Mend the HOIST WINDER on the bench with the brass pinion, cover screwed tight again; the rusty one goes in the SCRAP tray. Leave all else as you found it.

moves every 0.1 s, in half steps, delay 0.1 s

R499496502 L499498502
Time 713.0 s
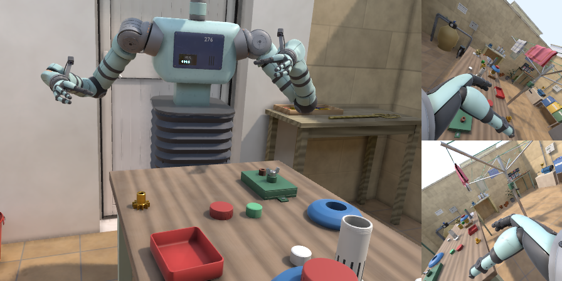C515 R402545518592524470468505405080t513490603i518589604m503590605e381552624 L541515519415522453449483584081t513510603i518411604m503411605e596551606

B501498504
B505492516
B511484532
R495502494 L495498494 B516477546
B519471556
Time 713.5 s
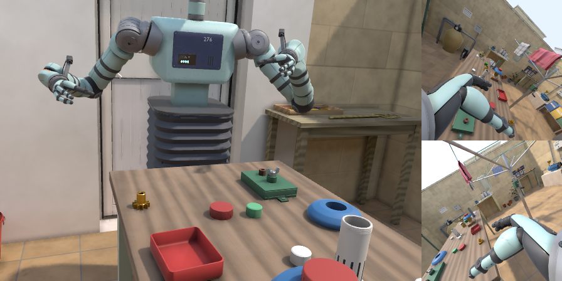C515 R406544510594524476474505403080t513490603i518589604m503590605e377552616 L544515520418521447443483581081t513510603i518411604m503411605e593551609

B522467564
B524466568
B523467568
B521469563
B519472555
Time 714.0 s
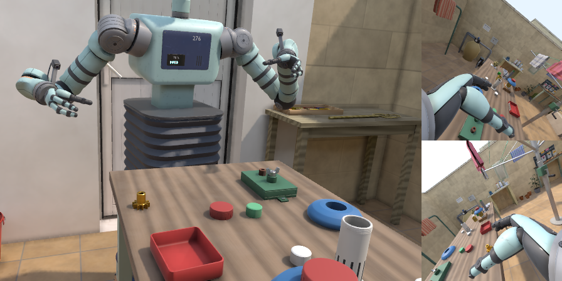C515 R420545475597524500499505400080t513490603i518589604m503590605e367552574 L551515520434522428425483564081t513510603i518411604m503411605e578551619

B515478544
B510485530
B505492515
hold
hold
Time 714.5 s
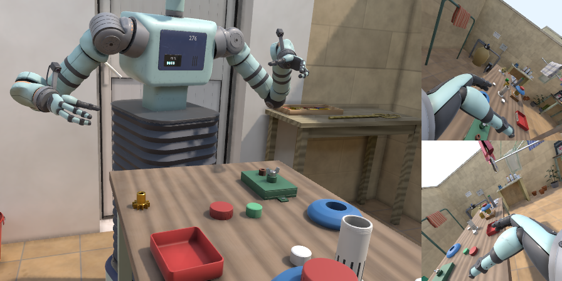C515 R431545461596524512511505401080t513490603i518589604m503590605e366552548 L556515520443522421418483554081t513510603i518411604m503411605e568551624

hold
hold
hold
hold
hold
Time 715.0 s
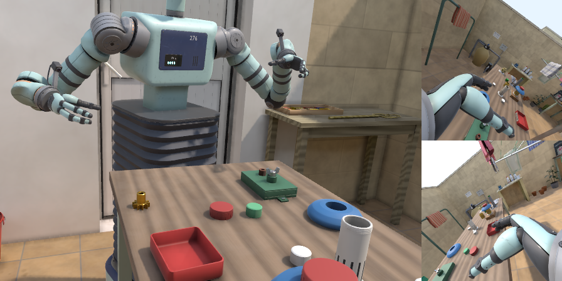C515 R431545461596524512511505401080t513490603i518589604m503590605e366552548 L556515521443522421418483555081t513510603i518411604m503411605e568551624

hold
R526498496502496507500t500504501i500497501m500496500 L499506496504504493500t500497501i500503501m500504500
R555500486503494516500t500509501i500491501m500491500 L497518484509508486500t500491501i500509501m500509500
R576502478506492523500t500511501i500489501m500488500e488488419 L496528472515510479500t500488501i500511501m500512500
R592502474504490526500t500513500i500488500m500488500e495486394 L496534465518512474500t500488500i500512500m500512500
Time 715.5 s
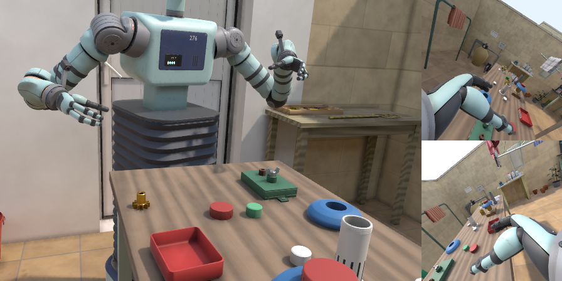C515 R441546459593533517515509402071t513498605i518580606m503582605e364550537 L555520518442533426419487558071t513502605i518420606m503419605e571549621

R599504476504490528500t500511500i500490500m500488500e509484383 L496536465517514472500t500489500i500510500m500512500
R602506481503492530500t500511500i500489500m500488500e524486382 L496536467517516472500t500489500i500511500m500512500
R602506488501494532500t500506500i500497500m500498500e540490385 L493536469519516472500t500494500i500503500m500502500
R600510494499496531500t501519498i500489499m500494499e557496392 L493538469519514472500t501481498i500511499m500505499
R600512495494498527500t500503500i500497500m500497500e571504405 L494538467519514472500t500497500i500503500m500503500
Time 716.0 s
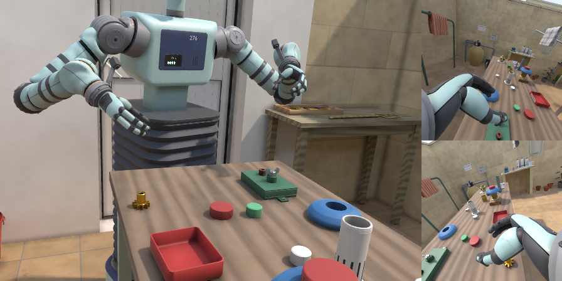C515 R469550454578557525519516403042t513513604i518568605m503569605e372547505 L554532508445560442426497567043t513487605i518432605m503431605e576544611

R601514498490500524500t501512498i500491499m500493499e586512420 L494538467519514472500t500490498i500508499m500506499
R601516500488500519500t500494500i500502500m500499500e595520437 L494536467517514472500t499505500i500498500m500501500
R602518502487498515500i500502500e600526456 L492536466518514470500i500498500
R600522502484498510500t499493501 L491538468520514471500t500506501
R600522502483498507500 L491538468519516472500
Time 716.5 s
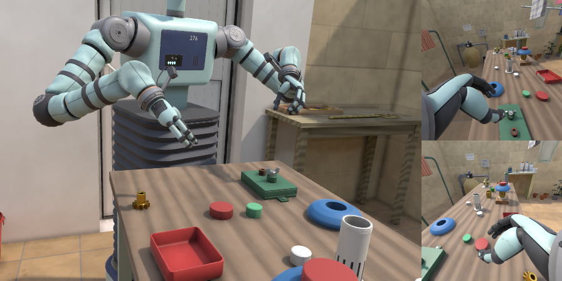C515 R494555453568571519517509402037t513515604i518565605m503565605e392551491 L552543499456581460435502576038t512485604i518435605m504434605e578541601

R594520502484496505500 L490538465517516472500
R585518503482496503500 L490538465517514472500
R566514504485498502500 L490538465519514472500
R545510504491498501500 L492538466519514472500
R524504503 L490538465517514472500
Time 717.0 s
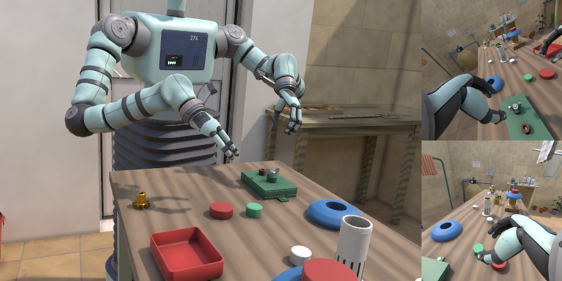C515 R517561452564576509520495402040t513513605i518565605m503566605e416557489 L551557489478596484449503586040t513487605i518434605m504434605e575536583

L489538467517514472500
L490534472516512476500
L493528477513510479500
L495518484509508486500
L497508491505504491500
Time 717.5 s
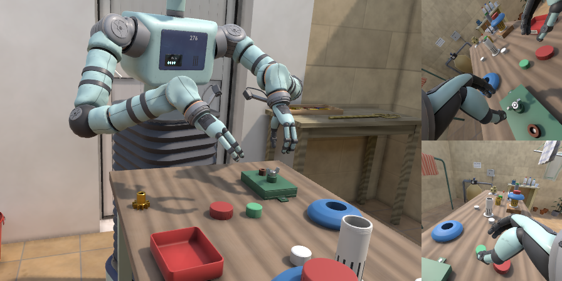C515 R518562452564576509520495402040t513513605i518565605m503566605e417557489 L550566481498600499459500591040t513487605i518434605m504434605e570534571

L498504499
hold
L499496502
hold
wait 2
R499496502 L499494504
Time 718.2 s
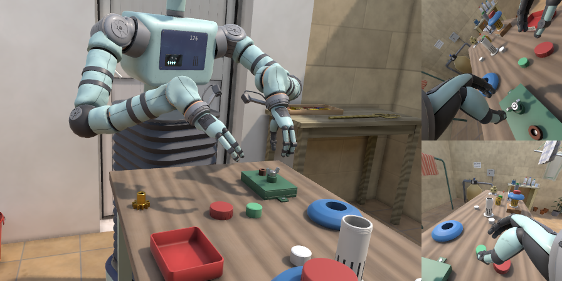C515 R518562452564576509520495402040t513513605i518565605m503566605e417557489 L550567481500600500460500591040t513487605i518434605m504434605e570534570

R499494504
L499496504
R499496502
hold
hold
L487516490500502500500
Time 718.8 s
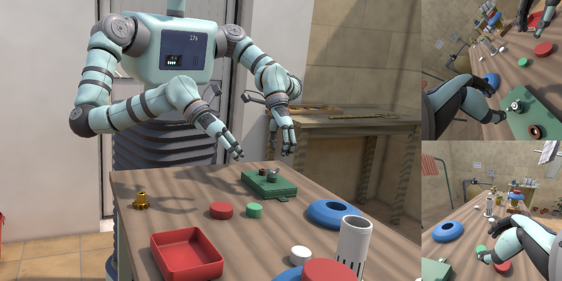C515 R518561452564576509520495402040t513513605i518565605m503566605e417557489 L549566481500600500460500591040t513487605i518434605m504434605e570534571

L473536479
L472542481
L479542487
L489538495
L498532499
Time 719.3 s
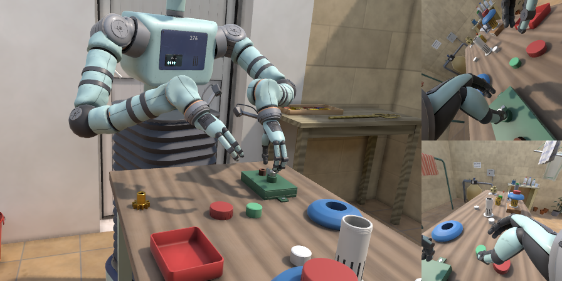C515 R518561452564576509520495402040t513513605i518565605m503566605e417557489 L544578476500600500460500592040t513487605i518434605m504434605e564539567

L503518499
L504504493
L505496489
L504494487
L504496487
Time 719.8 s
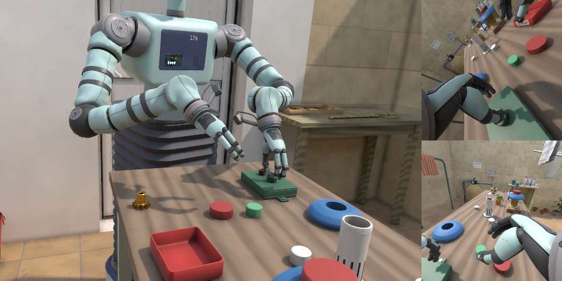C515 R518561452564576509520495402040t513513605i518565605m503566605e417557489 L545581474500600500460500592042t513488605i518434605m504434605e562539566

L507496485
L507496485t500498500
L506496487
L504498493t500497499
L501498498t500496499
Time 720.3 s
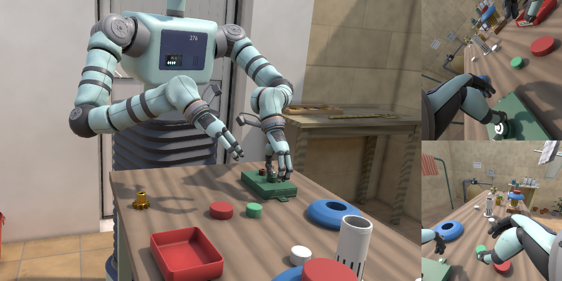C515 R518561452564576509520495402040t513513605i518565605m503566605e417557489 L547581470500600500460500592042t513489605i518434605m504434605e561537563

hold
hold
Lt499498500
L501496503
L511496499
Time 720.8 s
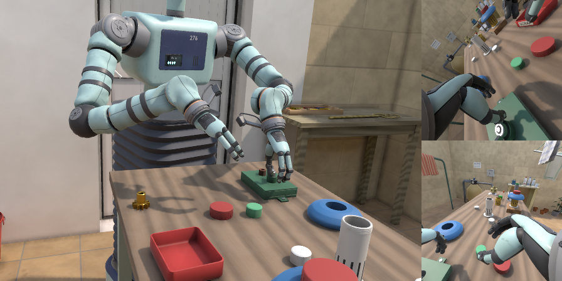C515 R518561452564576509520495402040t513513605i518565605m503566605e417557489 L547581470500600500460500592040t513486604i518434605m504434605e561537563

L521494498
L531496508
L537496522
L524496539t499500501
L505496545501502498500
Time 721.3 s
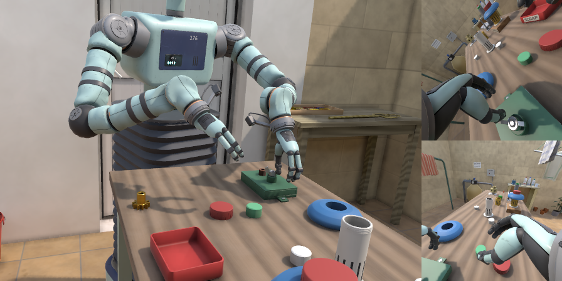C515 R518561452564576509520495402040t513513605i518565605m503566605e417557489 L554580472500600500460500592038t513484604i518434605m504434605e563536565

L485496541t498503501
L468498530500500500500
L459498510t500504500
L459496489e484498478
L471496472
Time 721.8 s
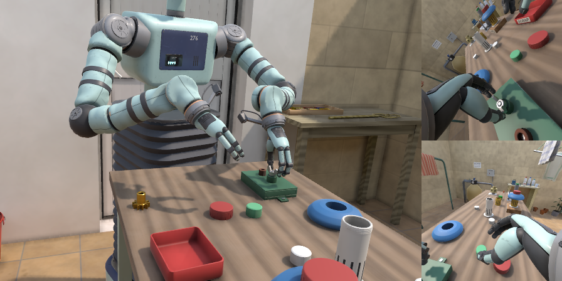C515 R518561453564576509520495402040t513513605i518565605m503566605e417557489 L547580479500600500461500592040t511486605i518434605m504434605e565540571

L487496462
L506496462t502500499
L524496470t503499499
L538496487
L542496505t501497500
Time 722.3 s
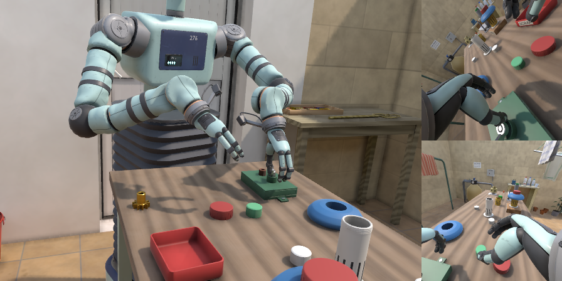C515 R518561452564576509520495402040t513513605i518565605m503566605e417557489 L548580470500600501461500592044t513490604i518434605m504434605e561537563

L535496528t500496500
L520496544t498496500
L498496546
L480498538t497500500
L466498523t498501500
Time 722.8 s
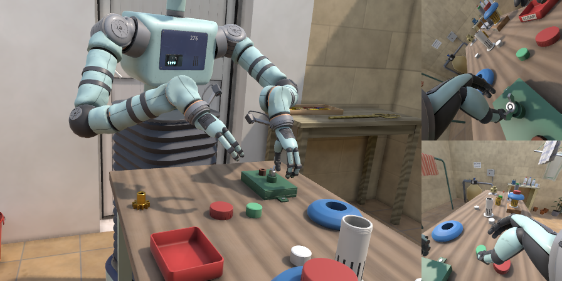C515 R518561452564576509520495402040t513513605i518565605m503566605e417557489 L553580478500600500461500592038t513484604i518434605m504434605e566538570

L458498506t499502500
L461496484t500503501
L472496468
L494496460t502502501
L514496462e491478468
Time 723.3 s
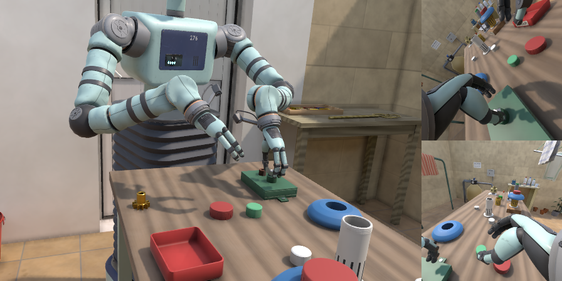C515 R518561452564576509520495402040t513513605i518565605m503566605e417557489 L544580474500600500461500592042t511489605i518434605m504434605e562539567

L531496476
L542496492t501497500
L542496513
L532496533t499496499
L512496543
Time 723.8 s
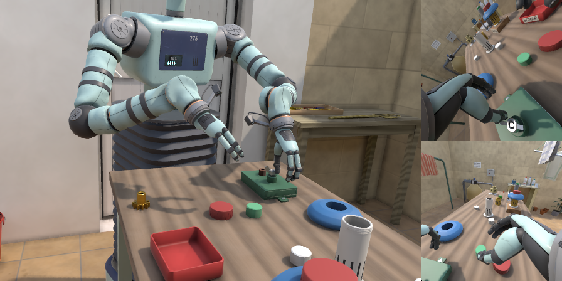C515 R518561452564576509520495402040t513513605i518565605m503566605e417557489 L554580473500600500461500592040t514486605i518434605m504434605e565536566

L490496545
L471496533
L461496517t499503500
L459498498
L465498479t500503500
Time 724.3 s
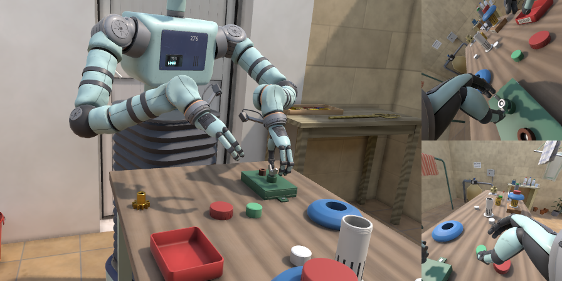C515 R518561453564576509520495402040t513513605i518565605m503566605e417557489 L547580479500600500461500592039t511485604i518434605m504434605e565540570

L480496464t501503500
L498496460
L521496467t502500500
L536496480t502498500
L542496500
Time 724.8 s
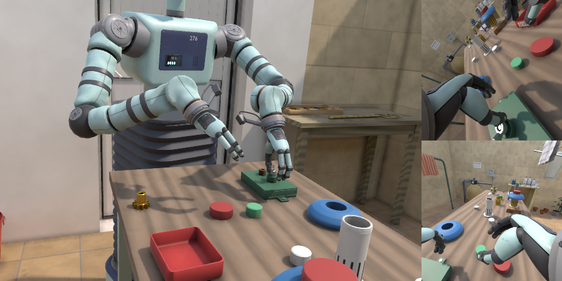C515 R518561452564576509520495402040t513513605i518565605m503566605e417557489 L547580470500600501461500592043t513490604i518434605m504434605e561537563

L540496521t500496500e525494520
L524496539t499497501e528500532
L507496546t498498501
L485498541
L468498530t498501500
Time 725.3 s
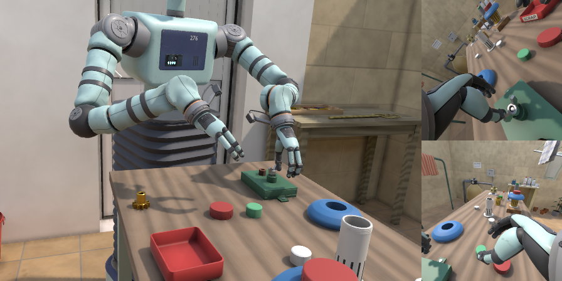C515 R518561452564576509520495402040t513513605i518565605m503566605e417557489 L553579478500600500461500592038t513485605i518434605m504434605e567538570

L459496510t499502500
L459498491
L471496472t501502500
L487496462t501502500
L506496462t502501500
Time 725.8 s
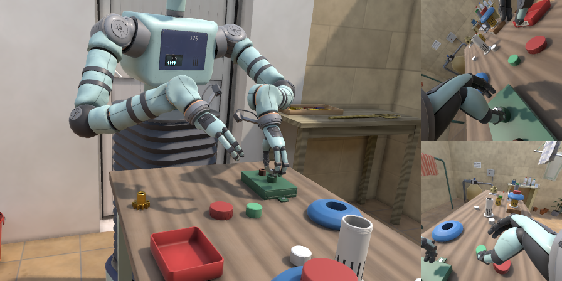C515 R518561452564576509520495402040t513513605i518565605m503566605e417557489 L545579474500600500461500592041t511488605i518434605m504434605e562538565

L525496468
L540496487
L544496507t501497499
L535496528
L518496543t499497499
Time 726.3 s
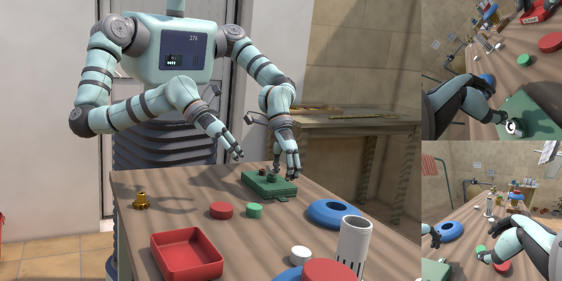C515 R518561452564576509520495402040t513513605i518565605m503566605e417557489 L553579471500600500461500592041t515488605i518434605m504434605e563536564

L496498545t498499500
L480498538t497501500e512510523
L466496523e500506506
L456498505e487506490
L462498488t500502500
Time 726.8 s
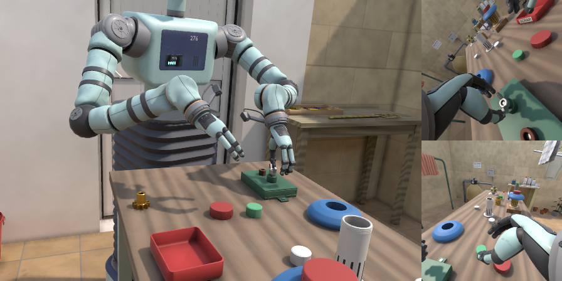C515 R518561453564576509520495402040t513513605i518565605m503566605e417557489 L547579479500600500461500592039t512486604i518434605m504434605e566539570

L475496480
L487496481
L495496488t501498500i500503500m500502500
L502498507t501495500i500505500m500504500
L506498527i500505500m500504500
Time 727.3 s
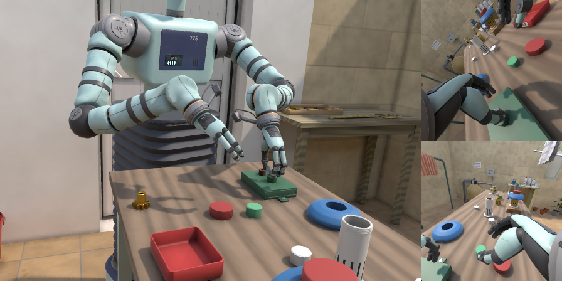C515 R518561452564576509520495402040t513513605i518565605m503566605e417557489 L544579476500600500461500592036t512485604i518437605m504436605e563539567

L509500530t500499500i500501500m500501500
L511504524t501491499i500506499m500503500
L508504515t500500501i500501500m500501500
Lt501492499i500506499m500503500
Lt501481494i500513496m500508498
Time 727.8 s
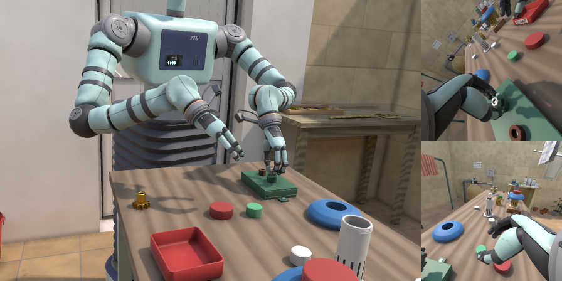C515 R518561452564576509520495402040t513513605i518565605m503566605e417557489 L546581481500600500461500592026t513479604i518442605m504439605e566540571

Lt500502500i500498500m500501500
Lt499506502i500498502m500500501
L499498502i500495502m500502501
L500500500i500498501
Lm500505500
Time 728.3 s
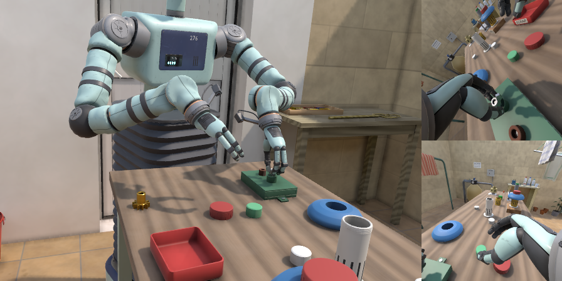C515 R518561452564576509520495402040t513513605i518565605m503566605e417557489 L546581480500600500461500592024t513479605i518443605m504443605e566540571

Lm500504500
Lm500504501
Lm500505500
Lm500505500
Lm500506500
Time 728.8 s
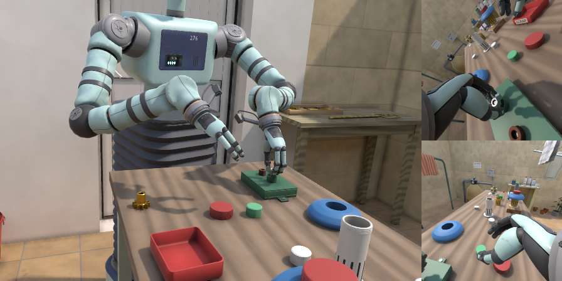C515 R518561452564576509520495402040t513513605i518565605m503566605e417557489 L546581480500600500461500592022t512480605i518442606m504450606e565540571

Lt501494499i500504499m500501499
Lt501489497i500507498m500502498
L497494503t501486496i500509497m500503497
L499490504t500492498i500505499m500503498
L499484502t500495499m500504498
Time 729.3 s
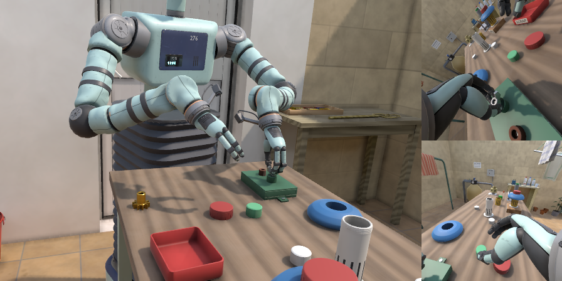C515 R518561452564576509520495402040t513513605i518565605m503566605e417557489 L546580480500600500461500592011t513473603i518448604m503451605e566540571

L499478502t500496499i499502500
L499472502
L499468502m501504499
L499470502
L499476502
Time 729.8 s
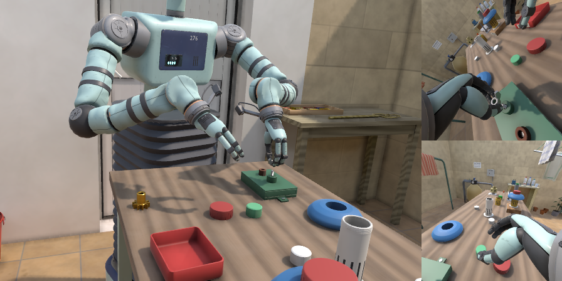C515 R518561452564576509520495402040t513513605i518565605m503566605e417557489 L546574480500600500461500592011t514474604i517448604m504451605e567538570

L499484502
hold
hold
hold
L512474502492500504500
R502498507 L526448498483500507500
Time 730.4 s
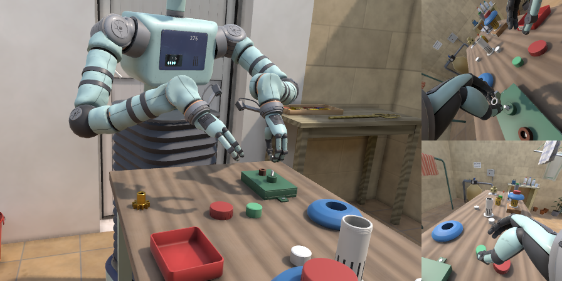C515 R518561452564576509520495402040t513513605i518565605m503566605e417557489 L546572480500600500461500592011t514474604i517448604m504452605e567537570

R518504524498500508500 L537428497477500512500t498495499i500503499
R536514547497498516500 L544414495472500514500
R551524564499498523500 L548408494470500516500e535474530
R560530575498498527500 L548406494470500516500t499493498
R562528578498498527500e587504525 L548406494471500514500t500492498i500503499m500504498
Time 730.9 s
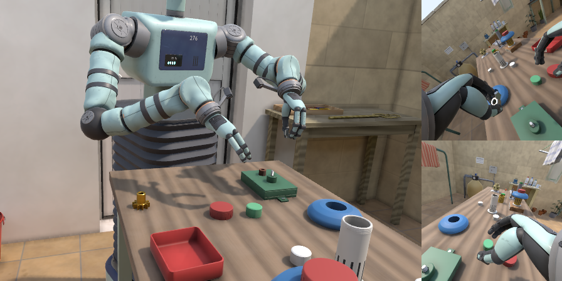C515 R525565461556583509521496402040t513513605i518565605m503566605e427559492 L556552478489597478460516590012t513474604i517449604m504452605e575532577

R555524572499498525500e580498525 L546408493471500514500t500490497i500504499m500505498
R542518555498498520500e562496522 L544408493470500516500
R528512538498498514500e542490507 L544410493470500516500i500505499
R512506521e520492498 L542416492473498513500
Re505496497 L534426492476498511500
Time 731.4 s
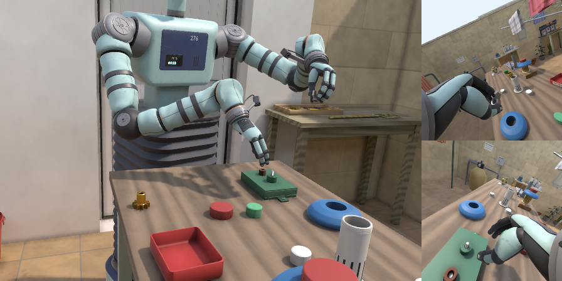C515 R538573478537592508524499403040t513513605i518565605m503566605e445559497 L569527475476585453456534583011t513473604i518449604m503452605e581526583

L525444495481500509500t500493498i500504499
L516462497488500505500t500494499i500503499
L507480498495500503500t500495499i500502499m500504498
L500492500497500501500
Lt500493498
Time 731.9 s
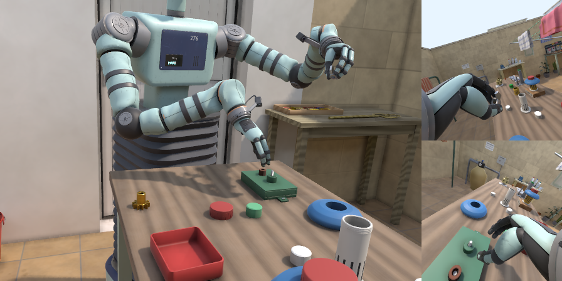C515 R538573479537593508524499403040t513513605i518565605m503566605e446558497 L576514473470575441453542578011t513474604i518449604m503452605e582524583

hold
hold
hold
L496498501
R496496501
hold
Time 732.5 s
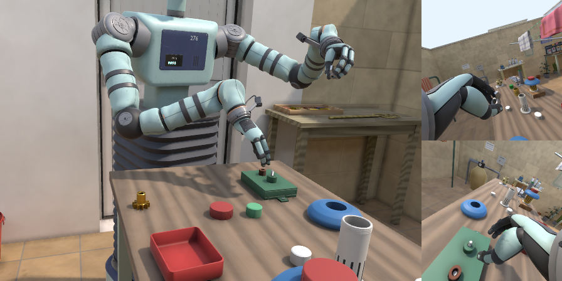C515 R538573478537593508524499403040t513513605i518565605m503566605e445559497 L576514472470574440453543577011t513474604i518449604m503452605e582524583

L496496501
hold
hold
R513520504502500501500
R529542509e518488491
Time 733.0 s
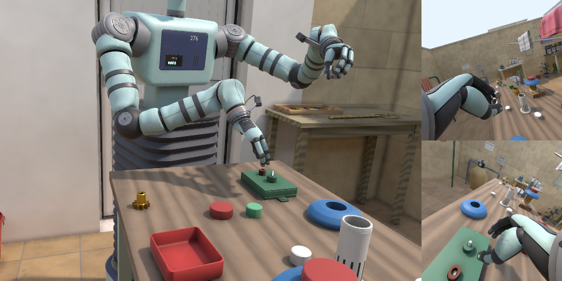C515 R538573478537593508524499403040t513513605i518565605m503566605e445559497 L575514472470574440453543577011t513474604i518449604m503452605e582524583

R531544510e517480480
R525538506t500504500i500497500m500498500e517484486
R519526506t500506500i500495500m500496500
R511516505t500506500i500495500m500496500
R503506503t500505500i500495500m500496500 L497496503
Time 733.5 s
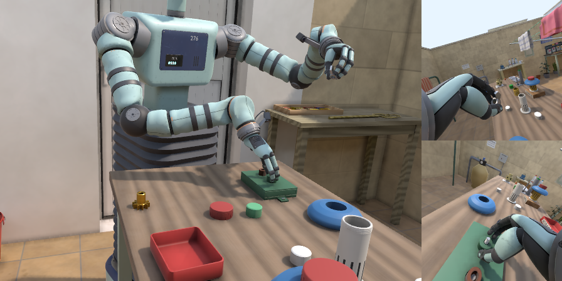C515 R546585480536593509524500403031t513518605i518561605m503562605e450556496 L575514472470574440453543577011t513474604i518449604m503452605e582524583

Rt500505500i500495500m500496500
Rt500504500i500495500m500496500
Rt500505500i500495500m500496500
Rt500499500i500499500m500496501
Rm500496501
Rt500505499i500496499m500500499
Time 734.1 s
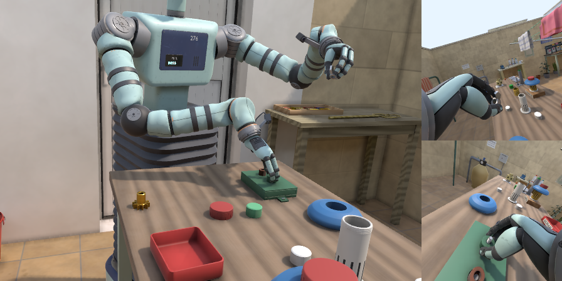C515 R546585480537593509524500403024t513520605i518557606m503557606e450556496 L575514473470574440453543577011t513474604i518449604m503452605e582524583

Rt501514497i500492498m500499499
Rt501517495i500490497m500498498
Rt501515496m500496499
R497492501i499490497
R497468501t501514496e507490490
R497442501t501515496i499489497m500495498e511482485
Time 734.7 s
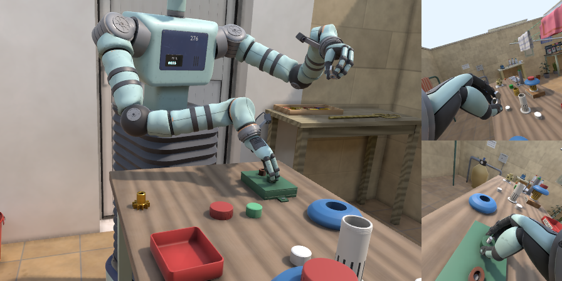C515 R546584481536593509524500403021t513523604i518556605m503557605e450555495 L575514473470574440453543577011t513474604i518449604m503452605e582524583

R490430499500502500500e510486488
R478432497t502517495i499488497
R448452492500506500500t503519494i499487496m501494498
R417476485498510499500
R400504477498512499500e421528498
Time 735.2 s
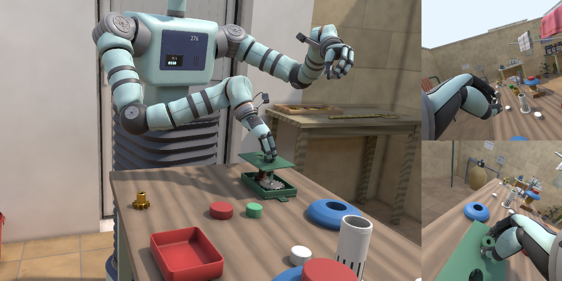C515 R538569479537593507520500402020t512523604i518555605m503556605e445557494 L576514473470574440453543577011t513474604i518449604m503452605e582524583

R397524474500514500500e411524497
R405540475500514500500e411518504
R418550481502512501500e419512506
R438544489501510503500e437508506
R458532493
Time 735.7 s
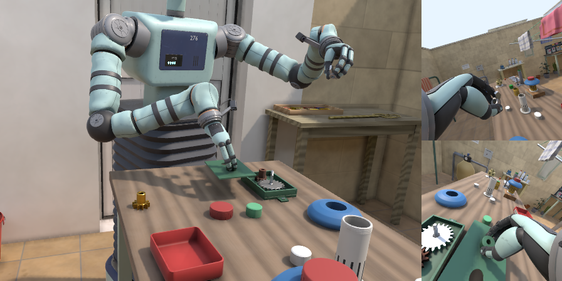C515 R515577473538592503510500400020t512523604i518555605m504556605e425561495 L575514472470575440453543577011t513474604i518449604m503452605e582524583

R478516497
R492504500500502500500 Li499503499m501503499
hold
hold
hold
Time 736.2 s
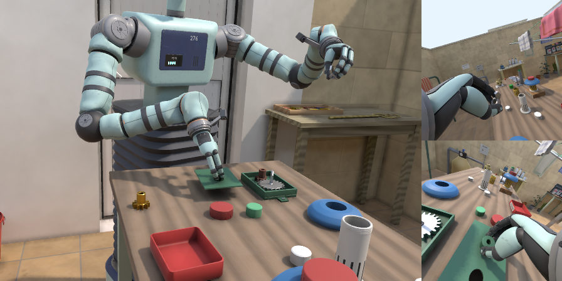C515 R510583472538593502506500400020t512523604i518555605m504556605e419562495 L575514472470575440453543577011t513474604i517449604m504452605e582524583

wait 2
R499496502
hold
R499496502
Rt504519494
hold
R499506502501502503500
R499524502504506508500
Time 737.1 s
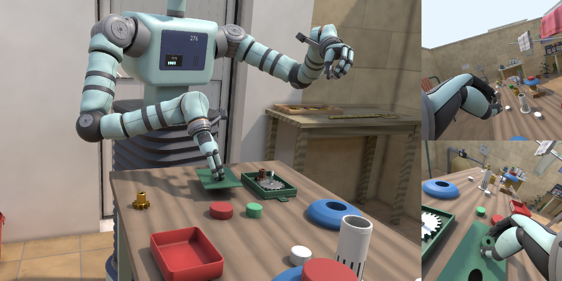C515 R510583472538593502506500400020t513523605i518555605m504556605e420562496 L575514472470575440453543577011t513474604i517449604m504451605e582524583

R499530502504506508500
R499526502503504505500
R499520502
R497514501
R497506501
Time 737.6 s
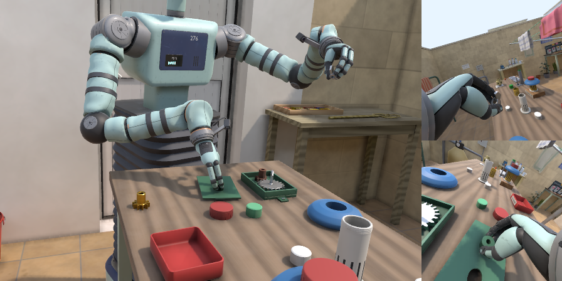C515 R510590472533594503503502400020t514523605i518555605m504556605e421563498 L575514472470575440453543577011t513474604i517449604m504451605e582524583

hold
hold
R500498500t501510497i499493498m500497499
Rt499500500i500499500m500499500
Rt500499500i500501500m500501500
Rt500499500i500502500m500502500
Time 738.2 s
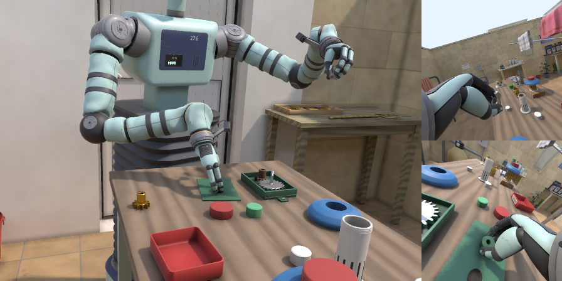C515 R510591472533594503503502400023t513520605i518556606m504556605e421563498 L575514472470575440453543577011t513474604i517449604m504451605e582524583

Rt500499500i500503500m500503500
R497496501t500498500i500503500m500503500
R497492501t500492500i500509500m500508500
R497484501t500493500m500506500e504496495
R493462502i500505500e504496495
R491442503t500502500i500498500m500498501e509498499
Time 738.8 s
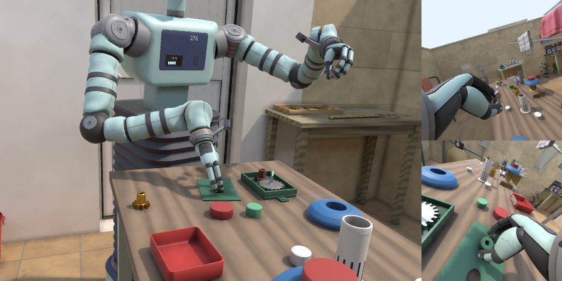C515 R510589472533594503503502400038t513514605i518565606m504564605e421563497 L575514472470575440453543577011t513474604i517449604m504451605e582524583

R513438512e532502504
R540440525499498497500m500498500e559502506
R565456539499494496500e570498509
R579472550500492492500e570496511
R574480559500494487500e560496515
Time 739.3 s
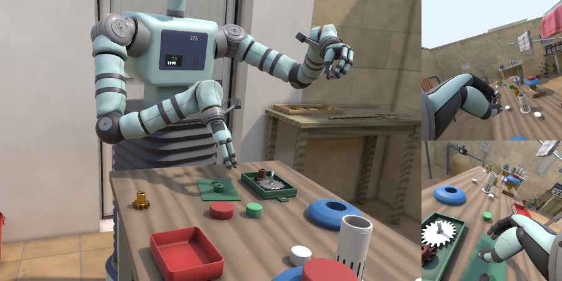C515 R522575480537593504506502400033t513516605i518562606m504562605e436563500 L575514472470575440453543577011t513474604i517449604m504451605e582524583

R561484565498496485500e546500521
R544488555497500484500e531502522
R525494541498504487500e517504518
R509496524
hold
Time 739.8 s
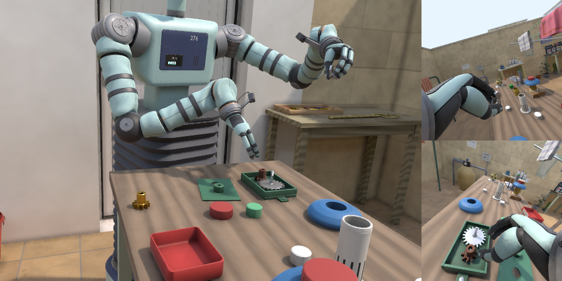C515 R534572492546589502506500400033t513516605i518562606m504562605e444564505 L575514473470574440453543577011t513474604i517449604m504451605e582524583

R498498499501500498500
R498498499 Lt500494498i500503499
hold
R499500502
R508516502
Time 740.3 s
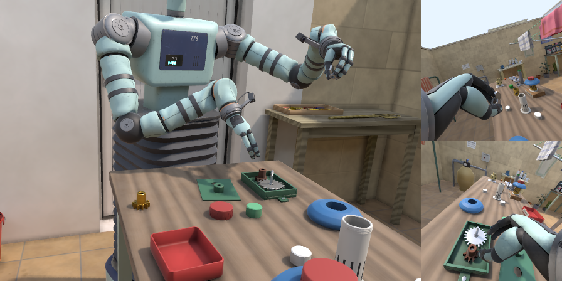C515 R534573492547588503506500400033t513516605i518562606m504562605e443564505 L575514473470574440453543577011t513474604i517449604m504451605e582524583

R516534501
R520540502
R520538502
R516532501e508492488
R512524502t499503500i500496500m500497500
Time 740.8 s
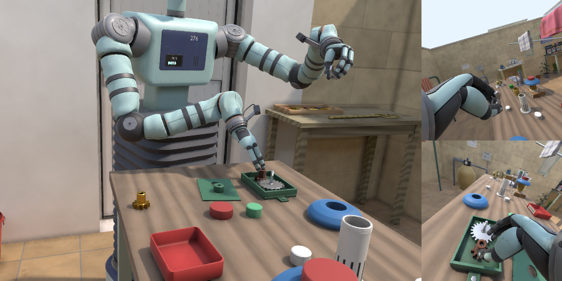C515 R539583493547588503506500400033t513516605i518562606m504562605e445563505 L575514473470574440453543577011t513474604i517449604m504451605e582524583

R508518502t499505500i500494500m500495500
R504512501t500506500i500494500
R502504501t500506500i500494500m500495500
Rt500506500i500494500m500495500
Rt500505500i500494500m500495500
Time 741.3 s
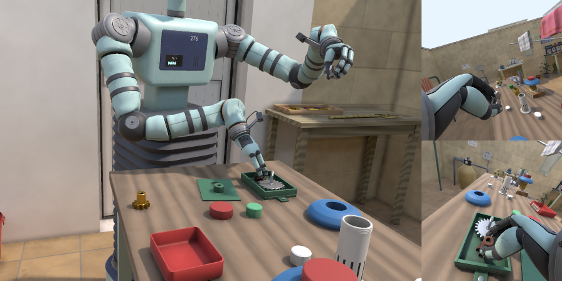C515 R541587493547588503506500400020t513523605i518555606m504556605e446562504 L575514473470574440453543577011t513474604i517449604m504451605e582524583

Rt500501500i500493500m500495500
Ri500499499m500495500
Rt501508498i499494498m500499499
Rt502519494i499488496m500496498
Rt503528489i498482493m500493496
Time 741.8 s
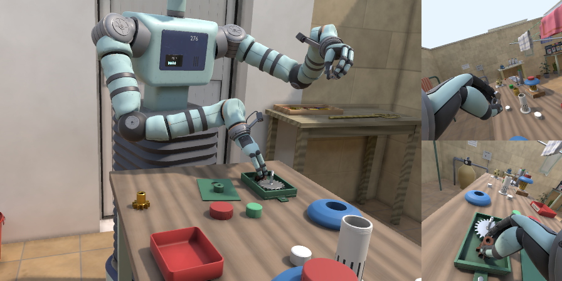C515 R541587493547588503506500400014t513525605i518552606m504553605e446562504 L575514472470574440453543577011t513474604i517449604m504451605e582524583

Rt503528488i499481492m500492496
Rt503528488i499480491m500491496
R496488501
R496480499i495484492
R496472499t504527488i495485493m501490496
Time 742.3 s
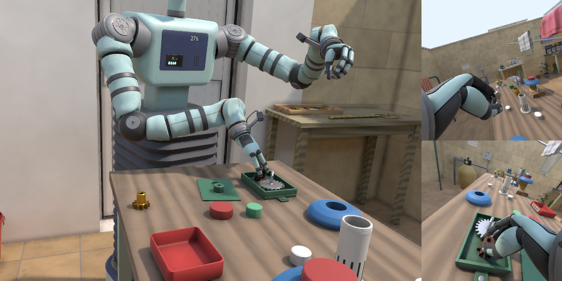C515 R542586493547588503506500400011t511527604i521548605m502553605e446562504 L576514473470574440453543577011t513474604i517449604m504451605e582524583

R494462498
R494456500
R494458500t506526488i498489495m502488494e508494496
R498476499t504517492i499491496m501493497
R500492500i499489495
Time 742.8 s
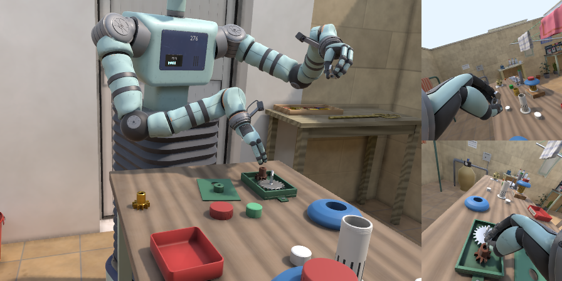C515 R541578493547588503506500400000t511539600i517543603m504545602e448561504 L575514473470574440453543577011t513474604i517449604m504451605e582524583

Rt502493504i501503502m500503503
Rt503496504i502501502m500500503
Rt503498503m500499502
Rt502492501i501507501m500505501
Rt501487500i500513500m500511500
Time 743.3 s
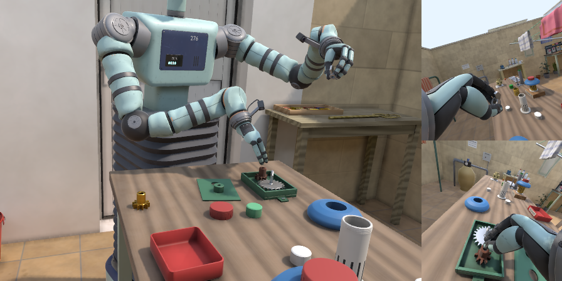C515 R541578493547588503506500400000t513534605i517546605m504547605e448562504 L575514473470574440453543577011t513474604i517449604m504451605e582524583

Rt500483500i500516500m500515500
Ri500512500
Rm500507500
hold
R497498501m500501500
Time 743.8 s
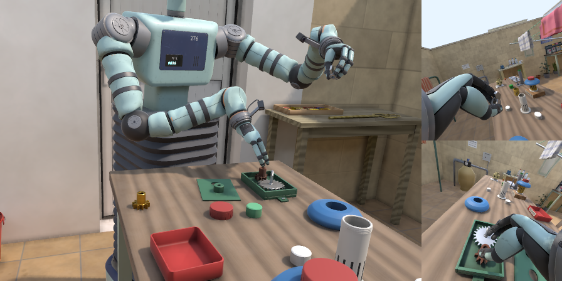C515 R541578493547588503506500400031t512518605i518562605m504562605e448562504 L576514473470574440453543577011t513474604i517449604m504451605e582524583

R497506501
R496512499
R496514499
R497514501
R497516501
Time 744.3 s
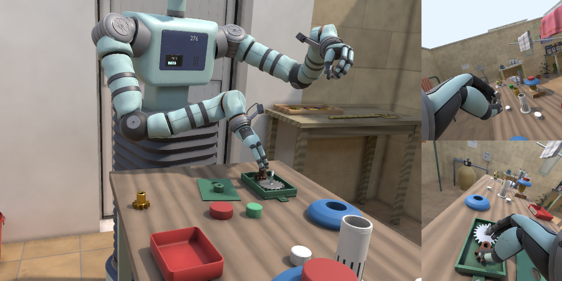C515 R541581493547588503506500400033t512517605i518562605m504562605e447562504 L575514473470574440453543577011t513474604i517449604m504451605e582524583

R498518499t500505500i500496500m500496500
R498518499t500506500i500495500m500495500
R497514501i500495500m500495500
R497506501t500505500i500495500m500495500
Rt500504500i500495500m500495500
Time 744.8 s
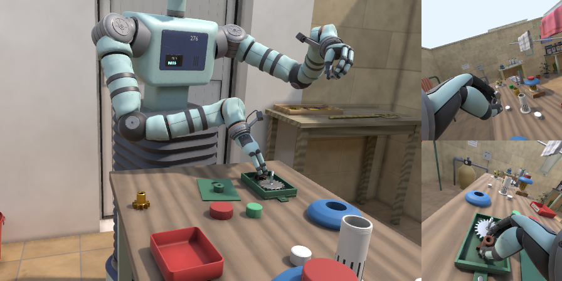C515 R541586493547588503506500400022t513522605i518557605m504557605e446562504 L575514473470574440453543577011t513474604i517449604m504451605e582524583

Rt500504500i500495500m500495500 Lt500495499m499504498
Rt500500499i500494500m500495500
Ri500499500m500495500
Rt501511497i500493498m500497499
Rt503527490i499484493m500494496
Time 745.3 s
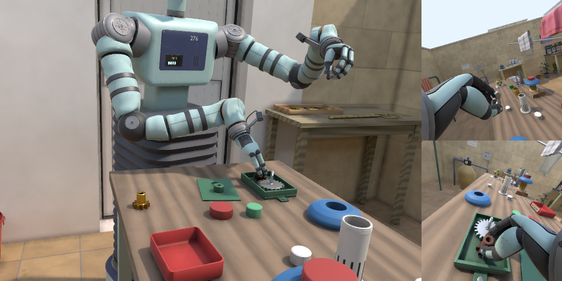C515 R541586493547588503506500400016t513523604i518553606m504551606e446562504 L575514472470574440453543577011t513474604i517449604m503452605e582524583

Rt505538481i499476488m500489494
Rt505537480i499475487m501488494
hold
Rm501487494
hold
R497490501
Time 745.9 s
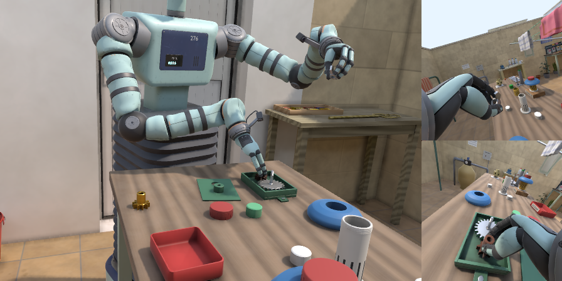C515 R541586493547588503506500400012t512527604i517552605m504552605e446562504 L576514473470574440453543577011t513474604i517449604m503452605e582524583

R496486501
R496482501e502494492
R496480501
hold
hold
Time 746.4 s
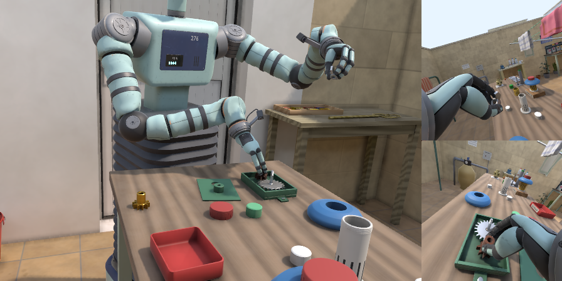C515 R541585493547588503506500400012t512527604i517552605m503552605e446562504 L576514472470574440453543577011t513474604i517449604m503452605e582524583

hold
R497488501498500508500
R499484502498500514500
R497482501499500510500
R496480501500500506500
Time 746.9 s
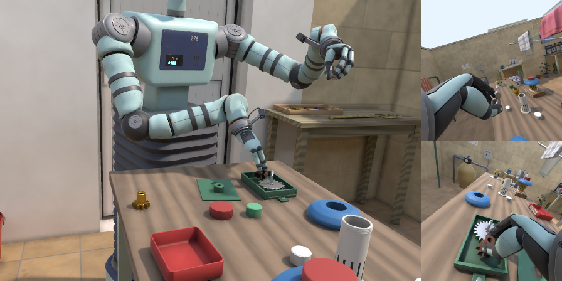C515 R541583493541591502506499400012t512527604i517552605m503552605e450561505 L576514472470574440453543577011t513474604i517449604m503452605e582524583

R496478501
R496476501
R497472501
R497474501
R498484499
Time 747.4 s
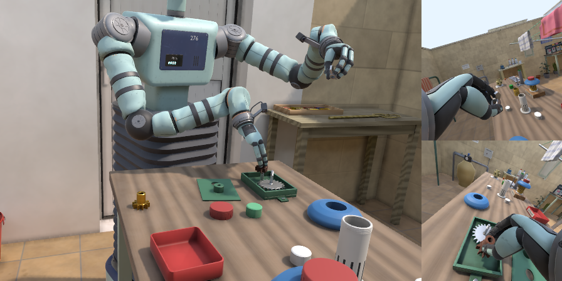C515 R541578493540592502506500400012t512527604i517552605m503552605e452561506 L575514473470574440453543577011t513474604i517449604m503452605e582524583

hold
hold
Lt499494499
hold
hold
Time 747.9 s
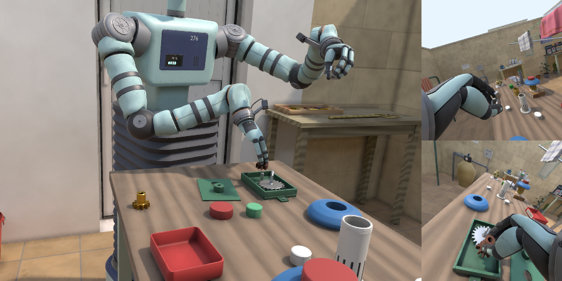C515 R541577493540592502506500400012t512527604i517552605m503552605e452561507 L575514473470574440453543577011t513474604i517449604m503452605e582524583

R496496501
hold
hold
hold
R492474491t504530486i500479490m501488494
R484452476t504526489i500481492m501490495e502492486
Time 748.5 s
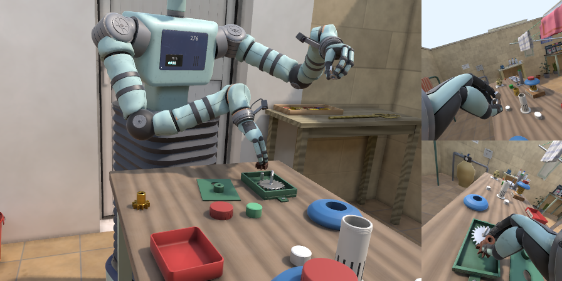C515 R541577492539592502506500400012t512527604i517552605m503552605e452561507 L576514473470574440453543577011t513474604i517449604m503452605e582524583

R472454449499502502500t503523490i500483493m501491495e491488468
R461464425497504501500t503521492i499485494m502492496e474480442
R453470414498506499500t503520493i500486495e465478439
R453472410498506499500t503519493i499487495m501492497e464486455
R453480408497506501500t503519493m500493497e464486462
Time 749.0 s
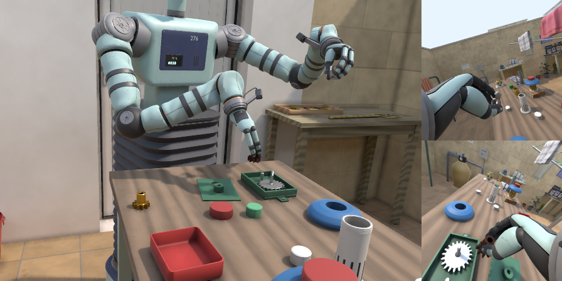C515 R532567474539592500503499400013t512526604i518551605m504552605e446558496 L576514472470574440453543577011t513474604i517449604m503452605e582524583

R451488409497508501500t502518494i499488496e461482458
R451496409497508501500e456478459 Lt499493498i500503499m501503499
R451504407497508501500e457478462
R453506408497510501500t502517494e460478467
R453510410499510502500e465478470
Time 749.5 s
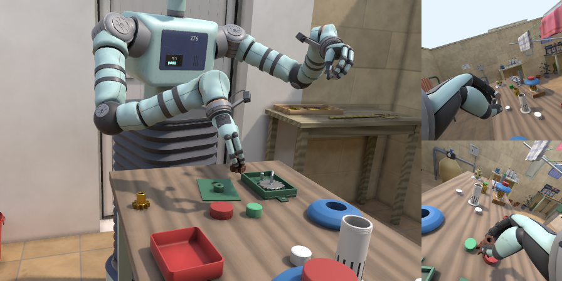C515 R518566446537593495495497400013t512526604i518551605m503552605e433552484 L575514472470575440453543577011t512474604i518449604m503452605e582524583

R451510409500512500500t503517494m501494497e467476473
R450510411498512499500e470476474
R450510411497512501500e478476476
R452514412497512501500e486476479
R452514412497514501500e489474480
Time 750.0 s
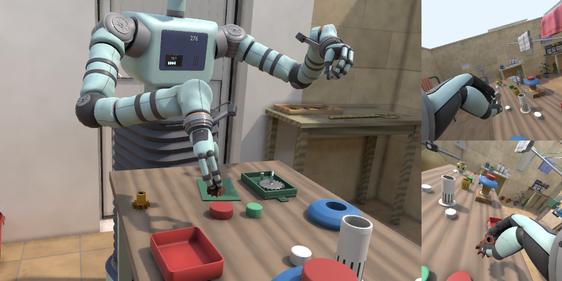C515 R505571420536593491484497401013t513526604i518552606m504552605e425545477 L575514472470575440453543577011t512474604i518449604m503452605e582524583

R452512412497514501500
R455512417497512501500
R459512424497512501500
R469508444500510500500
R478504464500506500500
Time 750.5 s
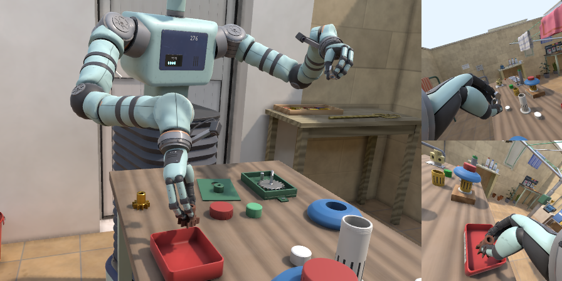C515 R493575397534593487473496404013t513526604i518552606m504552605e425539473 L575514472470575441453543577011t512474604i518449604m503452605e582524583

R489500482
hold
hold
hold
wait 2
R501494504
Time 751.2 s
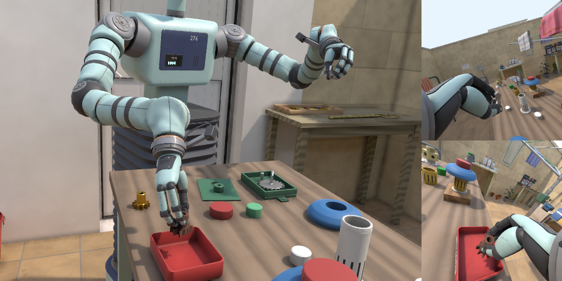C515 R492576395534593486472496404013t513526604i518552606m504552605e426538472 L575514472470575441453543577011t512474604i518449604m503452605e582524583

hold
hold
hold
R496508507502502494500
R492518512504502489500 Lt501493498
R493522510502502492500
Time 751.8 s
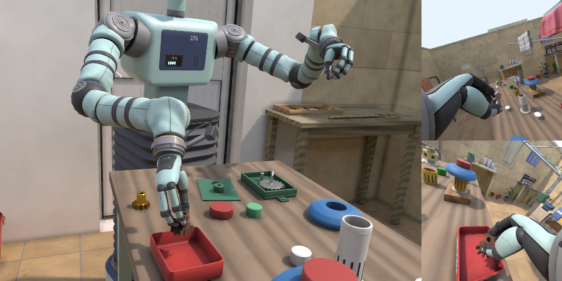C515 R492577395535593486471497404013t513526604i518552606m504552605e425539473 L575514472470575441453543577011t512474604i518449604m503452605e582524583

R496522505
R499524504501500498500
R501524503
R499522502
R499518504
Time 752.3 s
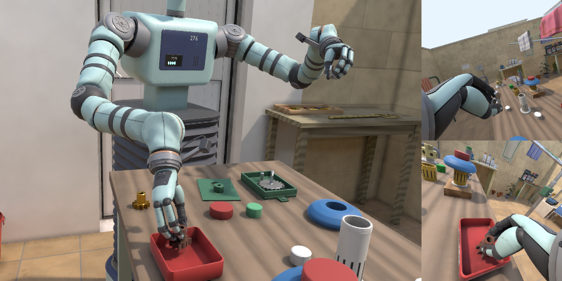C515 R491585396539591487471499404013t513526604i518552606m504552605e425542475 L575514472470575441453543577011t513474604i518449604m503452605e582524583

R499514504
R499508502
R499502502
hold
hold
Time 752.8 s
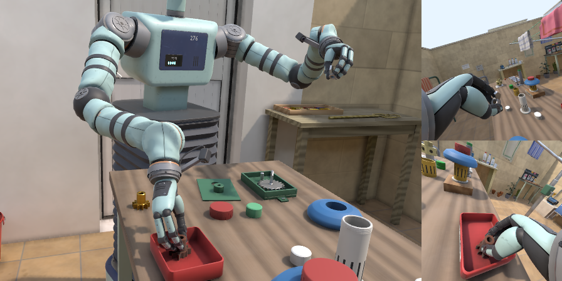C515 R492589396539591487471499404013t513526604i518552606m504552605e426543475 L575514472470575440453543577011t513474604i518449604m503452605e582524583

Rt502513496i499491496m500496498
R499496502t501504499i500497499m500499500
Rt500499500i500501500m500501500
Ri500501500
Rt500498500i500502500m500502500
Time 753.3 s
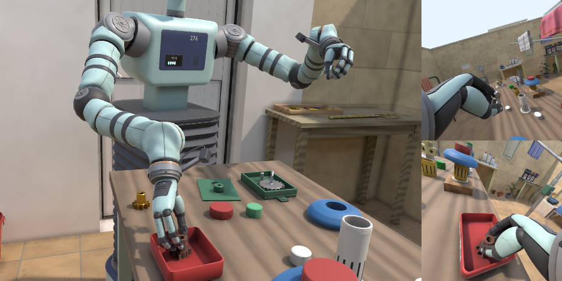C515 R492589396539591487471499404017t513524604i518554606m504553605e426543475 L575514472470575441453543577011t513474604i518449604m503452605e582524583

Rt500498500i500502500m500503500
R499492502t500495500i500507500m500506500
R497484503t500493500i500508500m500508500
R490464505i499506500e486490491
R486448510t500499500i499501500m500501501e475490492
R491442529499500497500t499500500m500500501e471500499
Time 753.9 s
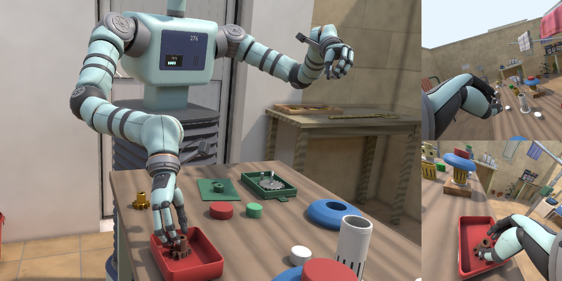C515 R490584397539591487471499404031t513517604i518562606m503561605e424542475 L575514472470575441453543577011t513474604i518449604m503452605e582524583

R501446551498498493500t500501500m500499500e468510509
R515462572499496491500e473520519
R524478585497496489500e482530526
R528486584497496489500e488532526
R527488575499496491500
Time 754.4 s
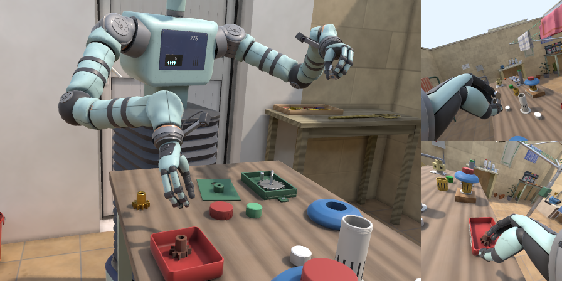C515 R494573416547587486473499404029t513518604i518560606m503560605e415548480 L575514472470575441453543577011t513474604i518449604m503452605e582524583

R520492558500496492500 Lt499494498m500504499
R513494540500498494500
R508494521
hold
hold
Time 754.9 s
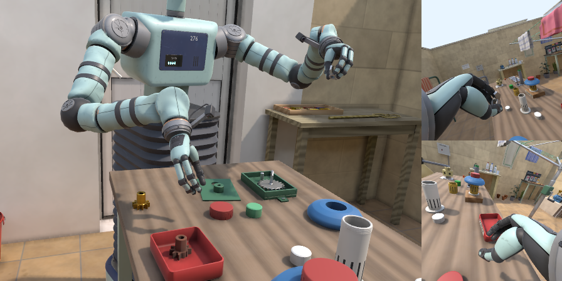C515 R498572425551585486474499403029t513518604i518560606m503560605e414551483 L575514472470575440453543577011t513474604i518449604m503452606e582524583

hold
hold
hold
R497498501
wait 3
B500501496
B500502485
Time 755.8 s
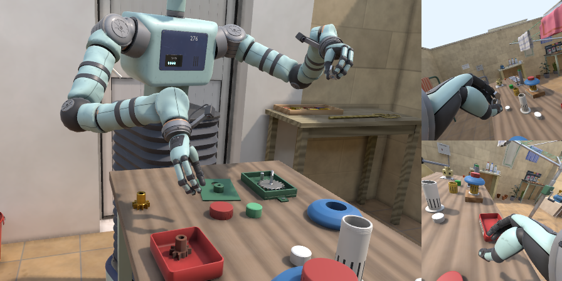C515 R497572425550585486474500403029t513518604i518560606m503560605e414551483 L575514472470575441453543577011t513474604i518449604m503452606e582524583

B500504470
B500507455
B501509443
B501510436
B501510432
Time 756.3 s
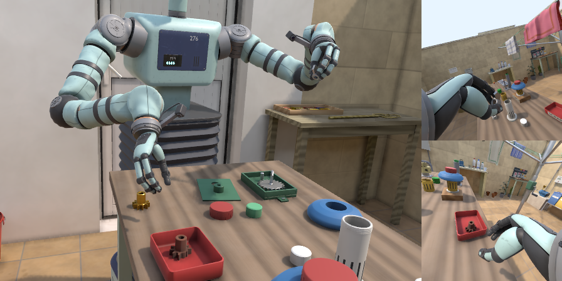C515 R475572423548585478460500409029t513518604i518560606m503560605e404551492 L559514458461575446466543584011t513474604i518449604m503452606e583524569

R499496502 B501510433
B501510437
B501509446
B500506458
B500504472
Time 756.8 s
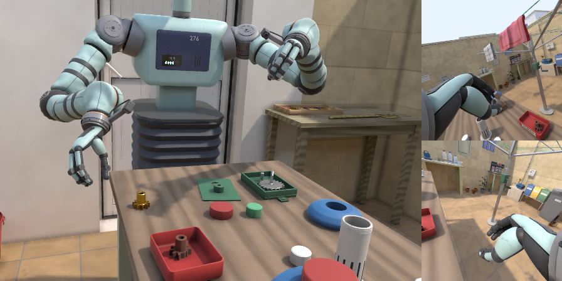C515 R440572427541585467438500421029t513518604i518560606m503560605e386551514 L530514440449575457488543590011t513474604i518449604m503452606e580524539

B500502488
hold
hold
R517502520497498497500 B500500500
R534508540495498494500
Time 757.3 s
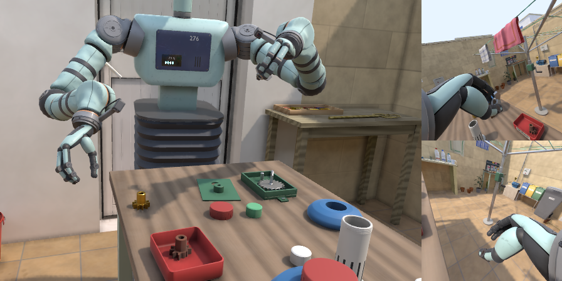C515 R437572428541585466437499423029t513518604i518560606m503560605e385551516 L527514439448575458490543590011t513474604i518449604m503452606e579524537

R547514557494498492500
R555518565491496489500 Li500503500m501505498
R556518563491496489500e512528537
R550516555493496489500e512522529
R539512543496496492500e511518524
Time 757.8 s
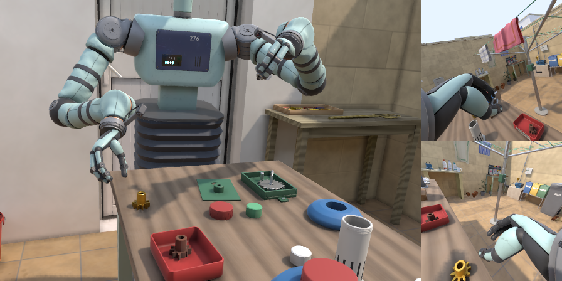C515 R453577445550578461439499421029t513518604i518560606m503560605e388561527 L527514439448575458490543590011t513474604i518449605m503452606e579524537

R526506531497498495500e510514516
R512502516
hold
hold
R499496502
R502500501
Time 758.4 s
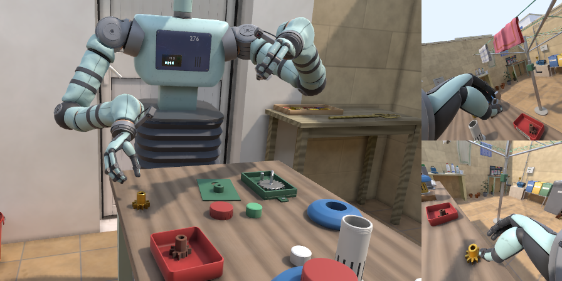C515 R456579449552576461440500420029t513518604i518560606m503560605e390563529 L527514439448575458490543590011t513474604i518449605m504452606e579524537

R514514496
R526530489
R529534486
R523530486t500503500i500496500m500498500
R516522490t500505500i500494500m500496500
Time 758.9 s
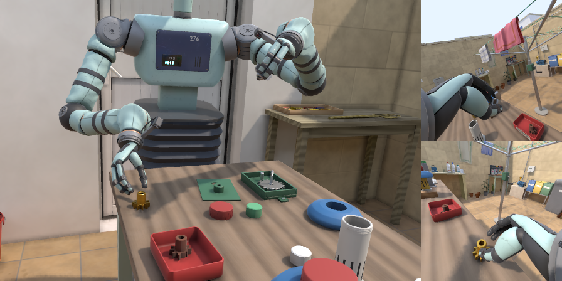C515 R462587446552576461440500420028t513519604i518560606m504560605e395564527 L527514439448575458490543590011t513474604i518449605m504452606e579524537

R511512493i500494500m500496500
R505504497t500504500i500494500m500495500
Rt500504500i500494500m500495500
R499498502t500504500m500495500
Rt500499500i500499499m500495500
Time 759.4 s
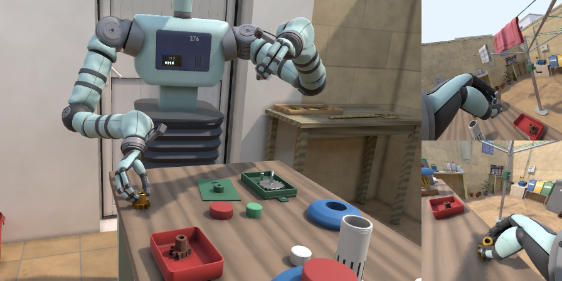C515 R464588444552576461440500420017t513523605i518553606m504554605e397564527 L527514439448575458490543590011t513474604i518449605m504452606e579524537

Rt500502500i500496499m499500500
Rt500508498i500493498m500499499
Rt501515496i500490497m500498499
Rt501518494i499488496m501496498
Rt501516495
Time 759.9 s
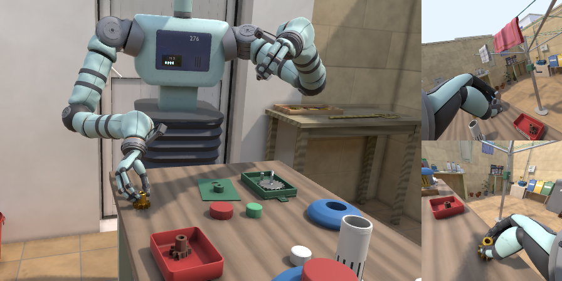C515 R464589444552576461440500420015t513524605i518551606m503552605e397564527 L527514439448575458490543590011t513474604i518449605m504452606e579524537

Rt501511497i499491497m500497499
R499492502
R503470503500498500500e497492491
R511450505502496501500e503490484
R538450512506488502500e522492477
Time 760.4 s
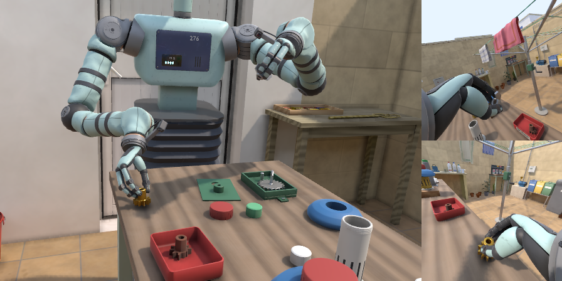C515 R464585445552577462441500419014t513525604i518551606m503552605e397563526 L527514439448575458490543590011t513474604i518449605m504452606e579524537

R567458521511480504500t501512497m501496498e541494471
R586466527515476505500t502513496i499490497m501495498e552490466
R594472529515474505500t502515496i499489497e563488467
R594474534513476506500t502516495i499489496m500495498e568488471
R593476537512478508500e572486476
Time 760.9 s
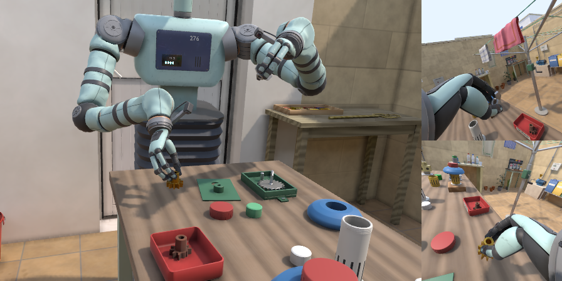C515 R485576451554582482458508410014t513525604i518550606m504552605e408561519 L527514439448575458490543590011t513474604i518449605m504452606e579524537

R593478539510480507500e566476470
R591480543507482504500e551462457 Lt501493499i500504499
R588484548503484503500e540454452
R585488551500486500500e542462465
R580494558495488496500e547482491
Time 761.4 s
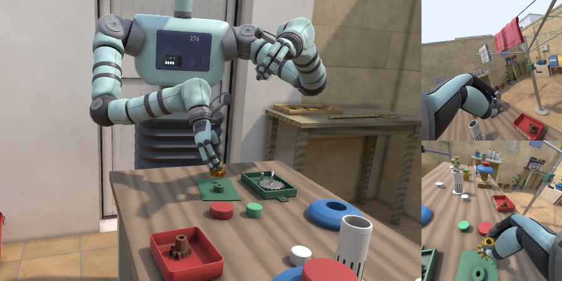C515 R511572464551586496473512404013t513525604i518550606m503552605e424553509 L527514439448575458490543590011t514474605i518450605m504453606e579524537

R576498566492488493500e547498510
R572502571490488491500e542504519
R568506571489488488500e537506522
R562508572488488486500e529508522
R553510567488488484500e523508520
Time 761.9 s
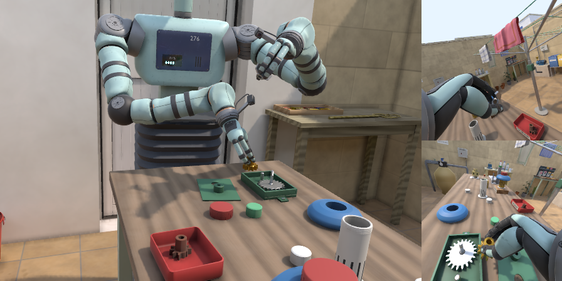C515 R534574484559581494486503401013t513525604i518550606m503552605e438553513 L528514439448574458490543590011t514474605i518450605m504453606e580524537

R538508554492490487500e516506515
R526504537494494492500e512502510
R512500521
hold
Rt503515495
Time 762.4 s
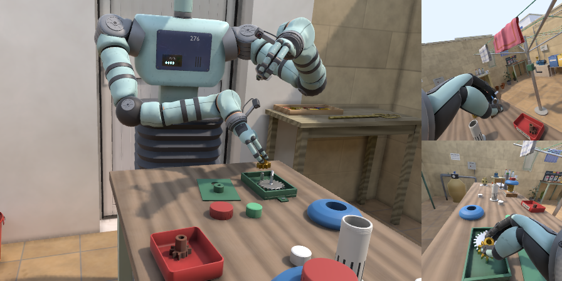C515 R541576493564576493491499400013t513525604i518550605m503552605e441554516 L528514439448574458490543590011t514474605i518450605m504453606e579524537

Lt499492498
hold
hold
R496496501
hold
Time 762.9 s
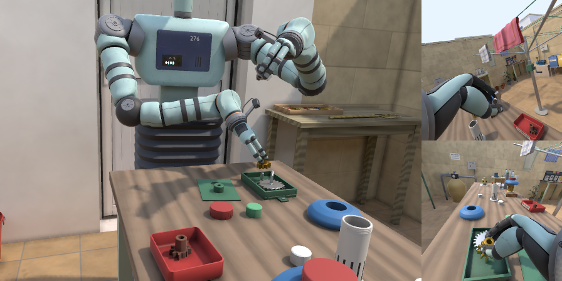C515 R541576492564576494491499400013t514526604i518550606m503552605e441554516 L528514439448574458490543590011t513474605i518450605m504453606e579524537

R496498501
hold
R497496501
hold
R499498502499498504500
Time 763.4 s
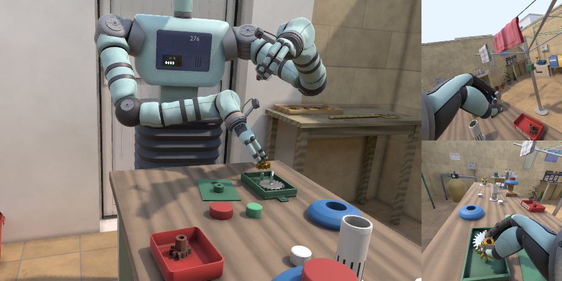C515 R541576492564576494491499400013t514526604i518550606m503552605e441554516 L528514439448574458490543590011t513474605i518450605m504453606e579524537

R501502503500498513500e516486495
R503506503500500519500e525476487
R503510503500500521500e526470483
R503514503500500515500e522476484
R499516502500500506500e510484487
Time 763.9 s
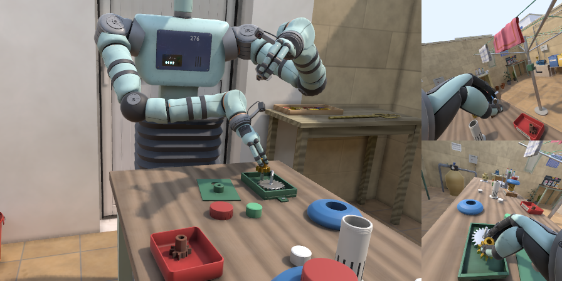C515 R542579493553584494492498400013t514526604i518550606m503552605e445550514 L528514439448574458490543590011t513474605i518450605m504453606e579524537

R497520501e503490490
R497522501e500490492
R497520501e502490492
R497514501e502490492
R497510501e502492492
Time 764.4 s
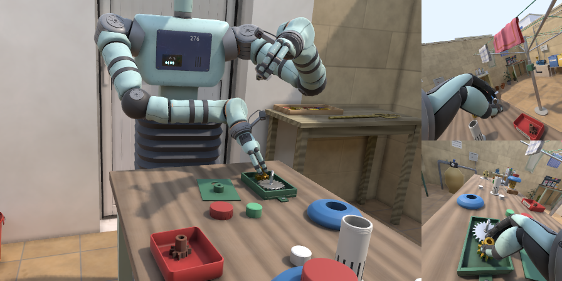C515 R542586493552585494492498400013t514526604i518550605m503552605e447546511 L527514439448574458490543590011t513474605i518450605m504453606e579524537

R497508501
R497506501
hold
Rt499514495i499491497m500495498
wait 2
R497498501t499507498i500495498m500497499
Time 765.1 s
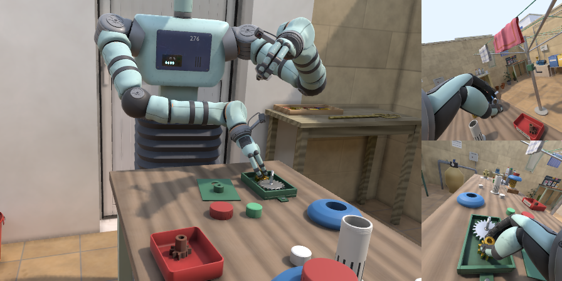C515 R542587493552585494492498400012t515526604i517549605m503551604e447546511 L528514439448574458490543590011t513474605i518450605m504453606e579524537

R497494501t501500500i501500500m501500500
R497494501t500499500i500501500m500501500
Rt501499500i500502500m500502500
R497496503t500499500i500502500m500503500
Rt500498500i500503500m500503500
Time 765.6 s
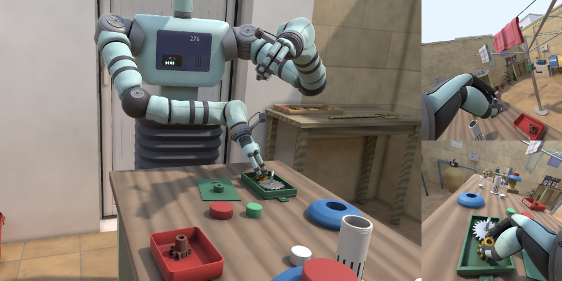C515 R542587492552585494492498400016t515523604i518551605m503553604e447546511 L528514439448574458490543590011t513474605i518450605m504453606e579524537

R497492501t499494500i500510500m500507501
R496484501t499495500i500508500m500505501
R487466502t498497500m500504501
R474452502e479496485
R453454490499498504500t499495500i500506500m500506500e460494475
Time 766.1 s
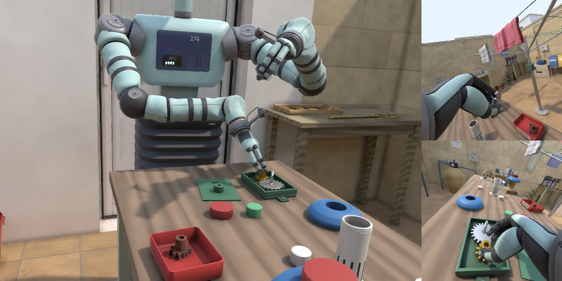C515 R539580493552585494492498400029t513518604i518560605m503560605e444546509 L528514439448574458490543590011t513474605i518450605m504453606e579524537

R435464473500496506500e442496470
R422482461501494509500e431494466
R416498453501494511500e423488466 Lt498493498m500503499
R415504450501494511500e420482467
R417504451503492511500t500499500e421478471
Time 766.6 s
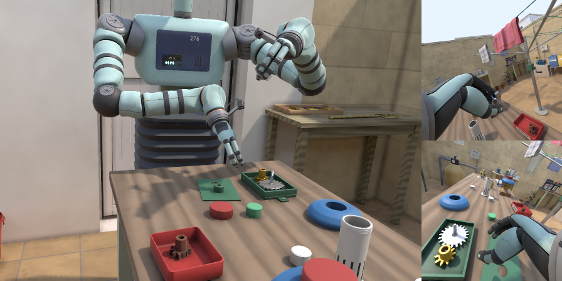C515 R518577482545589497497498400039t513514604i518566606m503565605e425543500 L527514439448574458490543590011t513474605i518450605m503452606e579524537

R424504455503492509500e429478478
R433502460501496509500e438478483
R447502469500496506500
R464500480501496504500
R482498490
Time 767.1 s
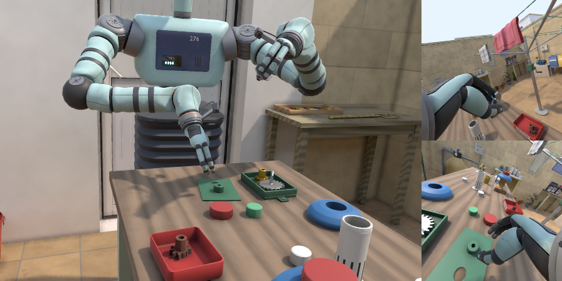C515 R502578472539592501503500400040t513513604i518566606m503565605e409538496 L527514439448574458490543590011t512474605i518450605m503452606e580525537

hold
R499498502 Lt501493498m500504498
hold
hold
hold
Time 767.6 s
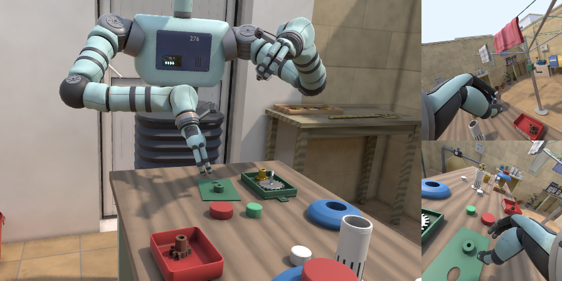C515 R501579471538592501503500400040t513513604i518566606m503565605e409538496 L527514439448574458490543590011t513474605i518450605m503453606e580524537

R515520505
R530542505499502502500
R534544504
R530538503t500503500i500497500m500497500
R520528502t500505500i500494500m500495500e524504505
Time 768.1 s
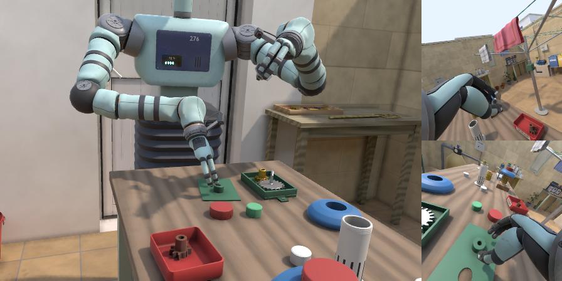C515 R508587472537593500502500400040t513513604i518566606m503565605e415542498 L527514439448575458490543590011t513474605i518450605m503453606e580524537

R512516502m500495500
R505506504t500504500i500494500m500495500
Rt500504500i500494500m500495500
Ri500494500m500495500
R498496499t500504500i500494500m500495500
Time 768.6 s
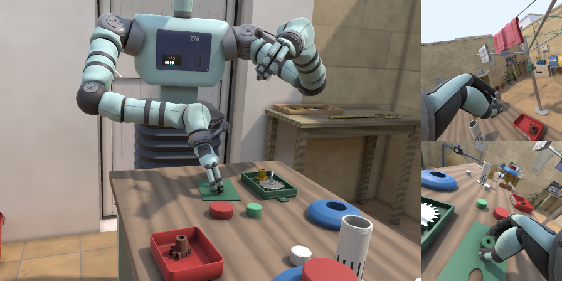C515 R510591472537593500502500400024t513520604i518556606m503557605e419543499 L527514439448575458490543590011t513474605i518450605m503453606e579524537

Rt500504500m500495500
Rt500501500i500498500m500499500
Rt500508498i499494498m500498499
Rt501516496i499490497m501496498
Rt502520494i499487495m501494497
hold
R499494502t502520494i499486495m500493497
R499472502i499487496m500493498
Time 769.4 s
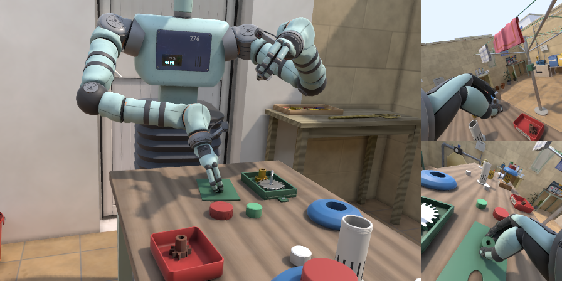C515 R510591472537593500502500400020t513521604i518553605m504555605e419543499 L527514439448574458490543590011t513474605i518450605m503453606e579524537

R503450505500498500500
R515440511501494498500
R533438515501492498500e524474484
R555442519500488500500e547470485
R571448522500484500500e560472489
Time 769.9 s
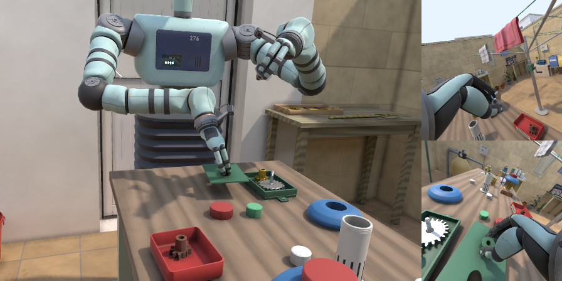C515 R518577475538593503508500400020t513521604i518553606m503554605e424537496 L527514439448575458490543590011t513474605i518450605m503453606e579524537

R581456523498484499500e570472497
R585466522498486499500e576472505
R583480517500488500500e576476511
R573496514500490500500e572482518
R558502510500494500500e555486517
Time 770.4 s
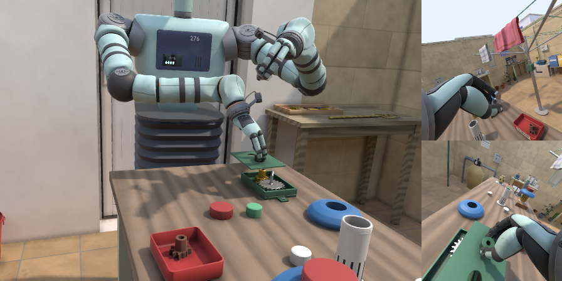C515 R539570479537593507520499402020t513521604i518553606m503554605e441532497 L528514439448574458490543590011t513474605i518450605m503453606e580524537

R540500506500496500500
R518500503
hold
hold
hold
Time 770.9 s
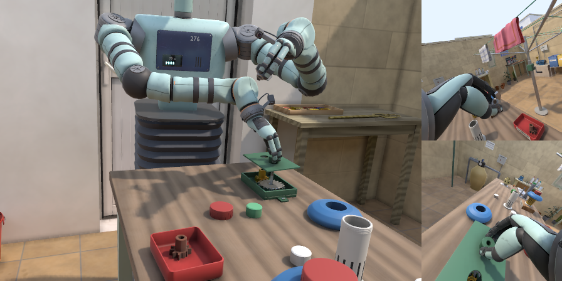C515 R546571480536593508523500403020t513521604i518553606m503554605e450529500 L527514439448574458490543590011t513474605i518450605m503453606e579524537

hold
R499512502499500502500
R500528500500498506500
R500528500
R497524501
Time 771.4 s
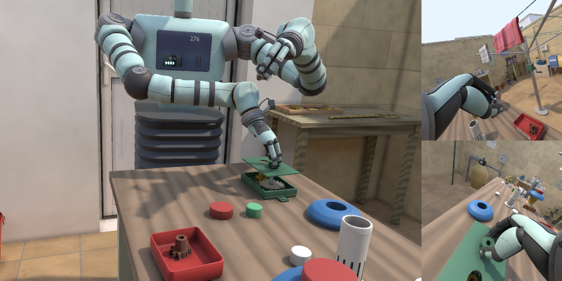C515 R547576480533594508523500403020t513521604i518553606m503554605e451530501 L528514439448574458490543590011t513474605i518450605m503453606e580525537

R497522503
R496522501
R497522501
R497520501
R497514501
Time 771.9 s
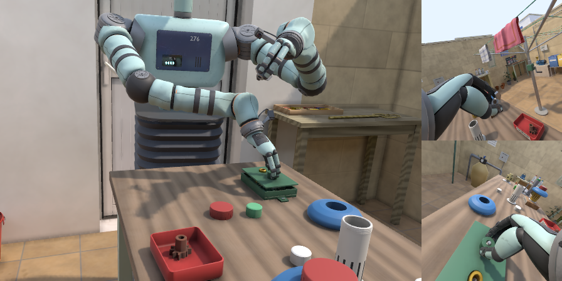C515 R547583480533594508524500403020t513521604i518553606m503554605e452533504 L527514439448574458490543590011t513474605i518450605m503453606e580524537

R497508501
R497502503
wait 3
Rt501510498i500493498m500497499
Rt500501500i500499500m500499500
Rt500499500i500501500m500501500
Rt500499500i500502500m500502500
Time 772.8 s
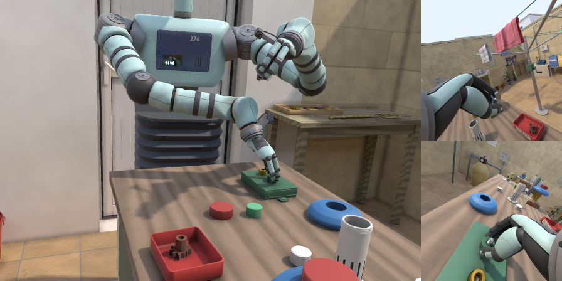C515 R547585480533594508523500403022t513519605i518554606m503555606e452534504 L528514439448574458490543590011t513474605i518450605m503453606e579525537

Rt500499500i500502500m500503500
R497496501t500498500i500503500m500503500 L499500504
R497492501t500492500i500510500m500508500 L503516516506496495500
R496484501i500510500m500508500 L508536530512492489500
R490460499t500495500e492482485 L514554544515488486500
R478440495t500502500i500501500m500501500e479478474 L519566552518486483500t499492498i499504498m501504498
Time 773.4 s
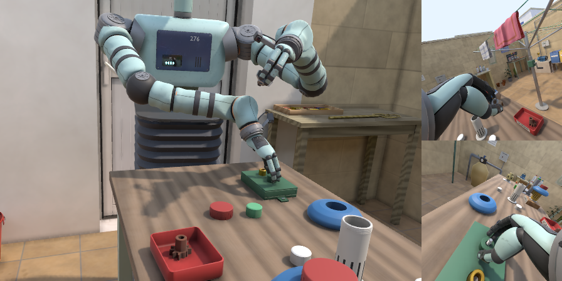C515 R546583480533594508524500403039t513512605i518564606m503564606e451532503 L529520443454579461488538592011t513474605i518450605m503453606e582527541

R454444488500502494500t500498500i500504500m500504500e447492467 L519574554522484482500t499491497
R428460476498502487500t500496500i500505500m500506500e415508463 L519576554523484480500t499490497i499505498m501505498
R408478465496504480500e390518470 L519576554523484480500
R397496460495504475500e378524483 L521576555523484480500t500489497
R394502459495504475500e372522494 L520576557523484480500m500505497
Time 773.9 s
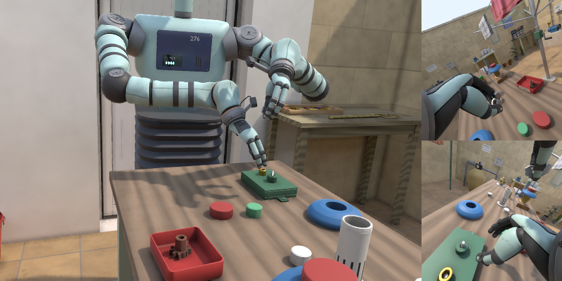C515 R530573473544589505521495402048t513509605i518570606m503570606e426535495 L537542458474592472478522595010t513474604i517450604m504452606e587531550

R395502461495504475500e377516506 L520576557523484480500
R402502463497502476500e387512513 L523576555523484480500
R412504466496502478500e402506518 L521576553522484482500
R432504475497502484500 L519570548520486483500
R455500484499502489500 L516558543517488484500
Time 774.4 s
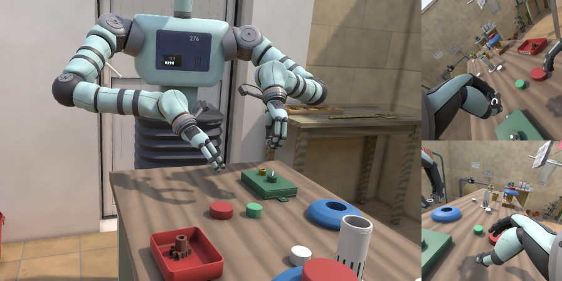C515 R506573463562579501517488402049t513508605i518570606m503571606e401537497 L543563473492599488468509594010t513474604i517450604m503452605e587536555

R477500493 L513544533514490490500
L508528521509494492500
L505512510t500492498i500504499
Lt500494498i500503499m500504498
hold
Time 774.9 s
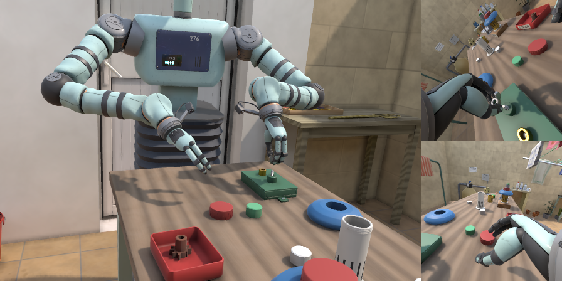C515 R500574461565576500515487402049t513508605i518570606m503571606e395538499 L546574480502600498461502592010t513474604i517450604m503452605e587539558

hold
Lt500493498
hold
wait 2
L499512502502498501500
R499496502 L502526501
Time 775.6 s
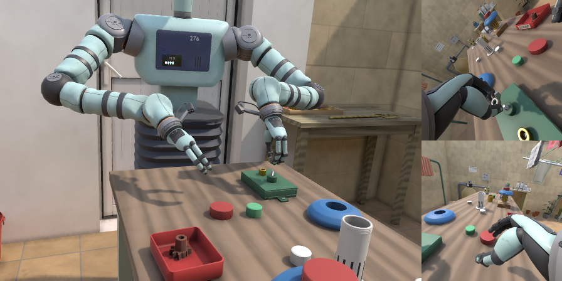C515 R500574461565576500515487402049t513508605i518570606m503571606e395538499 L546575480502600499461502592011t513474604i518450604m503453605e586539558

L500526500502500501500
L499520502
L499514504
L499508502
L499504502
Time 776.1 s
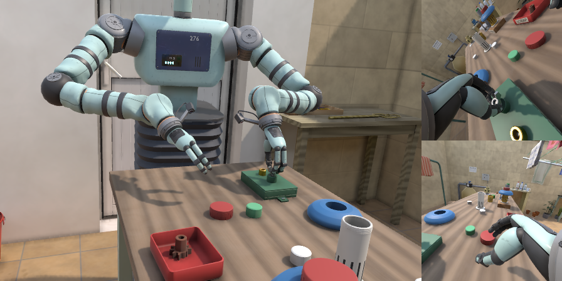C515 R500574461565576500515487402049t513508605i518570606m503571606e395538499 L546581480502600500461501592011t513474604i518450604m503453605e585542559

hold
Lt499491498i500504499m501503499
Lt499490498
Lt500492498
L499498502t500497499i500501499m500501499
Lt500501500i500499500m499500500
L500498500t500502500i500498500m499499500
Lt500502500i500498500m500498500
Lt500502500i500497500m500497500
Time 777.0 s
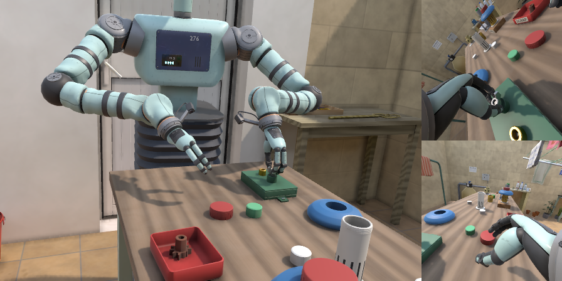C515 R500574461565576500515487402049t513508605i518570606m503571606e395538499 L547581480502600500461501592013t513476605i518449604m503452605e585542559

Lt500505500i500494501m500492500
Lt500511500i500488501m500485500
L496494501t500509500i500489501m500486500
L482488490499500502500
L467482477
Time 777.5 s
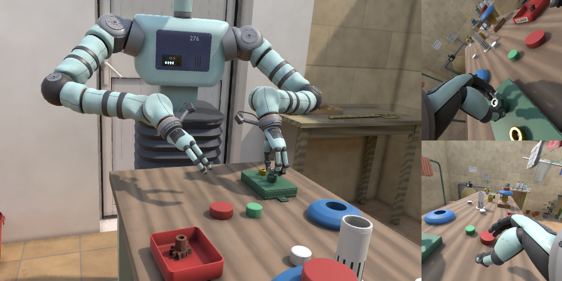C515 R500574461565576500515487402049t513508605i518570606m503571606e395538499 L546581480502600500461501592034t513485605i518438605m503439605e585542559

L473486466
L490494459
L509496457
L526496462499500502500
L535496482
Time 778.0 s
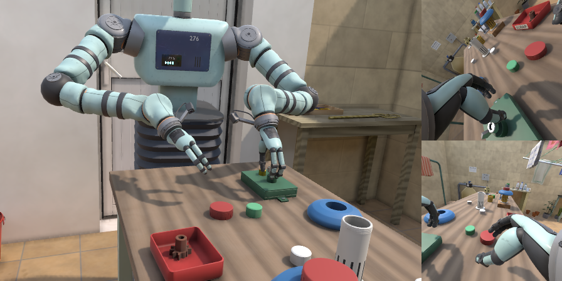C515 R500574461565576500515487402049t513508605i518570606m503571606e395538499 L543579470501600500461500592040t513487605i518435605m503435605e580541550

L534496500
L516496509
L496496513
L482496517
L474498521e498502499
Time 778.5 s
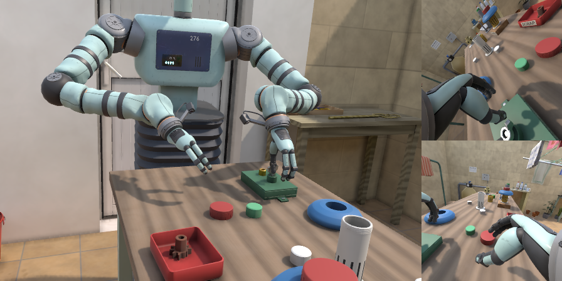C515 R500574461565576500515487402049t513508605i518570606m503571606e395538499 L548579469500600500461500592040t513487605i518435605m503435605e582540552

L476498530500506500500
L486496540500510500500
L504498541500510500500
L521498534501512498500
L532498518500512500500t499502500
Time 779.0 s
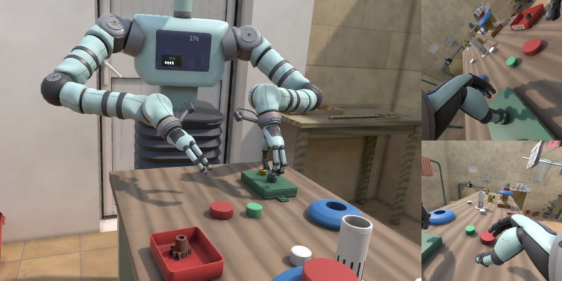C515 R500574461565576500515487402049t513508605i518570606m503571606e395538499 L545579477500600500466500594039t513486605i518435605m503435605e585540557

L537498501500510500500
L533498481500510500500t498502500
L521496467500512500500
L502496461500512500500
L483498461500512500500t499498500
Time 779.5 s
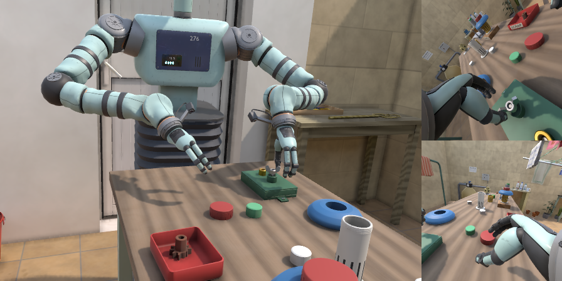C515 R500574461565576500515487402049t513508605i518570606m503571606e395538499 L553579474500600500478500598043t513490605i518435605m503435605e589536558

L464496474500512500500t499497500
L454496492500510500500
L456496514500510500500t501497500
L465498531500512500500t503497500
L481498540500512500500
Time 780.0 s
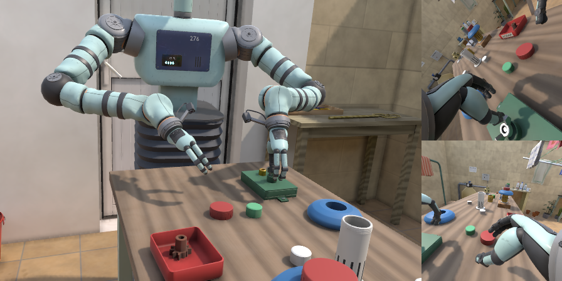C515 R500574461565576500515487402049t513508605i518570606m503571606e395538499 L544579471500600501489499599039t510486604i518435605m503435605e586537555

L501498542500510500500t503500500
L521498534500510500500t502502500
L531498520499512502500
L535498501499512502500t500503500
L534496483500510500500
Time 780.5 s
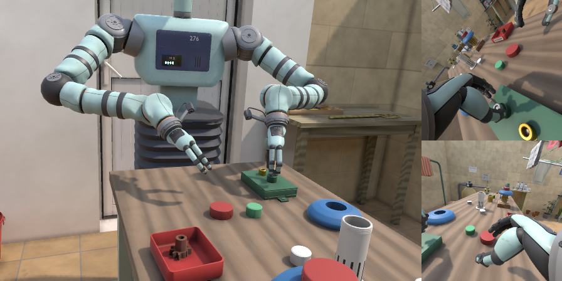C515 R500574461565576500515487402049t513508605i518570606m503571606e395538499 L546579479500600500499500600038t515485604i518435605m503435605e591535562

L520496469500510500500t498502500
L504498461500512500500t497501500
L482498463500512500500
L467496473498510499500t498498500
L457496491498510499500t499497500
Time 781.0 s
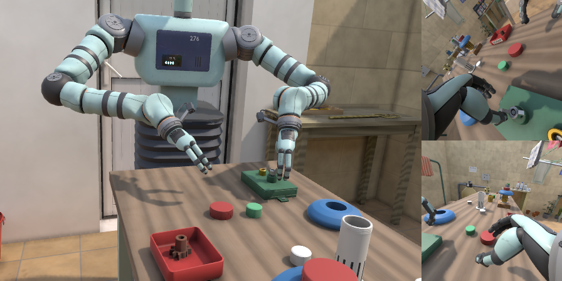C515 R500574461565576500515487402049t513508605i518570606m503571606e395538499 L549580471500600501509499600043t513490605i518435605m503435605e590533557

L455496511500512500500
L463496530500512500500t501497500
L481498542500510500500t503498500
L501498542500510500500
L518498537500512500500t502501500
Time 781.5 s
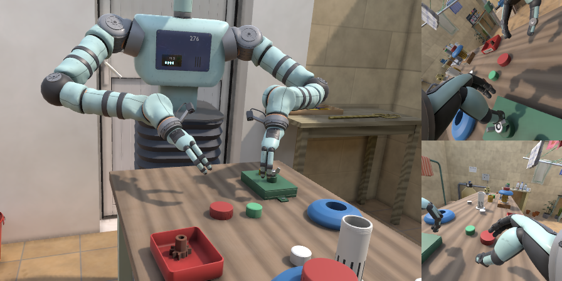C515 R500574461565576500515487402049t513508605i518570606m503571606e395538499 L540579474500600500520500598038t511485604i518435605m503435605e589534557

L531498522500512500500t501502500
L539498504500510500500
L534498483500510500500
L522498469500512500500t499502500
L503498463500512500500t498502500
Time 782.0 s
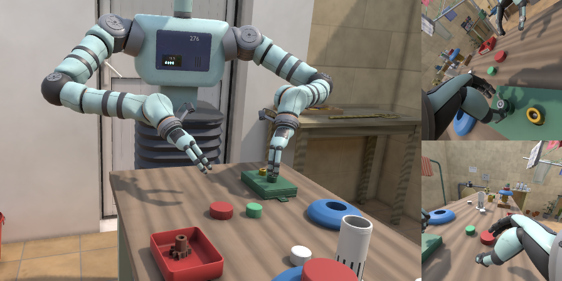C515 R500574461565576500515487402049t513508605i518570606m503571606e395538499 L549580476500600500531500595039t515487604i518435605m503435605e594530561

L484498464500512500500
L466496475500512500500t498499500
L455496488498510499500
L455496509498510499500t500497500
L461496530500512500500t501497500
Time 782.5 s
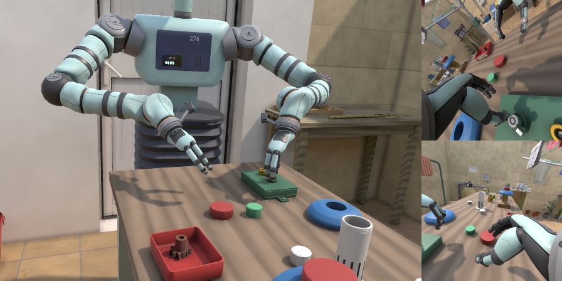C515 R500574461565576500515487402049t513508605i518570606m503571606e395538499 L542580470500600500542500591042t511489604i518435605m503435605e589531554

L481496542500512500500t502497500
L501496544500510500500
L520498538500510500500t502500500
L532498525500512500500
L538500506500512500500t501502500
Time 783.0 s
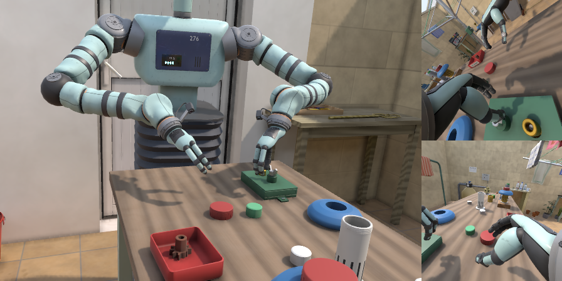C515 R500574461565576500515487402049t513508605i518570606m503571606e395538499 L540580479500600500550500586037t513485604i518435605m503435605e593530559

L535498488500510500500
L519498472502510501500t499503500
L505498464500512500500
L486498464500512500500t497502500
L469496472500510500500
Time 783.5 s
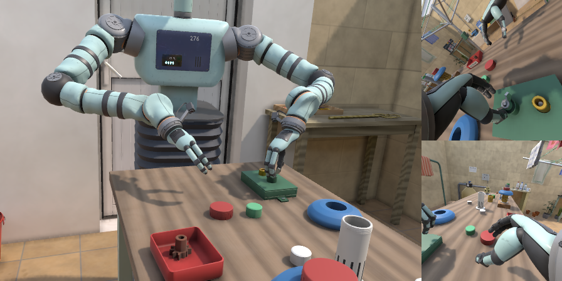C515 R500574461565576500515487402049t513508605i518570606m503571606e395538499 L547580474500600500560500580041t515488604i518435605m503435605e593528557

L457496489498510499500t498499500
L456496505498510499500t499497500
L470496508500506500500
Lt501496501
Lt502497501
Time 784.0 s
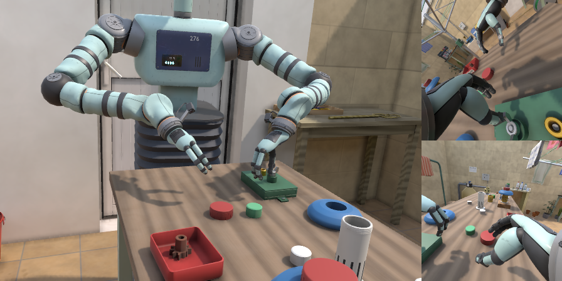C515 R500574461565576500515487402049t513508605i518570606m503571606e395538499 L538580471500600500567500575041t511488604i518435605m503435605e589529551

hold
L499498504t502499500
L495496509t502499500
L490496518500502500500
L492498533500512500500t503500499
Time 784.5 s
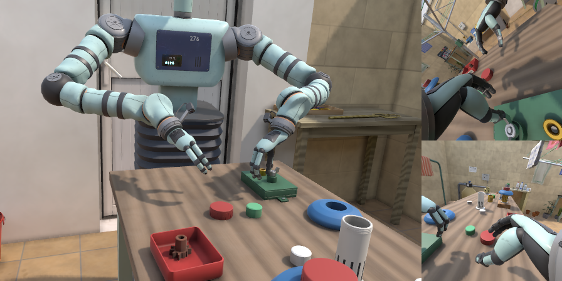C515 R500574461565576500515487402049t513508605i518570606m503571606e395538499 L538580472500600500567500574038t512485605i518435605m503435605e590529552

L497498543500524500500t503501499
L510496541500528500500
L525498533500528500500t501503500
L533498516500528500500t500504500
L534498500500528500500
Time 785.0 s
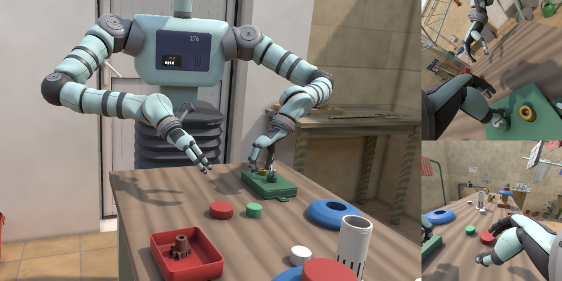C515 R500574461565576500515487402049t513508605i518570606m503571606e395538499 L540580481500600500580500560037t514484604i518435605m503435605e593528557

L526498483500528500500t499504500
L515498473500528500500
L498498472500528500500t498503501
L486496477501528498500
L481496486501526498500t497500501
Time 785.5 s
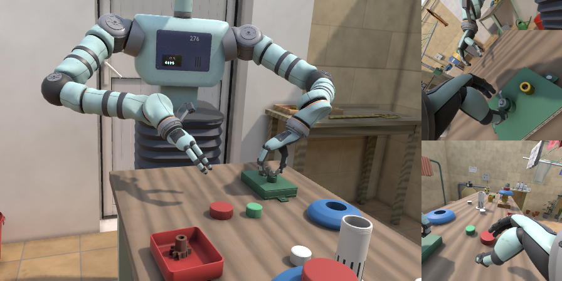C515 R500574461565576500515487402049t513508605i518570606m503571606e395538499 L545581476500600500594500533043t515490604i518435605m503435605e588528549

L481496494500524500500t497498500
L486496498500516500500t497495500
Lt497494499
Lt498493499
hold
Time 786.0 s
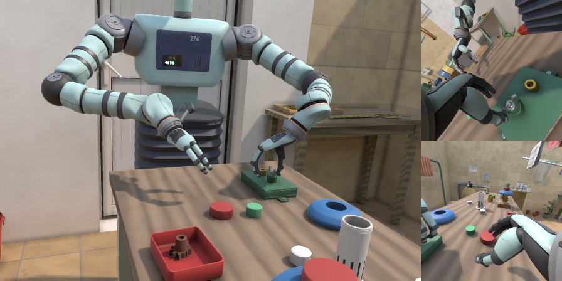C515 R500574461565576500515487402049t513508605i518570606m503571606e395538499 L542580474500600501598500519043t512491605i518435605m503435605e585528545

Lt499495500
Lt500495500
hold
L497496503498502499500
L492496504498508499500
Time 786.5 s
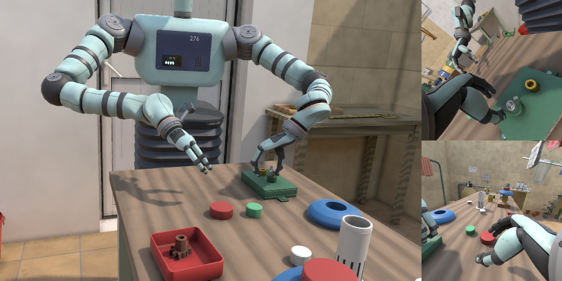C515 R500574461565576500515487402049t513508605i518570606m503571606e395538499 L542580474500600500598500519040t511487605i518435605m503435605e585528545

L490496505500516500500t501496499
L486498506500518500500
L486498506500520500500t502495499
L485496508500520500500t503493500
L484496510500520500500t503491500
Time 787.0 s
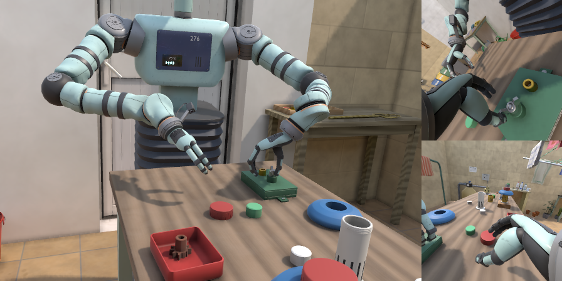C515 R500574461565576500515487402049t513508605i518570606m503571606e395538499 L541581475500600500600500505044t511491604i518435605m503435605e583528543

L484496512500520500500t503489500
L484496512500518500500t504486499
L486496512503518499500t505484499
L485498514503518499500t506482499
L483496516500518500500t506480499
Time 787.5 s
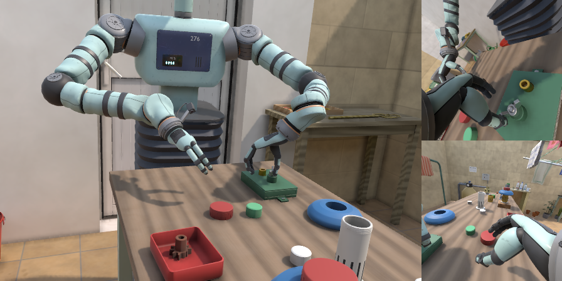C515 R500574461565576500515487402049t513508605i518570606m503571606e395538499 L539580477500600500599500485048t510495604i518435605m503435605e581528540

L483496516500518500500t507479498
L485496516502518501500t508476498
L484496518502516501500t509474497
L483496520500516500500t509471497
L485496521500516500500t510469496
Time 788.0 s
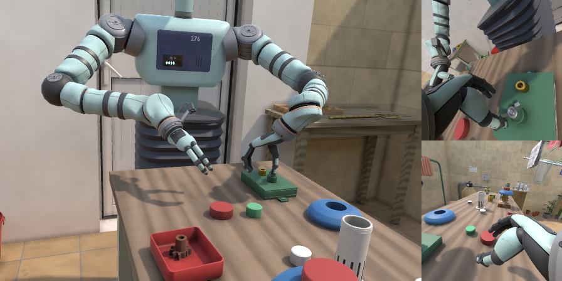C515 R501574461565576500515487402049t513508605i518570606m503571606e395538499 L537580479501600500596500471050t509498604i518435605m503435605e580527538

R496496505498500499500 L487496523502516501500t511467495
R494494505 L494494505500498500500t512465495
R494494505500500500500 L494494498498490499500t514463494
Lt513464493
Lt512465492
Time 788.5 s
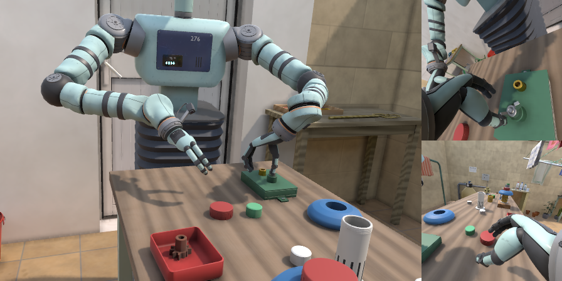C515 R500574461565576500515487402049t513508605i518570606m503571606e395538499 L538580479501600499594499465046t510493604i518435605m503435605e579527538

Lt513465492
hold
L486494512
L482494517
L477494520
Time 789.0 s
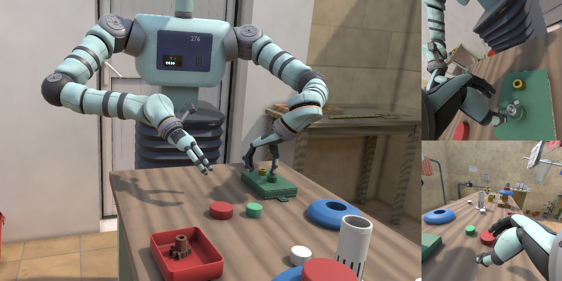C515 R500574461565576500515487402049t513508605i518570606m503571606e395538499 L538580479501600499594499465045t511492605i518435605m503435605e579527538

L474496521t513466491
L474496521t514464491
hold
L482494517t515461492
Lt516461491
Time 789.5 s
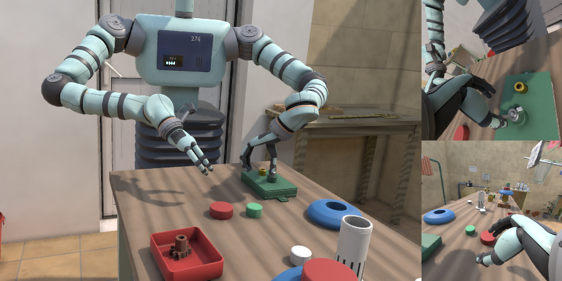C515 R501574460565576500515487402049t513508605i518570606m503571606e395538499 L537580480501600499593498464050t509497604i518435605m503435605e580527539

hold
L485494516
L495494509502498501500t517461491
L506492502
L514490496502498501500
L516486495
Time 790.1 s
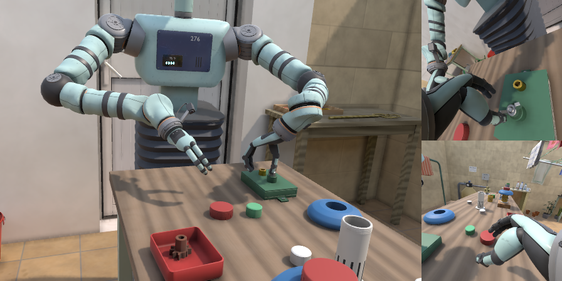C515 R500574461565576500515487402049t513508605i518570606m503571606e395538499 L539580479501600500593499464041t512488604i518435605m503435605e579527538

L511466499t514473492
L502446507498498499500t510478492
L497432518490498499500t503495498i500494500m501494500
L497426524482500498500t491527506i500490500m501489500
L498432527475500499500t488533507
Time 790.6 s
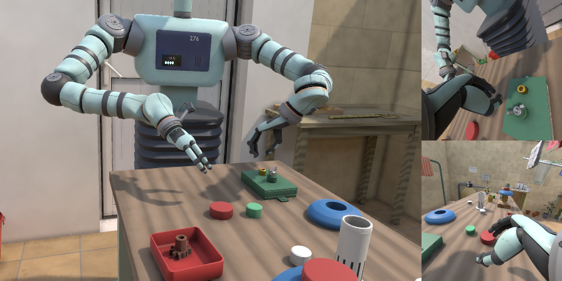C515 R500574461565576500515487402049t513508605i518570606m503571606e395538499 L541566481501600492593496465027t524469601i518430606m504430605e585521541

L499442529473500498500t489527504
L498454527477500499500
L498466520485500500500t497506500
L498480512494500500500
hold
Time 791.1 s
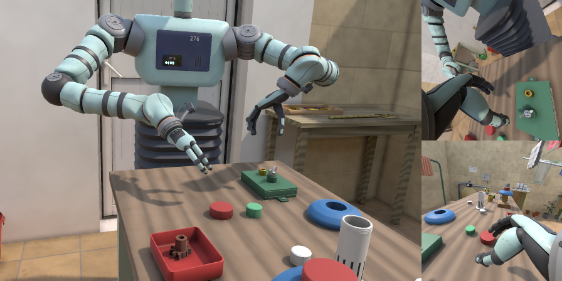C515 R500574461565576500515487402049t513508605i518570606m503571606e395538499 L541555485502597475593489466059t513496605i518425605m504424605e593518549

hold
hold
hold
hold
hold
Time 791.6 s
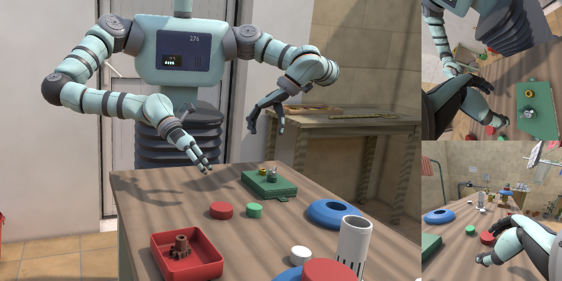C515 R500574461565576500515487402049t513508605i518570606m503571606e395538499 L541555485502597475593489466060t513497605i518425605m504424605e593517550

hold
hold
hold
hold
hold
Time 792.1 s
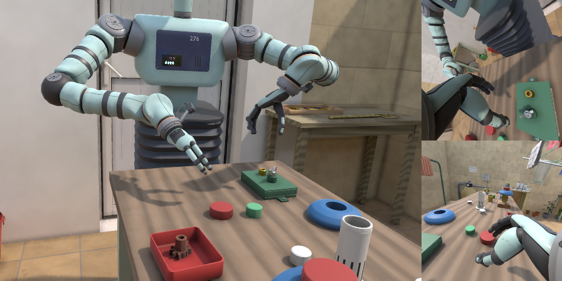C515 R500574461565576500515487402049t513508605i518570606m503571606e395538499 L541555485502597475593489466060t513497605i518425605m504424605e593517550

done
